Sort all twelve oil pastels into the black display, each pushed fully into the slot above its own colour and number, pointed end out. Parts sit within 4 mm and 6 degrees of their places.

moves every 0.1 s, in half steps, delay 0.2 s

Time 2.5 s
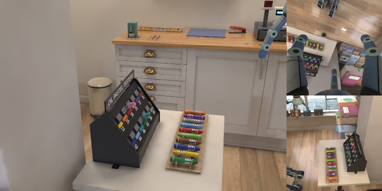C523 R593548438499600500457499410142t500418647i571541647m429541647e668518466

hold
B504501502
B516505508
B530510516
B543514522
B550517525
B553518527
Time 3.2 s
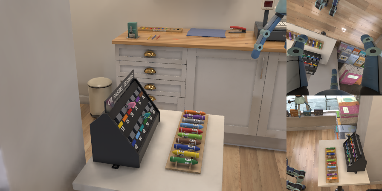C523 R582548436499600500461499408142t500418647i571541647m429541647e656518467

B551517527
B543514523
B532510516
B518506509
hold
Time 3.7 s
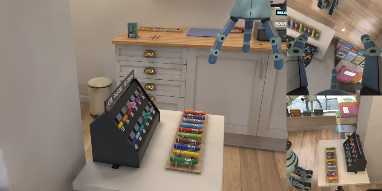C523 R557548430500600500470500405142t500418647i571541647m429541647e629518468

hold
hold
hold
hold
hold
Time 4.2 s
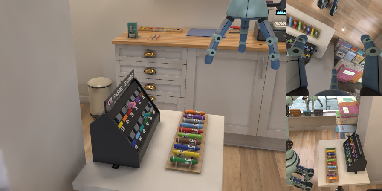C523 R557548430499600500470499405142t500418647i571541647m429541647e627518468

hold
hold
R500508500e500508500
R500522500e499522503
R500538500e497536503
R498550501e497542505
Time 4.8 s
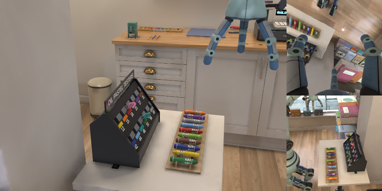C523 R557550430500600500470499405142t500418647i571541647m429541647e627520468

R498554501e498544507
R498548501e496544508
R500542500e494544508
R500540500e494544508
R500538500e492544509
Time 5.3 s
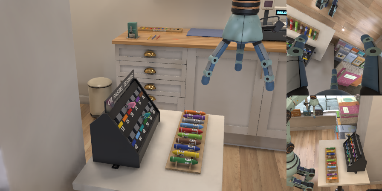C523 R556563430500600500470499405142t500418647i571541647m429541647e626532470

R502532499e490546508
R504518499e489538506
hold
hold
hold
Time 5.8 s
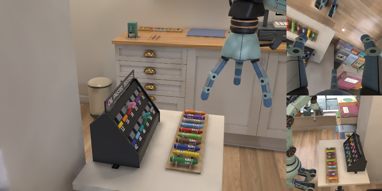C523 R557571429499600500470499405142t500418647i571541647m429541647e624542472

hold
hold
R493520517499500496500t500512500i490494500m510494500
R483540533498500492500
R476550543497502490500t500510499i491495499m509495499
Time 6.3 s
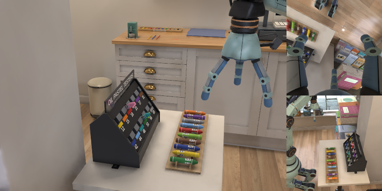C523 R557571430500600499470499405142t500419647i570540647m430540647e625541472

R477552545499502490500t500506499i491495499m509495499
R476556548499502490500t500506500i490495500m510495500
R476556548499502492500t500506500i490494500m511494500
R476558548498500492500t500506500i489494500m511494500
R476558550497500490500t500507500i490494500m510494500
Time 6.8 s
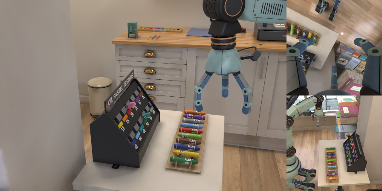C523 R551585442510599497469500405109t500435647i553531647m447531647e624541471

R476556548499502490500t500508500i490494500m510494500
R476556548499502490500t500509500i490494500m510494500
R477554547499502490500t500509500i490494500m510494500
R477556547499500492500t500509500i490494500m510494500
R477556545499500492500t500511500i490494500m510494500
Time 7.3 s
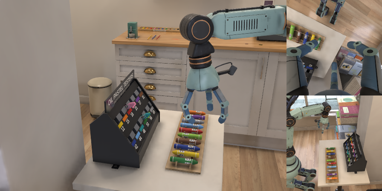C523 R544601455519598494468500405077t500447647i537522647m463522647e616543469

R477556545499502490500t500512500i489494500m511494500
R476558548499502490500t500512500i496497500m504497500
R476556548499500490500t500512500i495497500m504497500
R477556545499500490500t500509500i499500500m501499500
R477556545499502492500t500505499i490495497m510494497
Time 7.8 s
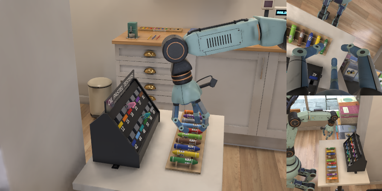C523 R538617468529595492467502406045t500465647i525514647m475514647e604548470

R477558547499502492500t500504500i499499500m502499500
R479556545499500492500t500507498i492495497m508496497
R479556538499500492500t500514495i485491493m515492493
R483558533499500492500t500500501i503502501m497502501
R487558525500500494500
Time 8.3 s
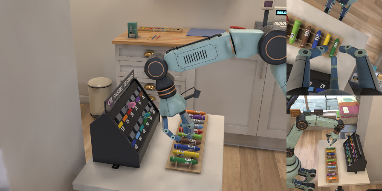C523 R531632480537592490467503406026t500477645i517510645m483510645e590556474

R491552518
R497530509
R501508502500500500500
hold
hold
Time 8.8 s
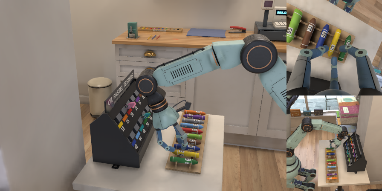C523 R529644485541591490467504406034t500475647i522513646m479512646e583561477

R498526501
R496546501500502500500
R498540501
R503518501504508501500
R506506504520542496500
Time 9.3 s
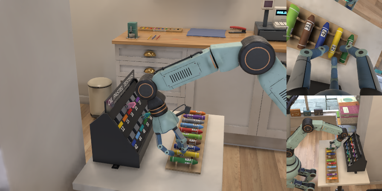C523 R528650485541590489466504406034t500475647i522513646m479512646e581562477

R504500507533572491500
R504496507525556494500m498500501
R503492503511524496500m497500501
hold
R498496501t500506500i496498500m504497500
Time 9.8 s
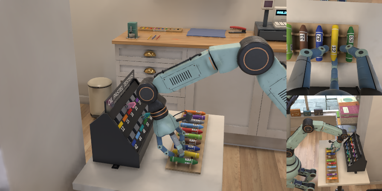C523 R529651486541591489434521428034t500475647i522513646m479513647e582562477

hold
R500498500t500506500i496498500m505497500
Rt500506500i496497500m505497500
Rt500506500i496497500m505497500
Rt500506500i496497500m505497500
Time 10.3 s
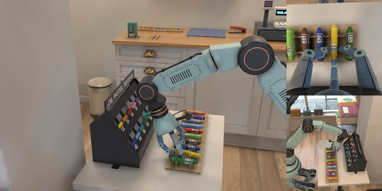C523 R529650486541591489433522429024t500481647i518511646m482510647e582562477

Rt500503499i497498499m504498498
Rt500507496i490494495m510494494
Rt500512493i484491491m516491490
Rt500513493i483490490m516491490
Rm515492491
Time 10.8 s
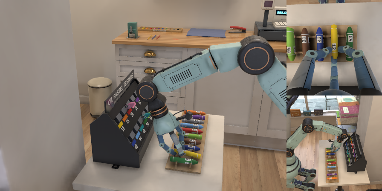C523 R529650486541590489433522429017t500485647i516509647m486508646e582562477

Rm514492492
hold
hold
R500498500
R500496500
R500490500
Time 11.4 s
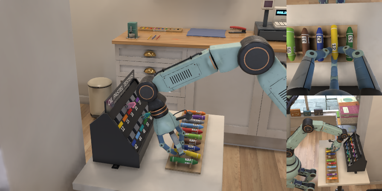C523 R529650486541590489433522429016t500486646i515509646m487508646e582562477

R500486500
R500478500
R498468501501504502500
R493454498509520503500i484489490m512493493
R486444496520540502500
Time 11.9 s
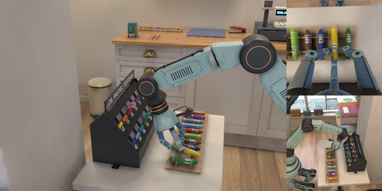C523 R529644486540591489432522430015t500486646i515509646m487507645e584560477

R479444494527562504500
R475450495532576507500
R473454494532582508500
R472460492530584509500i485488490m512494494
R473464494528586510500
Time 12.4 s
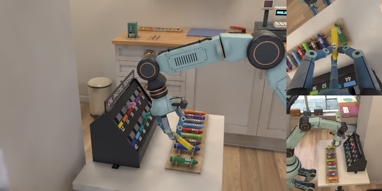C523 R523630485529595492405528486015t500486646i515509646m487507645e588557475

R475466493526586510500
R473468494523588513500
R473468494519586515500
R473466494515588514500
R475468493513590515500
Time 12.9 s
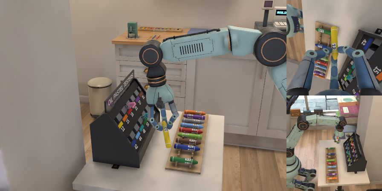C523 R515621483513599497426512566015t500486646i515509646m487507645e592554473

R473470494511588515500
R473470494507588517500
R471472495506588517500
R469472495502588518500
R465474497498588520500
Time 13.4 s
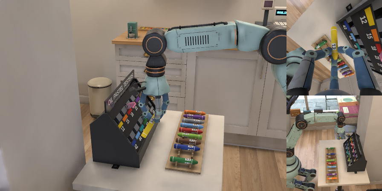C523 R507612482497600501501499600015t500486646i516509646m487507645e595552472

R461478498495588518500t501513493m511494495
R456490500495574516500
R456502502495554512500
R472504503498532507500
R490502501
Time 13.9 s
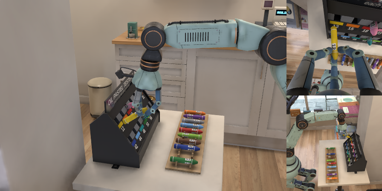C523 R496608481484599504566508575015t500486646i516509646m487507646e592554471

R500498500501500502500
hold
hold
R494496500506502494500
R487494498513502487500
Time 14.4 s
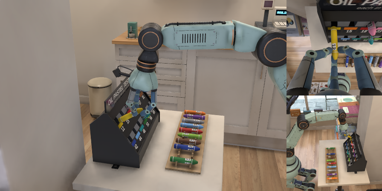C523 R495608481483598504569509572015t500486646i516509646m488507646e591554471

R486498496t501512493i484488489m510495495
R492502501
R491504505t501513493
R487510504t501513494
R488510502
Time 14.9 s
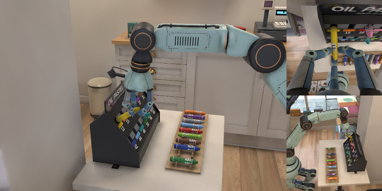C523 R492608482488599510570501571015t500486646i515509646m488507646e585559470

Rt501513494m509495496
Rt501513493
Rt501513493
R498502501t501513493
R481512506499500498500t501512494
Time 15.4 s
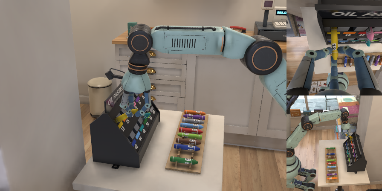C523 R490609482488599510570501571015t500486646i515509646m487507646e583560471

R464524512499502496500t501512494i485487490
R454532513t501512494
R459530511t501509495i488490493m507496497
R477518506t500503499i496497498m502499499
R489508504t500499500i501501500m499501500
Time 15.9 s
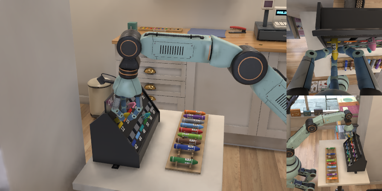C523 R482615484490599510571500571015t500486646i515509646m487507646e573570472

Rt500497500i502502500m497502500
Rt500495500i504502500m496503500
R500500500t500493500i505503500m495503500
Ri503501500
R504498499i500500501
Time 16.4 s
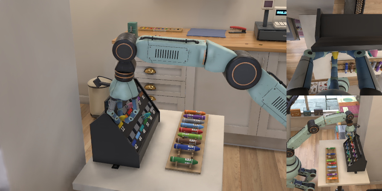C523 R480616485490599510571500571026t500480646i520512646m483510646e571571472

R523484493t500497501m498501500
R546470491499492498500t500495501i501500500m497502500
R568472514499464492500t500497500
R576490539499436485500
R569506556498420482500i501501500
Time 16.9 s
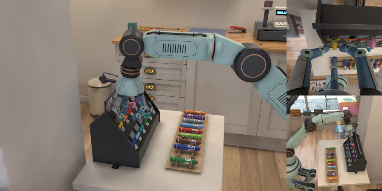C523 R490612485491599509562499579033t500475647i521512646m479512646e580563472

R558516561498412480500
R550524564496410480500
R548524564494410481500
R548524564493412483500
R548526564489412485500
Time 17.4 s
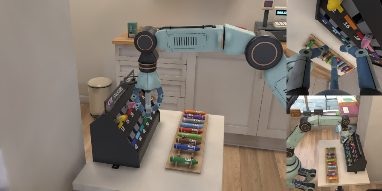C523 R506616502503600504484497599035t500474646i522513646m478513646e587558478

R548526564487410485500
R546526565485410486500
R546524563483412487500
R548526564481410487500
R548526564479412488500
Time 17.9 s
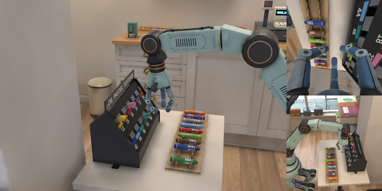C523 R519623519515599498416514553035t500474646i522513646m478513646e588559485

R548526564477414488500
R548526564474414490500
R549528566472412490500
R548526564470414493500
R548526564468414493500
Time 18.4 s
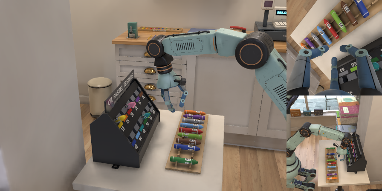C523 R533630537528596494408525471035t500474646i522513646m478513646e587563494

R548530564465416495500
R544538559465422495500
R537548549472434497500
R529550537478452497500
R514532518489474497500
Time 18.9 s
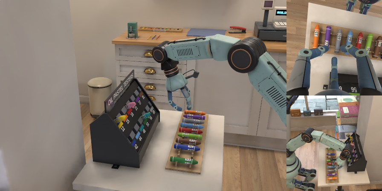C523 R545640553539591490455509411035t500474646i522513646m478513646e585570504

hold
R500500500
R500500500501500502500
hold
R500500500500500500500
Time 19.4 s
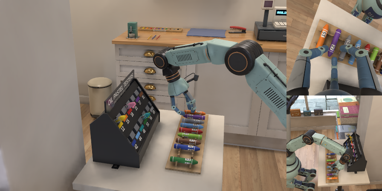C523 R547644556541591489466504406035t500474646i522513646m478513646e584572506

R500502500
R500522500
R500542500
R500538500
R501518502504508499500
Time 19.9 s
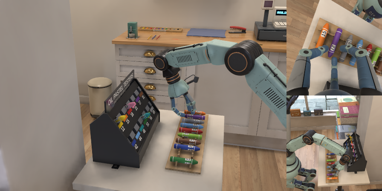C523 R547649556541591489466504406035t500474646i522513646m478513646e584573506

R504504505520542496500
R506500506533572491500
R504496507525556492500
R501492504510522497500m499499501
hold
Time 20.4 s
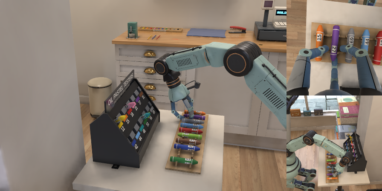C523 R548651557541591489435521427035t500475646i522513646m479513646e583574507

R500496500t500504500i496498500m504497500
R500498500500500500500
R500498500t500504500i496498500m505497499
Rt500504500i496497500m505497500
R500498500t500504500i496497500
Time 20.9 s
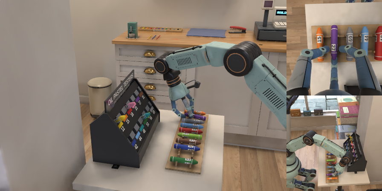C523 R548650557541591489433522429027t500479646i519511646m482510646e584573507

Rt500504500i496497500m504498500
Rt500504500i496498500m505497500
Rt500501500i498499499m502499499
Rt500505498i492496496m507496496
Rt500510495i486492492m513492492
Rt500513493i484491490m516491490
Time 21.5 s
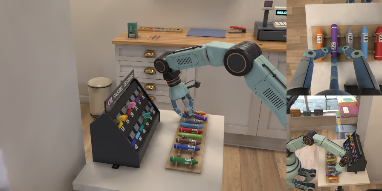C523 R548649557541591489433522429018t500482647i515509647m486508647e584573507

Rm514492492
Ri486491492
hold
Ri487490492
hold
R500498500
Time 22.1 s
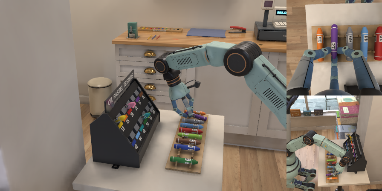C523 R548649557541591489433522429014t500484646i513508646m488507645e584573507

R500496500
R500492500
R500486500i487490492m511492493
R500476500
R499466498502504499500
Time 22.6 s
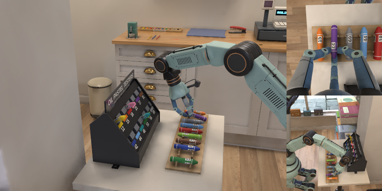C523 R548648557541591489433522429014t500484646i513508646m489507645e584573507

R492454494509520501500
R484442490518538503500
R476442485528558503500
R470444478533576506500
R469454476534584508500i488489492m510493494
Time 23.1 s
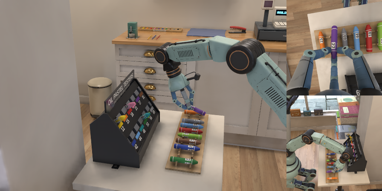C523 R545636556537592490420527447014t500483646i513508646m489506645e586569504

R469460476533586510500
R467462477531586511500
R470464478526586510500
R469466476523586512500
R469466476521586512500
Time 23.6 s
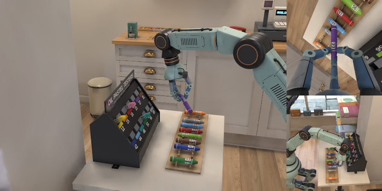C523 R536624549523597496407523529014t500483646i513507646m489506645e589563497

R469466476517588513500
R470466478516588516500
R470466478514590517500
R469466476510590518500i488488492m509493495
R467468477507588517500
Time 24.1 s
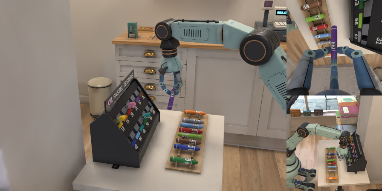C523 R527615543508600500459503591014t500483646i513507646m489506645e593558492

R465468478506590517500
R460472479502590520500
R456476483500586521500t500514493
R451488486497572518500
R451502493496554514500
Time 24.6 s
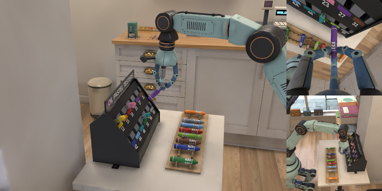C523 R517606537492600505542499591014t500483646i514507646m489506645e594556488

R468506498498530507500
hold
R500498500501502502500m508494496
hold
hold
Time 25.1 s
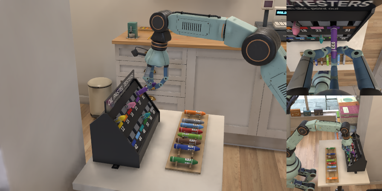C523 R509606535487599507570505571014t500483646i514507646m489506645e591558488

R497504503496498499500
R491510505492496501500
R485514507494498500500
R481514506
R486510502
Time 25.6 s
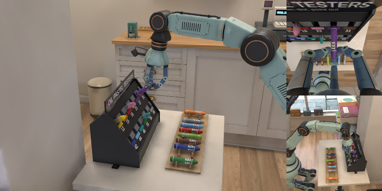C523 R508607536486599503569507572014t500483646i514507646m489506645e589560491

hold
hold
Rt501514493i488488492m507494496
hold
R488506502
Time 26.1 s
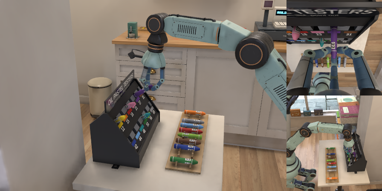C523 R505609537486599503569508572014t500483646i514507646m489506645e587562492

R469520508
R456532512
R456532512
R465524509t500507496i494493496m503497498
R480514504t500499500i499500500m501500500
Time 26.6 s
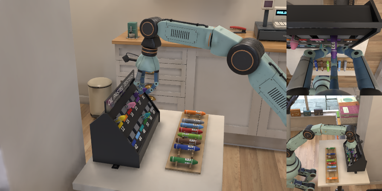C523 R497614539487599503569507572014t500483646i514507646m489506645e579570495

Rt500498500i502501500m498501500
Rt500496500i504502500m497502500
R498502501m497502500
hold
R500500500t500501500
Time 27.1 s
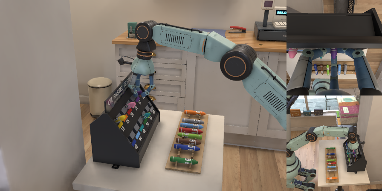C523 R495616539486599503569508572022t500479646i517509646m485508646e577573497

R504496499t500500501i502501500m497502500
R523484493t500499500i502502500m496502500
R544472488499494498500t500496501i504503501m494504501
R555476480502464493500t500497500
R553494476505432488500t500498500
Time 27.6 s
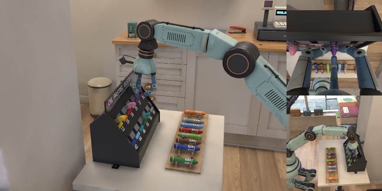C523 R500613538487599502568507573029t500477646i520511646m481510646e582568494

R545508477504416486500t500499500
R537514479501412485500
R532520481499412485500
R529522480498410486500
R527522481493412485500
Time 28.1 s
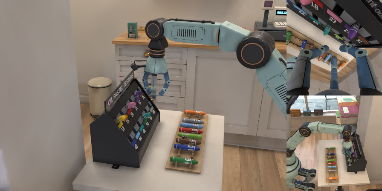C523 R512615532498600500500500600034t500475647i522512647m478512647e588561490

R525524481491414486500
R524526484490414489500
R525526481488412489500
R525524481486414490500
R525524481484412490500
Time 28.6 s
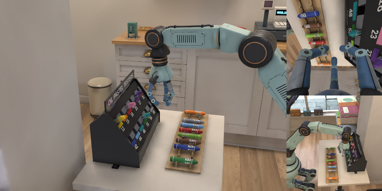C523 R520622527511599496426511566034t500475647i522512647m478512647e588560488

R524524482480414492500
R524524482478414490500
R526526483476414491500
R526528483474416492500
R525528481472416492500
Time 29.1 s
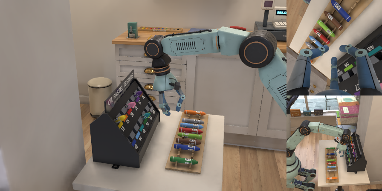C523 R527629522524597493404524488034t500475647i522512647m478512647e588560487

R525530481470416493500
R524534482467418494500
R524538484467420494500
R520544485469430495500
R517546488476448497500
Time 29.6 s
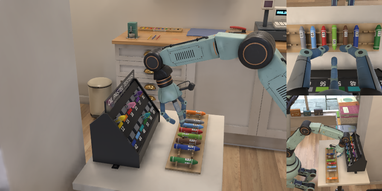C523 R534638517537592490444514418034t500475647i522512647m478512647e587561487

R510530492485472499500
R503508497496490499500
R500500500
hold
R500504500
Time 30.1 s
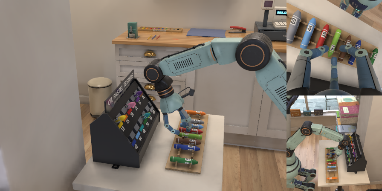C523 R537644515541590490467505406034t500475647i522512647m478512647e585562487

R498524501500502500500
R498544501
R499538503500502500500
R501520502503508501500
R503506503520542496500
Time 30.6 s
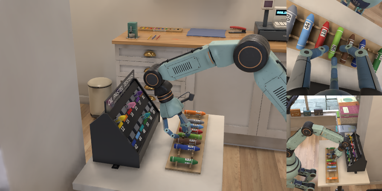C523 R536651516541590489465505406034t500475647i522512647m478512647e583564488

R506500506535572491500
R504496507525556492500
R504492505510524497500m497500501
R501494502
R500496500t500505500i495498500m504497500
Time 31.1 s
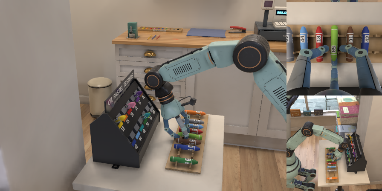C523 R537651517541591489433521429034t500475647i522512647m478513647e584563488

R500498500500500500500
R500498500t500505500i495497500m505497500
Rt500505500i495497500m505497500
Rt500505500i495497500m505497500
Rt500505500i495497500m505497500
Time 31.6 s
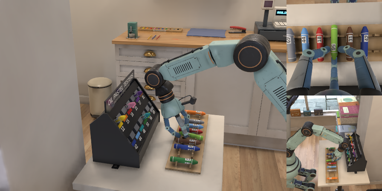C523 R537650517541591489433521429022t500481647i516509647m483510647e584563488

Rt500503499i496497498m505498498
Rt500507496i490494494m511494494
Rt500512493i484491490m516491490
Rt500513493i483491490m516491490
Ri484491490
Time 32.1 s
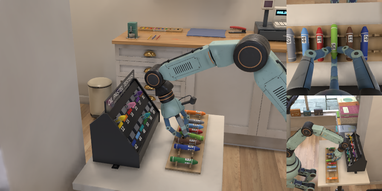C523 R537650517541591489433522429016t500484646i514508646m486508646e584563488

Ri485490491m514492492
Rm513492492
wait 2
R500498500
R500496500
R500490500
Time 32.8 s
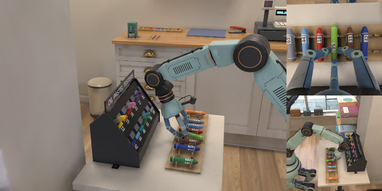C523 R537650517541590489433522429015t500484646i513508646m487508645e584563488

R500486500i486489491m512492493
R500478500
R498468501502504499500
R497458503511522501500
R494452508520542504500
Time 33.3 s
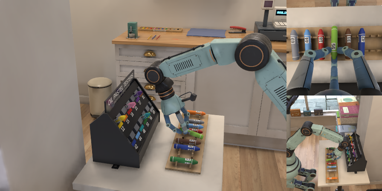C523 R537644517541591489432522430015t500484646i513508646m487507645e585562488

R493454511529562505500
R490462514533576504500t500513494i486488491m511492494
R490470514532582507500
R490476514530582507500
R490476514528584508500
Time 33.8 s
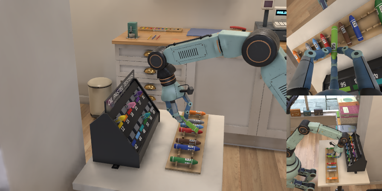C523 R535634520530595492405529488015t500484646i513508646m487507645e591558486

R490478514526586510500
R492480513525584511500i487488491m511493495
R492480513520586510500
R490480514516586512500
R488482514516588512500
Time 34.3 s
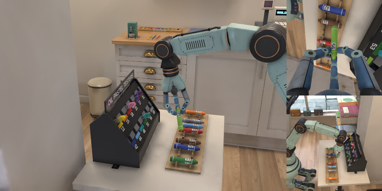C523 R532628524516599495426515566015t500483646i513508646m487507646e596554484

R488482514514588512500
R487484513511588513500
R487486513507588515500t500514493i487487491m510493494
R486486515505590515500
R482488516503588516500
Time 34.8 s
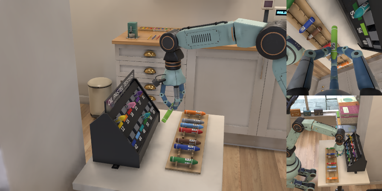C523 R528623527501600499500501600015t500483646i513507646m488507646e600551483

R476492518501586516500
R472500517499572515500
R469508514497556511500
R478508509498532507500m509494495
R493502504501510502500
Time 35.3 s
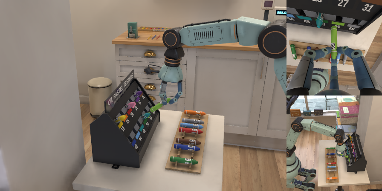C523 R520622532488599502566506575015t500483646i514507646m488506645e600552484

hold
R500500500
hold
R496504501
R490510503498498501500t501514493m508494496
R485514505
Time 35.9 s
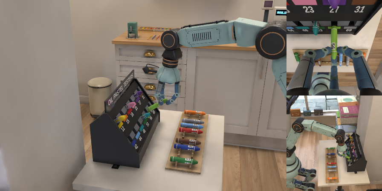C523 R519623533488599503570506572015t500483646i514507646m488507645e599552484

R483514506
R489508504
hold
hold
hold
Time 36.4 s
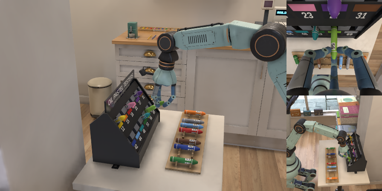C523 R516625534488599502569507572015t500483646i513507646m487507646e596554486

Rt501514492i487486490m507494495
R496502501
R479514507500502500500
R459526511499502498500
R452532514t501515493m507495497
R458530512t501511495i490491494m505496498
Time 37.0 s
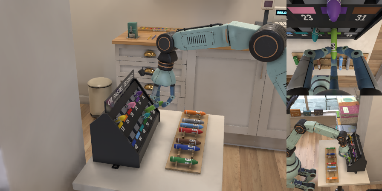C523 R513627535488599502570507571015t500483646i513507646m487506645e592558489

R475520506t500504498i497496498m502499499
R489508504t500499500i501500500m499500500
R496502501t500497500i503501500m497501500
Rt500496500i504501500m496502500
Ri503501500
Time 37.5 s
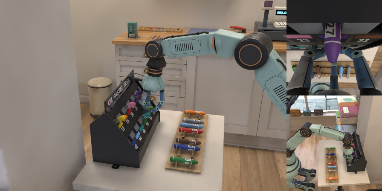C523 R505632537488599502570507571018t500482646i514508646m486507646e586563491

Rt500499500
hold
Ri501501500
R513490496m499501500
R535474491t500499500i502501500m499502500
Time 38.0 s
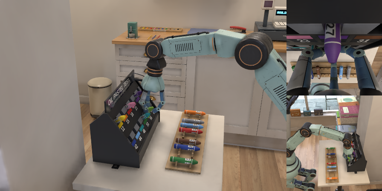C523 R505633537488599502570507571025t500479646i518509646m482508646e587562491

R565470492501496502500t500496500i504503500m496503500
R590480500502488508500
R604496508506480513500m497502501
R606512514509476516500
R607524518512474517500
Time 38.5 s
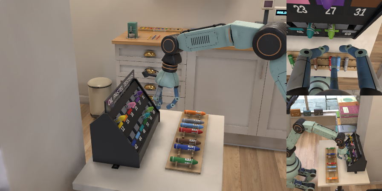C523 R524628536482598503563509577033t500475646i522512646m479511646e603550484

R606528522514474517500m500501500
R602532522514474517500
R595536522515476514500
R580544518514480510500
R556550511509486508500
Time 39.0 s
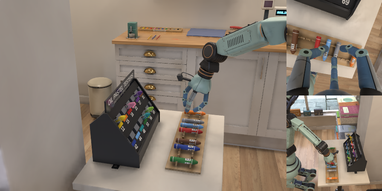C523 R551636542464593509541507591035t500475646i522513646m478513647e619543473

R534540508506492504500
R511518503
hold
hold
R500502500
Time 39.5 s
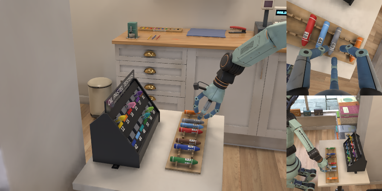C523 R559644544459591511534504594035t500475646i522513646m478513647e619543473

R496522499
R491542499500498500500
R492538501
R496520499496508501500
R496506495481544506500
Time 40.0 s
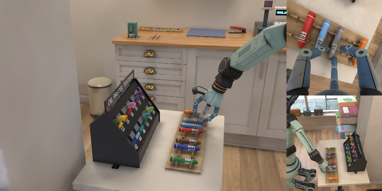C523 R558651544459591510534504594035t500475646i522513646m478513647e617544476

R496500493469572508500
R496496495477556506500t500499501
R497492497490524503500
R499492498
Rt500505500i497498501m504497500
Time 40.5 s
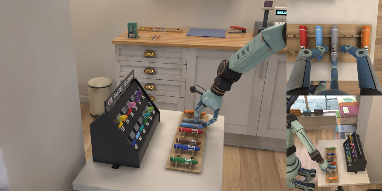C523 R557651543459591511567521571035t500474647i522513646m478513646e617543476

R501498502t500506500
Rt500506500i496498500m504497500
R500498500t500506500i495497500m504497500
Rt500506500i495497500m504498500
Rt500506500i495497500m505497500
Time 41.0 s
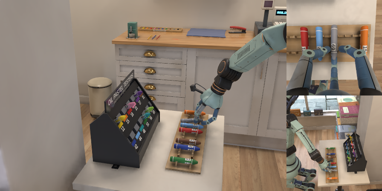C523 R557650543459591511567521572023t500482647i518510647m483510647e617543475

Rt500502499i498499499m502499499
Rt500506496i492495495m508495495
Rt500511494i486492492m514492492
Rt500513493i483490490m516491491
hold
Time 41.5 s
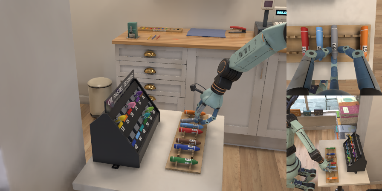C523 R557650543459591511566521572017t500485646i515509646m486508646e617543475

Rm514492492
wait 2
R500498500
R500496500
R500492500
R500486500
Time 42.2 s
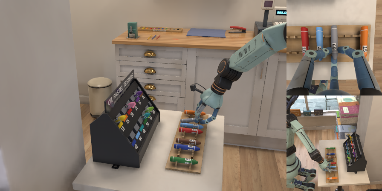C523 R557649543459591511566521572016t500485646i515509646m487508645e618543475

R500476500i484489490m512493493
R498466501
R490456501497500497500
R475444502498500492500
R455438504496500487500
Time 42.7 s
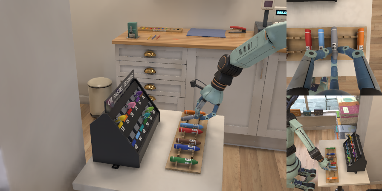C523 R557643543459591511567521571015t500486646i515509646m487507645e619542472

R434436505494498483500
R420442507493498479500
R416448506493498477500
R416460508493500479500
R419474509494500483500i485488490m511494494
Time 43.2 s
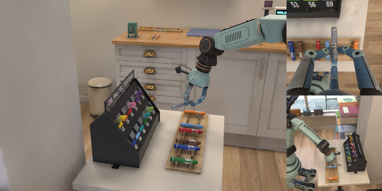C523 R541626544475597506569514571015t500486646i515509646m488507645e612546480

R425492510496498487500
R440506509498498492500
R466506507
hold
hold
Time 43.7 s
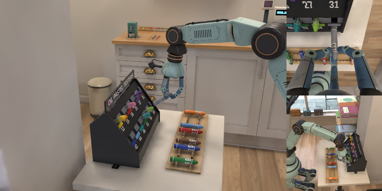C523 R523623546488599502570507571015t500485646i515508646m488507645e597555491

R500500500
R498502501503500501500
R496506499507500502500
R491510497512502505500
R485512501509502503500
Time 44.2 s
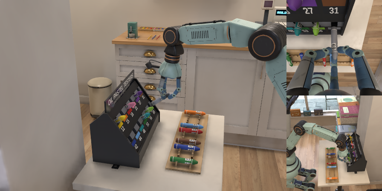C523 R522623546487599503570507571015t500485646i515508646m488507645e597555490

R484512503504500501500
R489510504
Rt501513494i484487490m510494495
hold
hold
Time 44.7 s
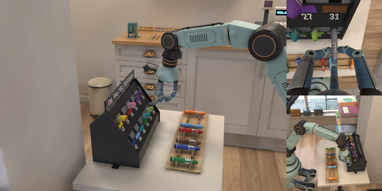C523 R519626547486599509570504571015t500485646i515508646m488507645e596555489

R478514505
R458526512
R454532513
R459530511t501510495i488491493m507496497
R475518506t500503498i496497498m503499499
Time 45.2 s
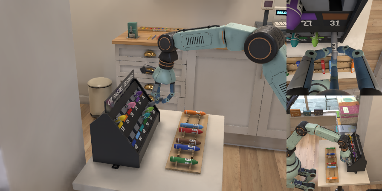C523 R513629548486599509570504571015t500485646i515508646m488507645e590560493

R489510504t500499500i501500500m499500500
R496502501t500497500i503501500m498501500
Rt500495500i505502500m496503500
Rt500494500i507502500m495504500
Rt500495500i509502501m495503501
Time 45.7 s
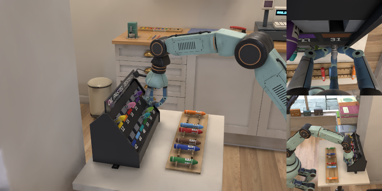C523 R508633549486599509570504571019t500482646i515510646m485508646e588563495

Ri510502502m497502501
Ri510502502
Ri510502502
Rt500498501i511501503
R501502502i511501503
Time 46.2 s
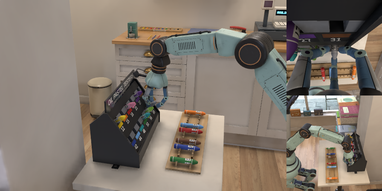C523 R508632549485599509570504571028t500477646i517512645m480511646e588563494

R516492499t500501500i505499501m502499499
R536478495t500503499i501498500m505498498
R562472497501494502500t500502499i497499499m503498499
R583478503502488506500t500499500i498500500m498501501
R593494514502484508500t500496501i501502501m495503502
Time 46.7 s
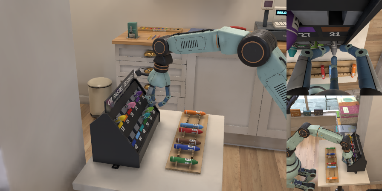C523 R514630549485598509570504572028t500478646i521511646m483510645e594557491

R594508524506480511500m495503501
R592518531506478513500
R591522534506478511500
R589524534508478510500
R588526532508478512500
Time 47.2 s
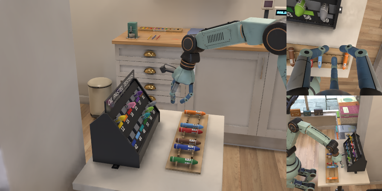C523 R538631554473596510555507583034t500475647i521513647m478513647e609548484

R586530531508478512500
R579534529509480510500
R560542523508484506500
R540544514506490504500
R521532508
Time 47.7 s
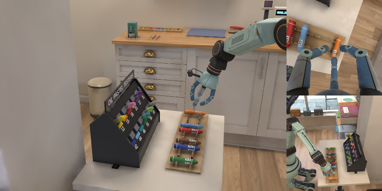C523 R561639563461591510537505593035t500475647i522513647m478513647e615546485

R507510502500498500500
hold
hold
R493524498
R489546497500502500500
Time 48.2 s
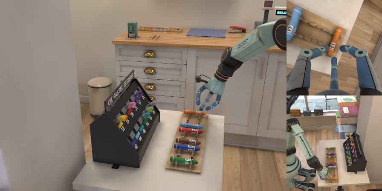C523 R565644565459591510534505594035t500475647i522513647m478513647e615546486

R491540499
R497518499498508501500
R499506496482542504500
R494500494467574509500t500499500
R494496494475556508500
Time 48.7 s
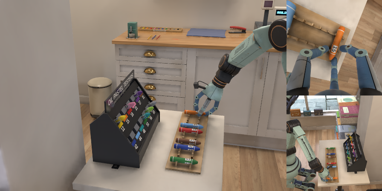C523 R563651564459591511541507591034t500475647i522513647m479513646e613548489

R499492496490522503500
hold
R500496500t500505500i496497500m504498500
hold
R500498500t500505500i495497500m504497500
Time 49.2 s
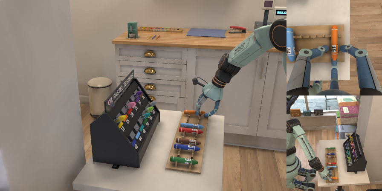C523 R562650563459591511567522571035t500475647i521513647m478513646e613547488

R500498500t500505500i495497500m504497500
Rt500505500i495497500m504497500
Rt500505500i495497500m504498500
Rt500502499i496498498m503499499
Rt500507496i490495494m509495495
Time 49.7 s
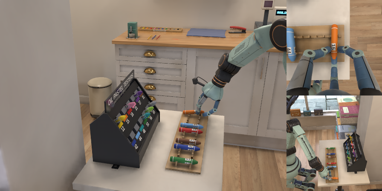C523 R562650563459591511567522571020t500482647i515509647m483509647e613547488

Rt500511494i485491491m515491491
Rt500513494i484490490m516491491
hold
Rt500512494m513492493
hold
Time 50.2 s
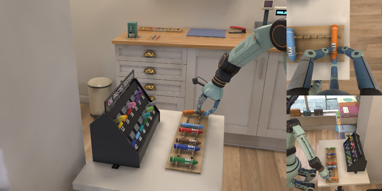C523 R562650563459591511567522571016t500484646i514508646m486508645e613547488

hold
hold
R500498500
R500496500
R500492500
R500486500
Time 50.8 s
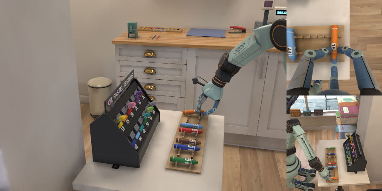C523 R562649563459591511567522571016t500484646i513508646m486508645e613547488

R500476500
R497466499
R491454490499500498500i486489491
R480444477
R460440456498500494500
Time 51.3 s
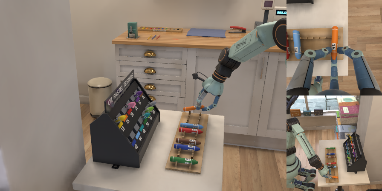C523 R561642562460591511567521571015t500484646i513508646m487507645e615546484

R444446438498498492500
R438454432498498492500
R434458427497500490500
R434462427497500490500
R434464427498498492500i486488491m511493494
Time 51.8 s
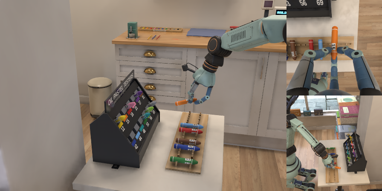C523 R548628546466594509568518571015t500484646i513508646m487507645e618543474

R434464425498498492500
R433462423495498491500
R436464426495498491500
R437464428498500492500
R434464427498500492500
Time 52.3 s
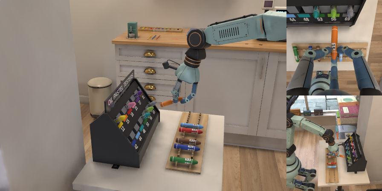C523 R530617525475597507569513571015t500484646i514508646m487507645e616543473

R434464427496498493500
R434466427495498491500
R434466427497500490500t500513494i487487491
R433472431498500492500
R432480440496498495500
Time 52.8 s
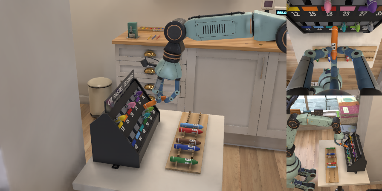C523 R513607505484599505570508571015t500484646i514507646m487507645e605548475

R435496460496498495500
R440510477
R463512491
Rt501513493i486488491m509494495
hold
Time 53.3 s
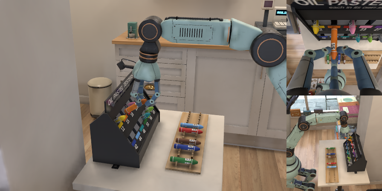C523 R497606495488599503570506572015t500483646i514507646m488507645e589556476

hold
R497504505498500501500
R497508509496500501500
R490512509496500501500
R483514506
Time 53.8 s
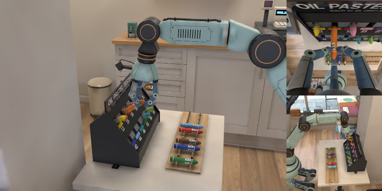C523 R497607496487599502569508571015t500483646i514507646m487507645e589557476

R486510502t501514493m508493496
hold
hold
hold
hold
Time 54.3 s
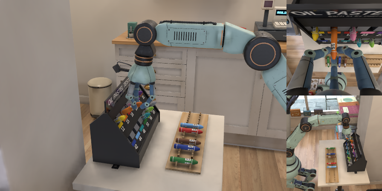C523 R495609496487599501569509571015t500483646i514507646m487507645e586558477

R478512505
R459526509499500498500
R453534511
R459530511t501510495i489491493m506495496
R475518508t500504498i496497498m502498499
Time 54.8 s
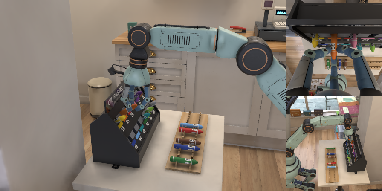C523 R488613498488599501570508571015t500483646i514507646m487507645e579565479

R489508504t500499500i501500500m499501500
Rt500497500i503501500m497502500
Rt500496500i504502500m496502500
Rm497502500
hold
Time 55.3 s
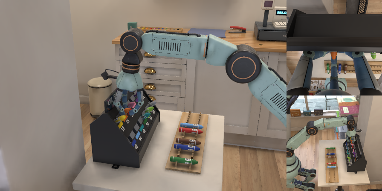C523 R484616499488599501570508571022t500480646i517508646m484508646e575569480

R504496499i502501500m498501500
R523482494i501502500m498502501
R546468493t500499500
R559462514504500511500
R555470541507500523500m499501500
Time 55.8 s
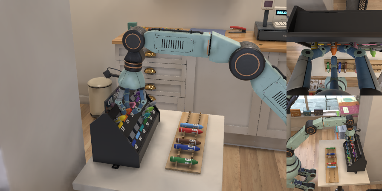C523 R489612498487599501569508571028t500478646i519511646m481511646e580564479

R536486553511500526500
R513504553511500522500
R500508534506500513500
hold
hold
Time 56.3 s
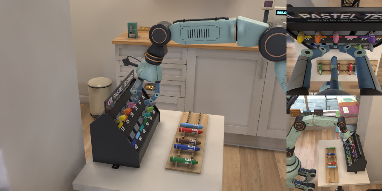C523 R496610510469595508567516572029t500477646i519511646m480512646e598551478

hold
R482512504503502501500
R466526507
R463530508
R467524509t500505500i496498500m504498500
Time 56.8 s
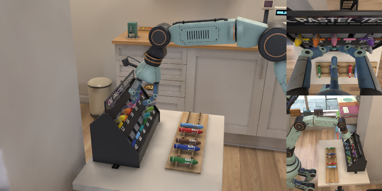C523 R493612510468594509568516572029t500477646i519511646m480512646e595553478

R479516507
R489508504t500505500i496498500m504498500
R494502502t500505500i496498500m504497500
Rt500505500i496498500m504497500
Rt500505500i496498500m502499500
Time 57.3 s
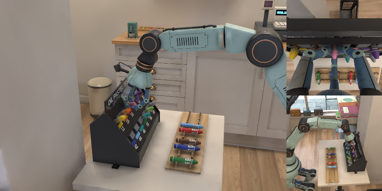C523 R487616512468594509568516572019t500483646i515509646m485509647e589557480

Rt500502499i496497498m504497498
R502500499t500507496i490494494m511494494
R515490495t500512493i485491490m516490490
R530478490i485491490
R541470489i485491491m515492491
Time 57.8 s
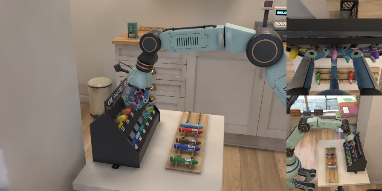C523 R488615512468594509568516572014t500486646i513508646m486508646e591556480

R543468490
R546466491500500500500
R550466498501500502500
R552470529502500506500
R544480557501500508500
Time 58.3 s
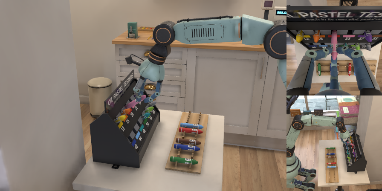C523 R501607510467594509567517572014t500486646i513508646m487508646e603548476

R520498561501500508500
R494512546502500506500
R489512525
hold
R500500500
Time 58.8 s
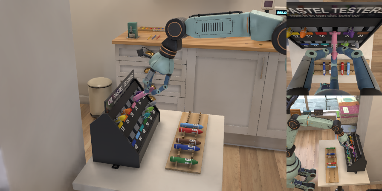C523 R505606522461592510566520572014t500486646i513508646m487508646e606547477

hold
hold
R496504499499500503500
R490510501
R482514504
R480514504
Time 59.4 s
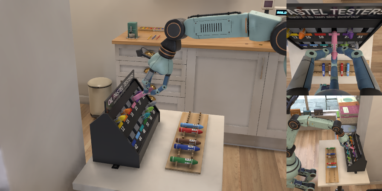C523 R504607522460591510566521572014t500486646i513508646m487508646e606548478

R489510504
hold
R500498500
hold
R496502501
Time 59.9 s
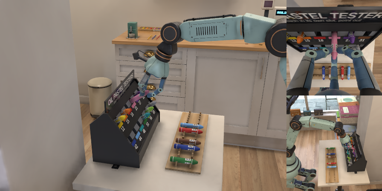C523 R501609523460591510566521572014t500486646i513508646m487508646e603549479

R479514507500498500500
R462526512
R456532512
R459530511t500509496i489493494m511495495
R475518506t500503498i496498498m504498498
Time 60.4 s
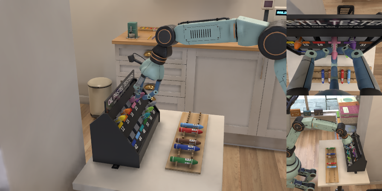C523 R494614525461591509565521573014t500486646i513508646m487508646e597553482

R489508504t500499500i501501500m499500500
Rt500497500i502501500m497501500
R498502501t500495500i504502500m496502500
Rt500493500i506503500m494503500
Ri504502500
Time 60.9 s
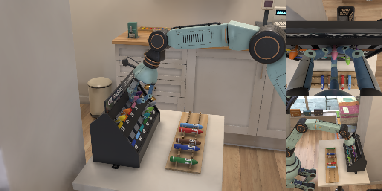C523 R490616526460591510565521573020t500482646i516509646m484509646e593555483

R504498499m498501500
R517488494
R535478491
R556480486499500496500
R570496482498500494500
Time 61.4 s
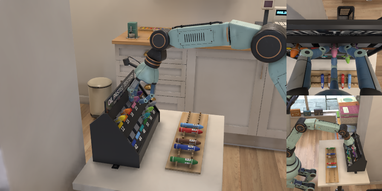C523 R494614525460591510565521573030t500477646i519511646m480511646e597553481

R566526483499500492500
R554552485499500490500
R535558491497500490500
R519550494498500492500
R508530498498500494500
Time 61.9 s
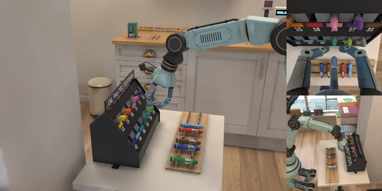C523 R510622521466594508567518572030t500477646i519511646m480511646e607547477

hold
hold
hold
R482514504503502501500
R465528509504502501500
R463530510
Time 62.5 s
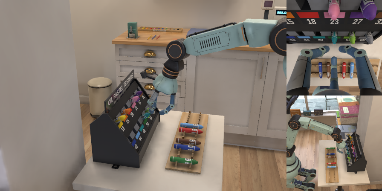C523 R510626520468594508567517572030t500477646i519511646m480511646e604548478

R469524508t500504500i497498500m503499500
R478514505
R487508504t500504500i497498500m503498500
R494504502t500504500i496498500m503498500
Rt500504500m503498500
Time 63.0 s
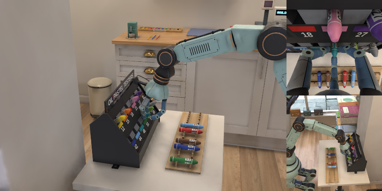C523 R502632523468594510568515572024t500480646i517510646m482510646e597552481

Rt500504500i496498500m503498500
Rt500504500i501500500m503498500
R504498499t500502499i498499499m502499499
R515490495t500506497i491495495m508496496
R529478493t500510495i485491492m513492493
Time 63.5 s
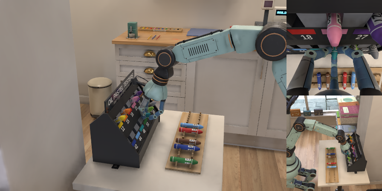C523 R502632523468594510568515572017t500485647i515509647m485509647e598552481

R541470489t500508496i488493494m510494495
R544468488
R544466486500500500500
R541466478501500502500
R528472451500500506500
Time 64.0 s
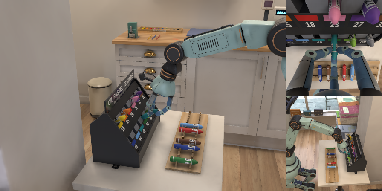C523 R511626520468594510568516572015t500485646i513508646m486508646e608546476

R511480429501500508500
R488496439501500508500
R471512463500500506500
R476514485
hold
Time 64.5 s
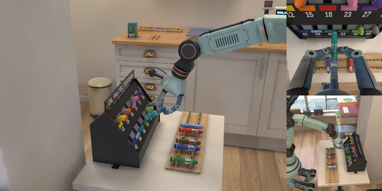C523 R514621507462592511567519572014t500485646i513508646m486507646e616543471

R499498498
hold
hold
R495504504499498498500
R489506506
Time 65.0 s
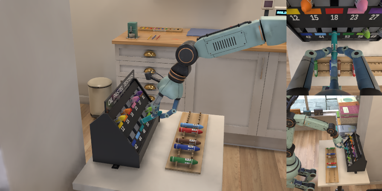C523 R512622505461592510566520572014t500485646i513508646m486507646e615544472

R483512506499498498500
R482514504
R488508502
hold
Ri490493495m509496495
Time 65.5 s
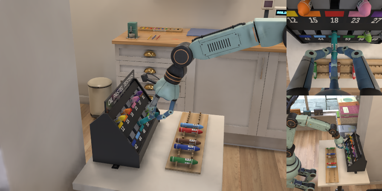C523 R509625507463592509566519573014t500485646i513508646m486507646e611545473

hold
R496502501
R481516506500502500500
R464530512
R454534515t500508496i489493494
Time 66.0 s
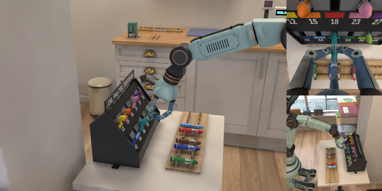C523 R508625507462592509566519573014t500485646i514508646m487508645e609546474

R459530511t500506497i491494496m507496497
R475518506500500500500t500502499i497498499m502499499
R489508504t500499500i501501500m499500500
Rt500497500i503502500m497502500
Rt500495500i505502500m496502500
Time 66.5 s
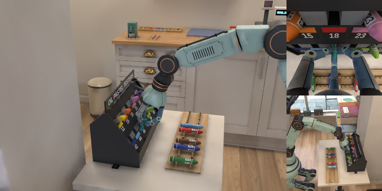C523 R498633509463592509566519572016t500485646i514508647m486508646e600550477

Rt500493500i506503500m495503500
Rt500495500i504502500m496503501
Ri502501500m498501501
hold
R510492497
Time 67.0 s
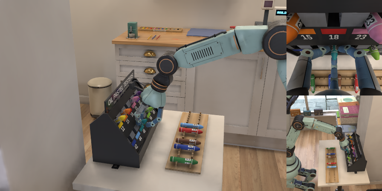C523 R498633510463592510566519572030t500477646i520511647m480511646e600550477

R529478493
R557472488502496499500t500498500i502501500m498501500
R581478484504490499500
R594494484506484500500
R599510487510478499500
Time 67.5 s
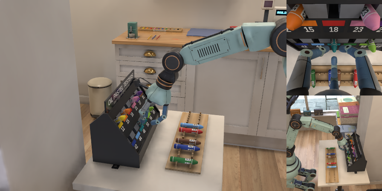C523 R507628508462592510565519574032t500476646i521512647m479512647e611545473

R600522491512474498500
R596528492510474499500
R592532493510474497500
R590538492510476497500
R573544493510480499500
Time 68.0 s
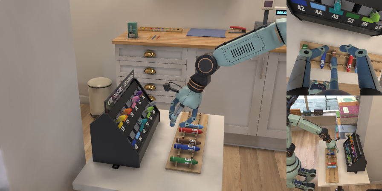C523 R534633505460591510547511588034t500475646i522512647m478512647e632540465

R551548496508486499500
R531540498504492499500
R513518500
hold
hold
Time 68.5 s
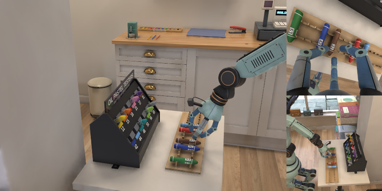C523 R549644504458590510534505594034t500475646i522512647m478512647e637540461

hold
R496526499
R491546499
R492538501
R497520499498508501500
R498506494482542504500
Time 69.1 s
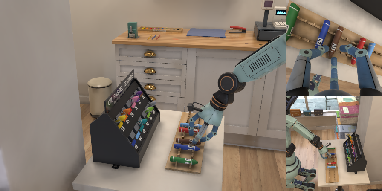C523 R547650504459591510534505594034t500475646i522512647m478512647e632540464

R495500491467572509500
R494496494475558508500t500498501
R499492498489524504500
R500492500
R500496500500500500500t500505500i496498500m504498500
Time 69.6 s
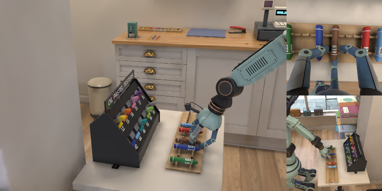C523 R547651503459591511566521572034t500475646i522512647m478512646e632540464

hold
R500498500t500505500i496498500m504498500
Rt500505500i495497500m504498500
Rt500505500m504497500
Rt500505500i495497500m505497500
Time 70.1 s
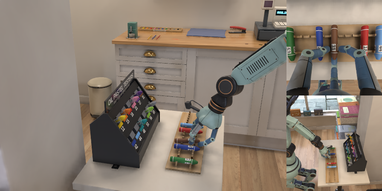C523 R547650503459591510567522571025t500480647i518510647m482510647e632540464

Rt500501500i499499500m501499500
Rt500505497i493496496m507496496
Rt500510494i487492492m513493492
Rt500513493i483490490m516491490
Ri484491491m515492492
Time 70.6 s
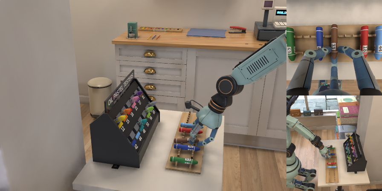C523 R547650503459591510567522571018t500483646i515508647m485508646e632540464

Rm514492493
Rm513492493
Ri485490491
hold
hold
R500498500
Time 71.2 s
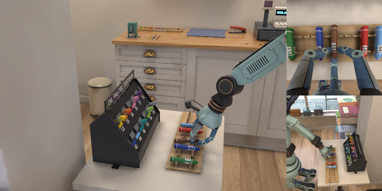C523 R547650503459591510567522571016t500484646i514508646m487508645e632540464

R500496500
R500492500
R500486500
R500476500
R499466503
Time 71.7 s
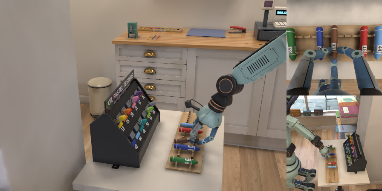C523 R547649503459591510567522571015t500484646i514508646m487507645e633540463

R493450511499500498500
R485438524501500496500i485489491m512493494
R472432543501498491500
R459432562500498487500
R452438572501498485500
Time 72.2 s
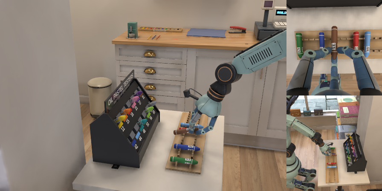C523 R544636506461592511567520572015t500484646i514508646m487507645e635540462

R451442575501496485500
R451444575501496485500
R451444577501496485500i486488491
R449444577501498485500
R449446575501498485500
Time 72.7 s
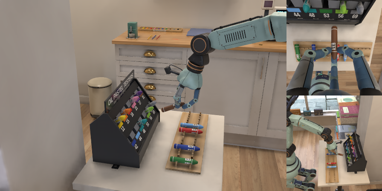C523 R532618526475596510567510574015t500484646i514508646m487507645e616544474

R446452572502496487500
R443462569503496489500
R445484556503498491500m510493494
R448502540502500493500
R464506520
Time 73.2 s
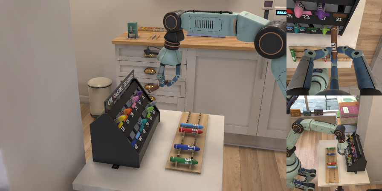C523 R518605545488599511565500576015t500484646i514507646m488507645e593558491

hold
R499500498501498502500
hold
hold
R494504500504500501500
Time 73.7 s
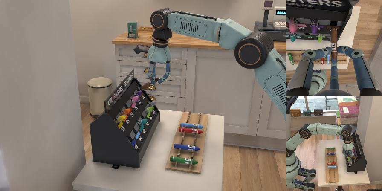C523 R512606549490599511565498576015t500484646i514507646m488507645e588563495

R487508500507500502500
R484512501t501513494i485488490m509494495
R483514506
R489510504
R494502502
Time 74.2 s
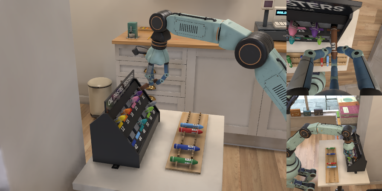C523 R509608550489598514565497576015t500484646i514507646m488507645e587564495

hold
hold
R483514506
R463526510497498499500
R456530512
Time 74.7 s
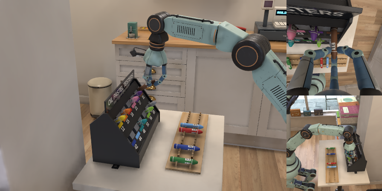C523 R508609550489598514565497576015t500484646i514507646m488507645e585566496

R463528510t501510495i488491493m506495497
R478518505t500503499i496497498m502498499
R489506504t500499500i501500500m499501500
Rt500497500i503501500m498502500
Rt500496500i504502500m496502500
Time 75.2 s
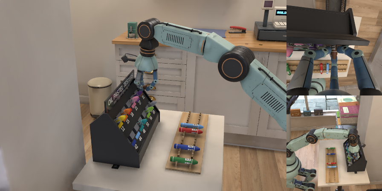C523 R499616552490599513564497577017t500483646i515508646m487507646e576577501

Rm497502500
hold
R504498499i502501500
R523486494
R544472488t500497500i503502500m497502500
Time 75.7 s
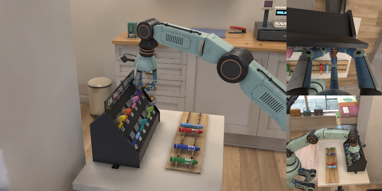C523 R498616553489599513564497577025t500479647i518510646m483510646e577577501

R569478480499496504500m496502501
R584498475499490509500t500497500m496502501
R594520472497486511500i501501501m497502501
R596540471498484513500
R594550472499484515500i500501500
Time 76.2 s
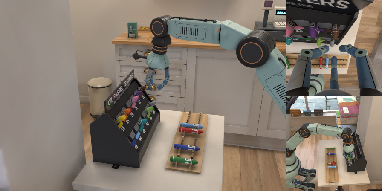C523 R515613548484598512560500580032t500475647i521512646m480512646e597554489

R592554472499484515500
R592556472499482515500
R592556472499482515500
R588558472498484513500
R578560475500484513500
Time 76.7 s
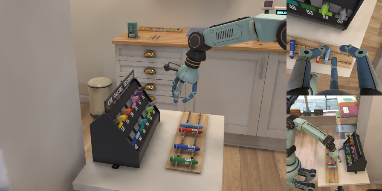C523 R540627540467594507545509589034t500475647i522513646m478513647e617543474

R563562480501488510500
R544560486500492506500
R523540493
R508516499500498500500
hold
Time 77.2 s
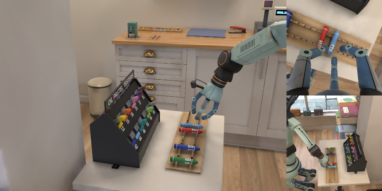C523 R556643535457590503534513593034t500475647i522513646m478513647e621542470

hold
R492524496
R487544494
R492536494
R497520497498508501500
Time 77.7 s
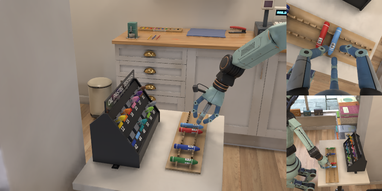C523 R556647535457590503534513593034t500475647i522513646m478513647e619543473

R496506495482544502500
R495502491465574503500
R496496495473556502500m499500500
R499492498490522501500
R500494500
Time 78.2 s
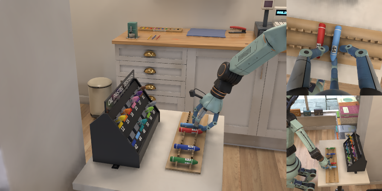C523 R554651533457590503563527573034t500475647i522513646m479513647e619543473

R500496500t500505500i496498500m504497500
hold
R500498500t500505500i496498500m505497500
Rt500505500i496497500m505497500
Rt500505500i496498500m505497500
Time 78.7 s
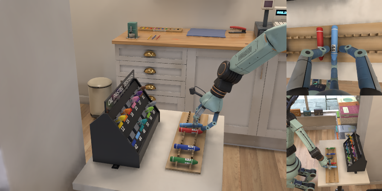C523 R554650533457590503566529569027t500479647i519511646m481511647e619543472

Rt500505500i496497500m505497500
Rt500501500i499500500m502499500
Rt500505497i493496496m507496496
Rt500510495i487492493m513492492
Rt500513493i484490490m517490489
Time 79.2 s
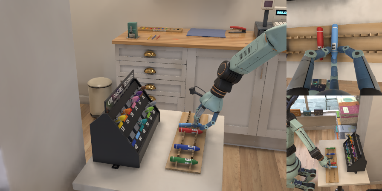C523 R554650533457590503566529569019t500483647i516509647m485509648e619543472

Ri485491491m515491491
hold
R500500500m513492493
hold
hold
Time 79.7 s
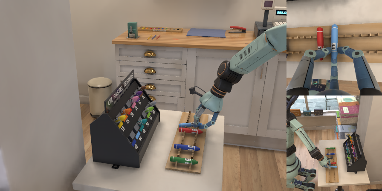C523 R554650533457590503566529569015t500485646i514508646m488507646e619543472

R500498500
R500496500
R500492500
R501486502
R501476502t500512494i486490492m512493493
R497466499
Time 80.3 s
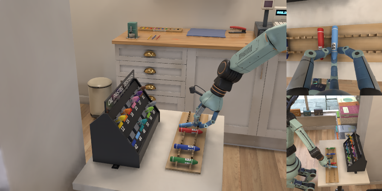C523 R554648533457590503566529569014t500485646i514509646m488506645e620542471

R490456489499500496500
R478446478498500494500
R459446459499498492500i486489491
R441450441500498487500
R433460431501498485500
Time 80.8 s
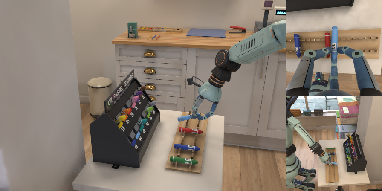C523 R550636528461592503567527569014t500485646i514508646m488506645e624541466

R431466430501498485500
R431468430499498485500
R430468428498498486500
R431472430498498486500i487488491m511494494
R432474432499498485500
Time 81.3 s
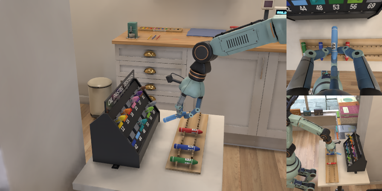C523 R532626509475597503569515571014t500485646i514508646m488506645e622542469

R431478436500498487500
R430486445498498488500
R433500461499500490500
R441512481
R466510492
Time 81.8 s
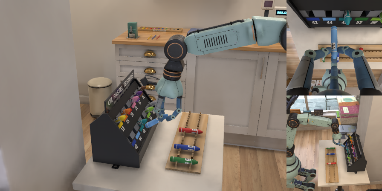C523 R514621493488599504570506571014t500485646i514508646m489507645e605547473

R491504499498498501500
R500500500
Rt501513494m510493495
hold
R496506501503502503500
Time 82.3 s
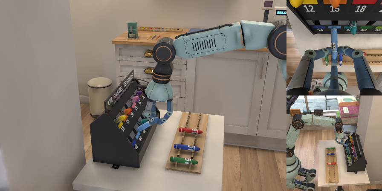C523 R509622492488599503569506572014t500485646i514508646m489507645e600549474

R490510503504502505500
R485514505503500503500
R481514506
R487510504
Rt501514493i486488491m509494495
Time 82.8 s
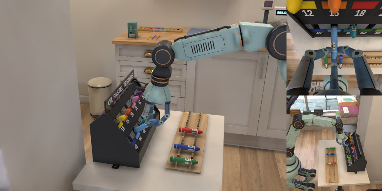C523 R506625493486599505570506572014t500484646i515508646m489506646e598550474

R502500499
hold
hold
hold
R478512505
R458526512497500499500
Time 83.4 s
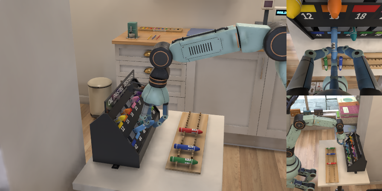C523 R505626493486599505570506572014t500484646i515507646m489506646e598551474

R452532514t501514493m508494495
R460528513t501510495i489491493m506495497
R475518508t500504498i496497498m502498499
R489508504t500499500i501500500m499501500
R496502499t500497500i503501500m498502500
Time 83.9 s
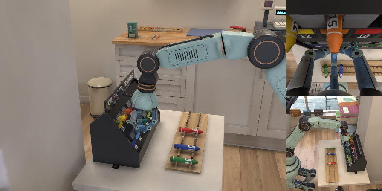C523 R495632496487599504570506572015t500484646i515508646m488506646e587558476

Rt500495500i504502500m496503500
Rt500494500i505503500m493504500
Rt500496500m495503500
Ri501501500
Ri500500501
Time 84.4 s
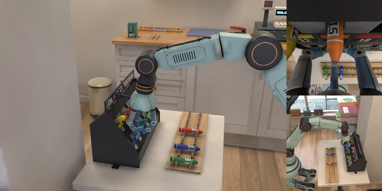C523 R495633496486599504570507572028t500477646i520511646m482510646e587558476

R512492498m499501501
R531478492
R558472490501496502500t500498500i502501500m497502500
R582478488504490505500m498501500
R596492492506482511500
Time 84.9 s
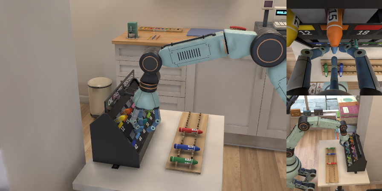C523 R502629494485599504569507572031t500476646i520512647m480512647e594553475

R601510494509476514500
R600522497511474515500
R599528500511472515500
R599532501511472515500
R595538501513474515500
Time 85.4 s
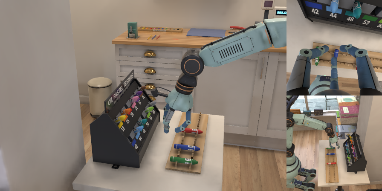C523 R528632493470595508550508586034t500475646i522512647m478512647e624541469

R575542499512480511500
R554548499509486508500
R534542500505492503500
hold
R503504501500500500500
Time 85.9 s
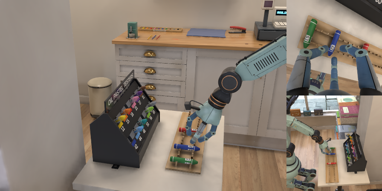C523 R546644494459591511534504594034t500475646i522512647m478512647e639540463

R500500500
hold
R497512499
R493536498
R493544498500502500500
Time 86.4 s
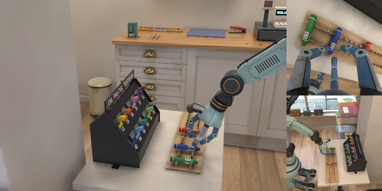C523 R546645494459591511534504594034t500475646i522512647m478512647e639540463

R496530499
R497510499490524503500
R496502495471562507500
R494498494469568508500t500499501m499500500
R496494495483540506500
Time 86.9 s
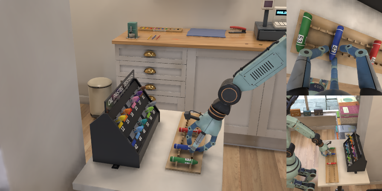C523 R545651493459591511554514583034t500475646i522512647m479513646e633540466

R499492498
R500494500498502501500
Rt500506500i495498500m504498500
R500498500
R500498500t500506500i495497500m504498500
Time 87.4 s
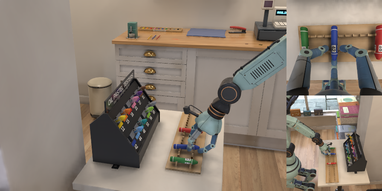C523 R544650492459591510567522571033t500476647i521512647m478512647e634540465

Rt500506500i495497500m504497500
Rt500506500i495497500m504497500
Rt500506500i495497500m505497500
Rt500504498i496497498m504498498
Rt500508495i489493494m511494494
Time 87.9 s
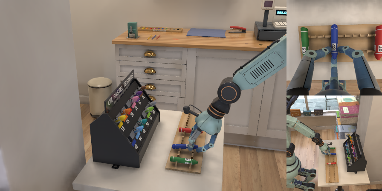C523 R544650492459591510567522571020t500484648i515509648m483510648e634540465

Rt500513492i484490489m516490490
Rt500514493i483490490m516491491
Ri484490490m515492492
Rm514492492
hold
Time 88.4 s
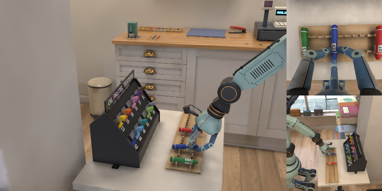C523 R544650492459591510567522571016t500485646i514509646m485509646e634540465

hold
R500498500
R500496500
R500492500
R500486500
R500476500
R497466499
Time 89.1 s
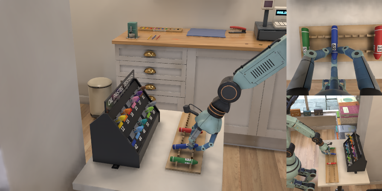C523 R544649492459591510567522571016t500485646i514509646m486508645e636540465

R487452494501500496500i485488490m512493494
R470440486499500492500
R445436478496500487500
R422438468496498480500
R410446464495498478500
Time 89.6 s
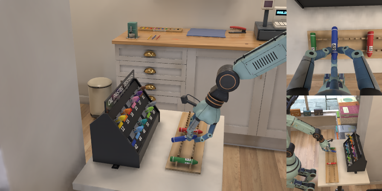C523 R540636490463592510568520571016t500485646i514509646m486508645e636540466

R407452461493498479500
R409460465493498479500
R409470471494498481500
R417490483496500487500
R432506493498500492500
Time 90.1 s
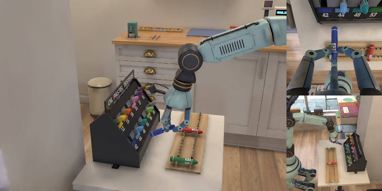C523 R516622480483598505570509571016t500485646i514509646m486508645e608546470

R462508500
Ri485487489m512494494
R500500500
hold
hold
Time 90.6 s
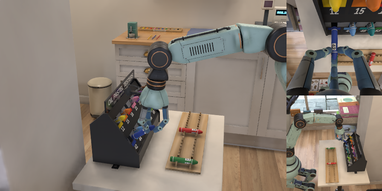C523 R505622479488599503570506571016t500485646i514508646m486508645e598551471

R496504501
R493508504498498501500
R487512504
R483514506
R489508504
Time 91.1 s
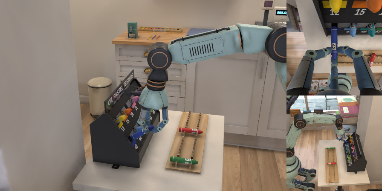C523 R504624479488599503569507572016t500485646i515508646m487508645e596551471

hold
R500500500t501513493i485487490m511494495
hold
R496502501
R478514505502500499500
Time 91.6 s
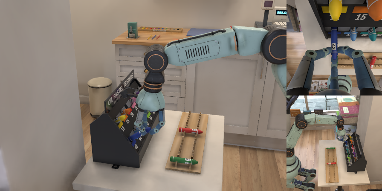C523 R502625480488599502569507572016t500485646i515508646m487508645e594552471

R459526509503502497500
R451532512503502497500
R459530511t501510495i488490493m507495496
R475520508t500503499i496497498m503498499
R489508504t500499500i501501500m499501500
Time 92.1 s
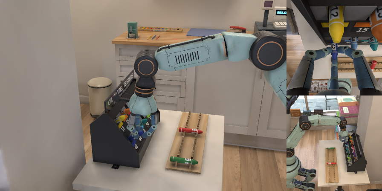C523 R493631482490599504570504571016t500485646i515508646m487508645e584559472

Rt500497500i503502500m497502500
Rt500495500i504502500m496503500
Rt500494500i505502500m495503501
R498500501i503501500m496502501
Rt500496500i501501500
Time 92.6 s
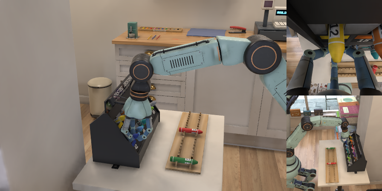C523 R491632482488599505570505571024t500481646i518510646m483510646e584560472

R508494498t500496501m499500500
R527480491t500495501
R552472485500496500500t500495501i502501500m498501500
R580476482502490506500t500498500
R597490481506484511500
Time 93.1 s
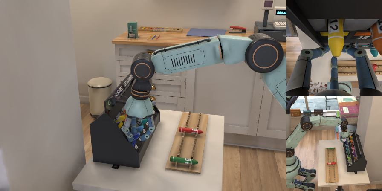C523 R495630481488599505570505572031t500476647i520511646m480512646e589555472

R601508482507476515500
R599522482509472516500
R596528484510474518500
R594532484512474517500
R590536486513474515500
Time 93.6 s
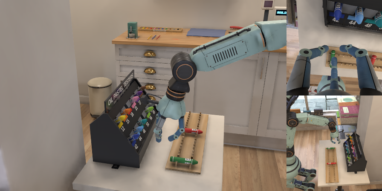C523 R520631477474596508553508584035t500474647i522512647m478513646e621542470

R579544485511478513500
R556548490507484508500
R534542493504490505500
R514522498
hold
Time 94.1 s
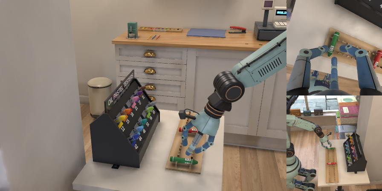C523 R540643474460591510535505594035t500474647i522512647m478513646e639540470

hold
hold
R496524499
R492546501502502499500
R492538501
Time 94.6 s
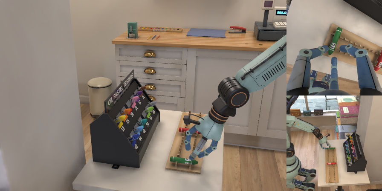C523 R541645473459591510534505594035t500474647i522512647m478513646e637540469

R497520499496508501500
R499506496481542506500
R494500494467572509500
R494496494475556506500
R499492496490524503500
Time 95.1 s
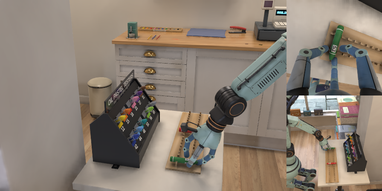C523 R539651473459591511554514583034t500474647i522512647m479513646e631540470

hold
R500496500t500505500i496498500m504498500
hold
R500498500t500505500i496498500m504498500
Rt500505500i496498500m504497500
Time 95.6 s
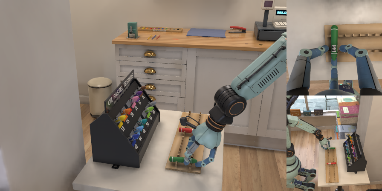C523 R539650472459591511567522571031t500477647i520511647m480512646e632540470

Rt500505500i496498500m504497500
Rt500505500i496498500m504497500
Rt500501500i495497500m502499500
Rt500503499i496497498m504497498
Rt500508496i490494494m511494494
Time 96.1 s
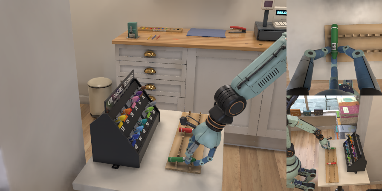C523 R539650472459591511567522571020t500483647i516509647m484509647e632540470

Rt500512494i487492492m515492492
Rt500510495i490494494m511494494
Rm509494495
Ri489494494
Ri489493494
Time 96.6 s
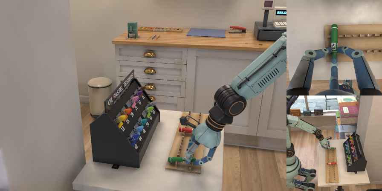C523 R539650472459591511567522571016t500484646i514508646m487508646e632540470

hold
Rt500510495m510493494
R500498500i488493493
R500494500i488492493
R500490500t500511495
R500486500i487492493m510493494
R500478500
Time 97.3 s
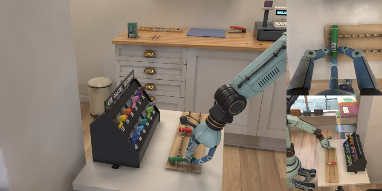C523 R539649472459591511567522571016t500484646i514508646m487507645e633540470

R499468503i487491492
R494452515499500498500
R487442532498500494500t500512494i487490492m511494495
R478442555496500489500
R470448577497498484500t500513493m511494494
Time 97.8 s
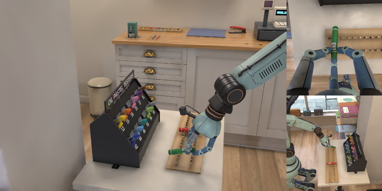C523 R538638476461592510568521571015t500484646i514508646m487507645e638540469

R464454590497498484500i487490492m511493494
R463460594496500482500
R465464593496500482500
R461466595496498482500
R459472587497498484500
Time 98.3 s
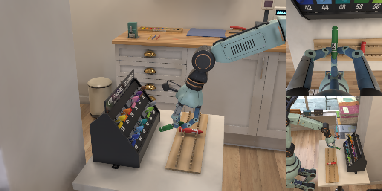C523 R529625499476597505569513571015t500484646i514508646m488507645e622542469

R456480584499500485500i487489492
R454496565499500490500
R454510546500500494500
R472510524
hold
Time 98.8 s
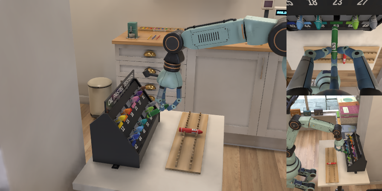C523 R517622519488599503570507571015t500484646i514508646m488507645e601550479

hold
R500500500i487488492m510493495
R498502501
R496506501497500503500
R492510501494498506500
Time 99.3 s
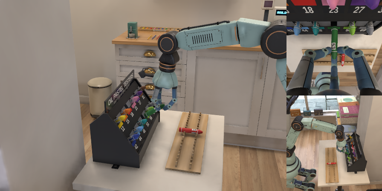C523 R516622519488599503570506571015t500484646i514508646m488507645e600551480

R484514503
R482514504
R489510504498500501500
R496502501
hold
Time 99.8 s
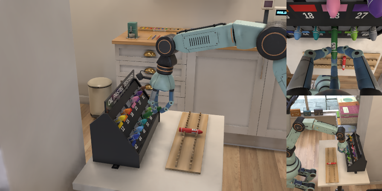C523 R512626520485599500569510572015t500484646i514508646m488507645e598552482

hold
R478512505504500499500
R459526511t501514493i487488491m509494495
R454534513504500499500
R459530511t500511495i490491494m506495497
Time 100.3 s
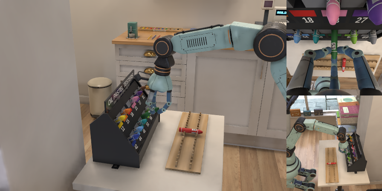C523 R508628521486599501569509572015t500484646i514507646m488507645e594555483

R475518506500500500500t500504498i496497498m502498499
R489508504t500499500i501501500m499500500
Rt500497500i503501500m497502500
Rt500495500i504502500m496502500
Rm497502500
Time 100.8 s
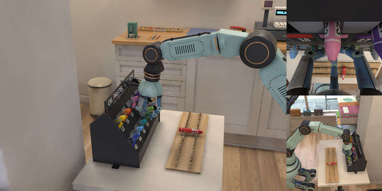C523 R502632523486599502569508572019t500482646i516509646m486508646e588560486

Rt500498500i502501500
hold
Rm499501500
Rt500499500m498501500
R515488495i501501500
R537474490t500497501i503502501m496502501
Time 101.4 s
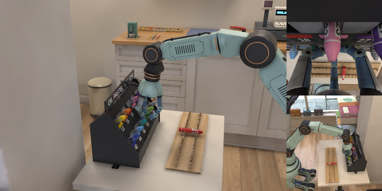C523 R502633523486599502569508572026t500478646i519510646m483510646e588559486

R566472489503496503500m496502501
R589482490507488508500t500497500
R599498495512480511500i501501500
R601514501514476512500
R600524503517474513500
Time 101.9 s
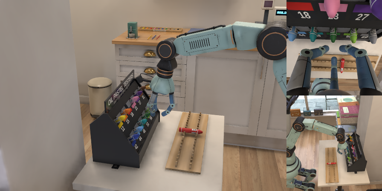C523 R518628521481598505564509576034t500475647i521512647m478512647e607547477

R599528506519472513500
R596534505518474511500
R592540504518476511500
R575546505517480507500
R554548504512486505500
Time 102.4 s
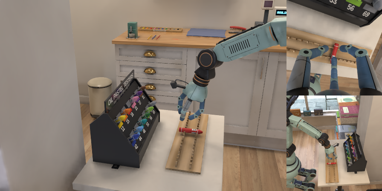C523 R544636523466593514542502591035t500474647i522513647m478512647e628540464

R530538503507492502500
hold
hold
R494524502
R490548503
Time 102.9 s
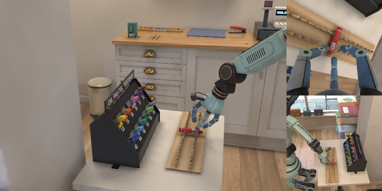C523 R554644523461590518534496594035t500474647i522513647m478512647e630540462

R492542502
R497520499496508501500
R498504494482542510500
R495500491471572514500
R494496494478556509500t500498501
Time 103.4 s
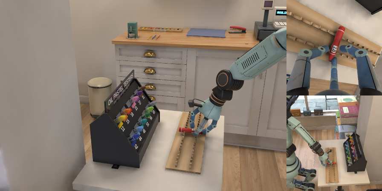C523 R552652524461590518540499591033t500476646i522513647m479512646e625541466

R497492497489526506500
Rm499500500
R500496500t500505500i496498500m504498500
hold
R500498500t500505500i496497500m505498500
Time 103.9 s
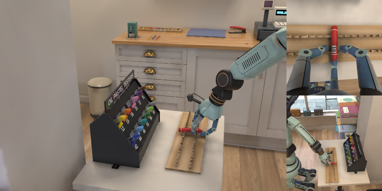C523 R552650523461590518567514572035t500474647i522513647m478512647e626541465

Rt500505500i496497500m505497500
Rt500505500i496497500m505497500
Rt500505500i495498500m505497500
Rt500501500i499500500m501499500
Rt500505497i493496496m507496496
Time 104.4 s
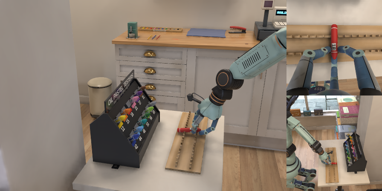C523 R552650523461590518567514573020t500482647i516509647m484509647e626541465

Rt500510495i487492492m514492492
Rt500513494i483490490m517490490
Rt500512494m515491491
Rt500512494m514492492
hold
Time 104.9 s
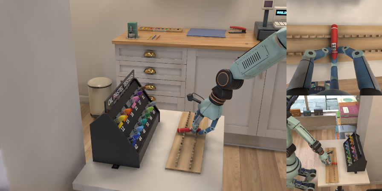C523 R552650523461590518567514573016t500484646i515508646m487507646e626541465

hold
hold
hold
R502500499
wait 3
R500498500
R500496500
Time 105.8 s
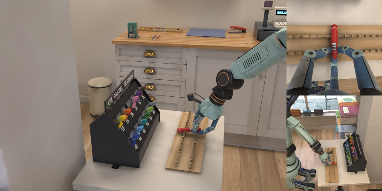C523 R552650523461590518567514573016t500484646i515508646m487507646e627541465

R500492500i485490491
R500486500
R500476500
R498466501
R489454497499500498500
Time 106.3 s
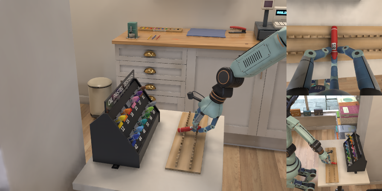C523 R552647522461590518567514573015t500484646i515508646m488507645e628540463

R477442493499500496500
R458434486496500493500
R439432482492500490500i485489491m512493493
R426434478492500488500
R423438477491500486500
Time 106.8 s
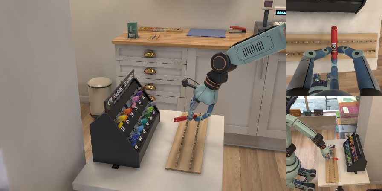C523 R543630519466593515568513572015t500484646i515508646m488507645e630540464

R420440475491498486500
R420442475492498488500
R420442473492500488500
R420446475492500488500
R420454480492500490500
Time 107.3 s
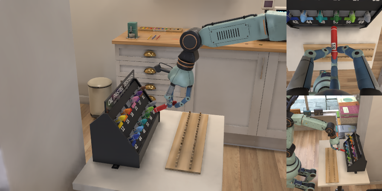C523 R522613512479597508569509572015t500484646i515508646m488507645e614544473

R419464484492500490500
R428484492494498494500t501513493m511493494
R441502498497498497500
R465506501
R488504502
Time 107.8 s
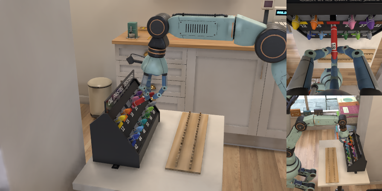C523 R503606508488599503570506572015t500484646i515508646m488507645e592555479

R500500500498500501500
hold
hold
R497504503504500501500
R491510505509500501500t501513494i484488490m510493495
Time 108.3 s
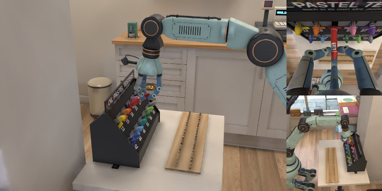C523 R501606508488599502570507571015t500484646i515508646m488507645e590557480

R484514503507500502500
R482514504
R489508504
hold
hold
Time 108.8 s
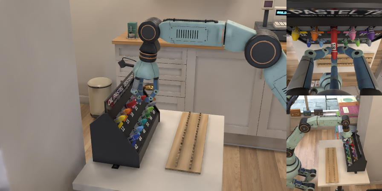C523 R498609510487599507570504572015t500484646i515507646m488507646e588558480

hold
R500500500
R496502501
R478514505497500499500t501514493m509493495
R461526510497500497500
R456532512
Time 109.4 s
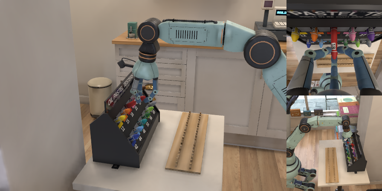C523 R497609510487599506570505572015t500484646i515507646m488507646e586560481

R461530510t501510495i488491493m507495496
R475518508t500504499i496497498m502498499
R489508504t500499500i501500500m499501500
Rt500497500i503501500m497502500
Rt500495500i504502500m496502500
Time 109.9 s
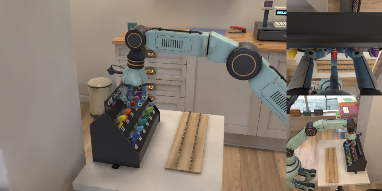C523 R488616512489599505570504572017t500483647i515508646m487507646e576569484

hold
Rt500498500m497502500
R502498499t500499500i501501500m497502500
R520486496t500499500
R539470490499500503500t500494500i504504500m494504501
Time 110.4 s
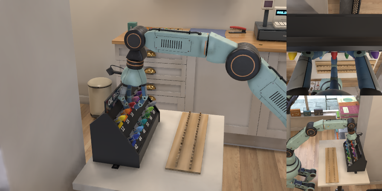C523 R488616512488599505570504572027t500478647i520510646m482510646e576569484

R558452483501500508500t500492500i507505500m493505501
R568442482503500516500t500495500i505503500m495503500
R570438482506500525500t500489500i510506500m490506500
R565438481506500532500
R556444484505500530500
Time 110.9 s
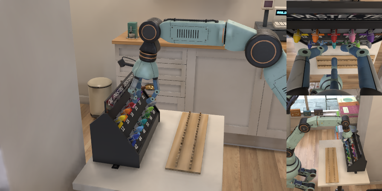C523 R501605509479598507569510572042t500471647i525514646m475515646e599551477

R544456488506500523500
R523478494502500512500
hold
R498500501500500500500
hold
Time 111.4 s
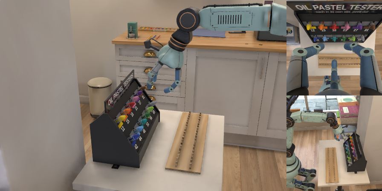C523 R512594506459591510566521572060t500462647i533519646m467519647e618543471

hold
hold
hold
hold
hold
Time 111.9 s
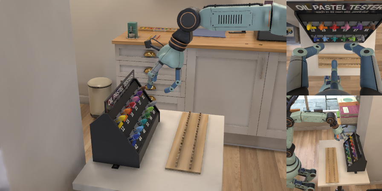C523 R511594506459591511566521572060t500462647i533519646m467519647e618543471

hold
hold
hold
hold
hold
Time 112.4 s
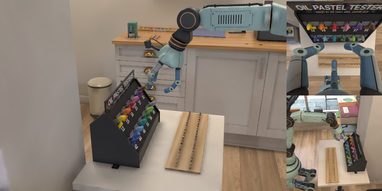C523 R511594506459591511566521572060t500462647i533519646m467519647e618543471

done
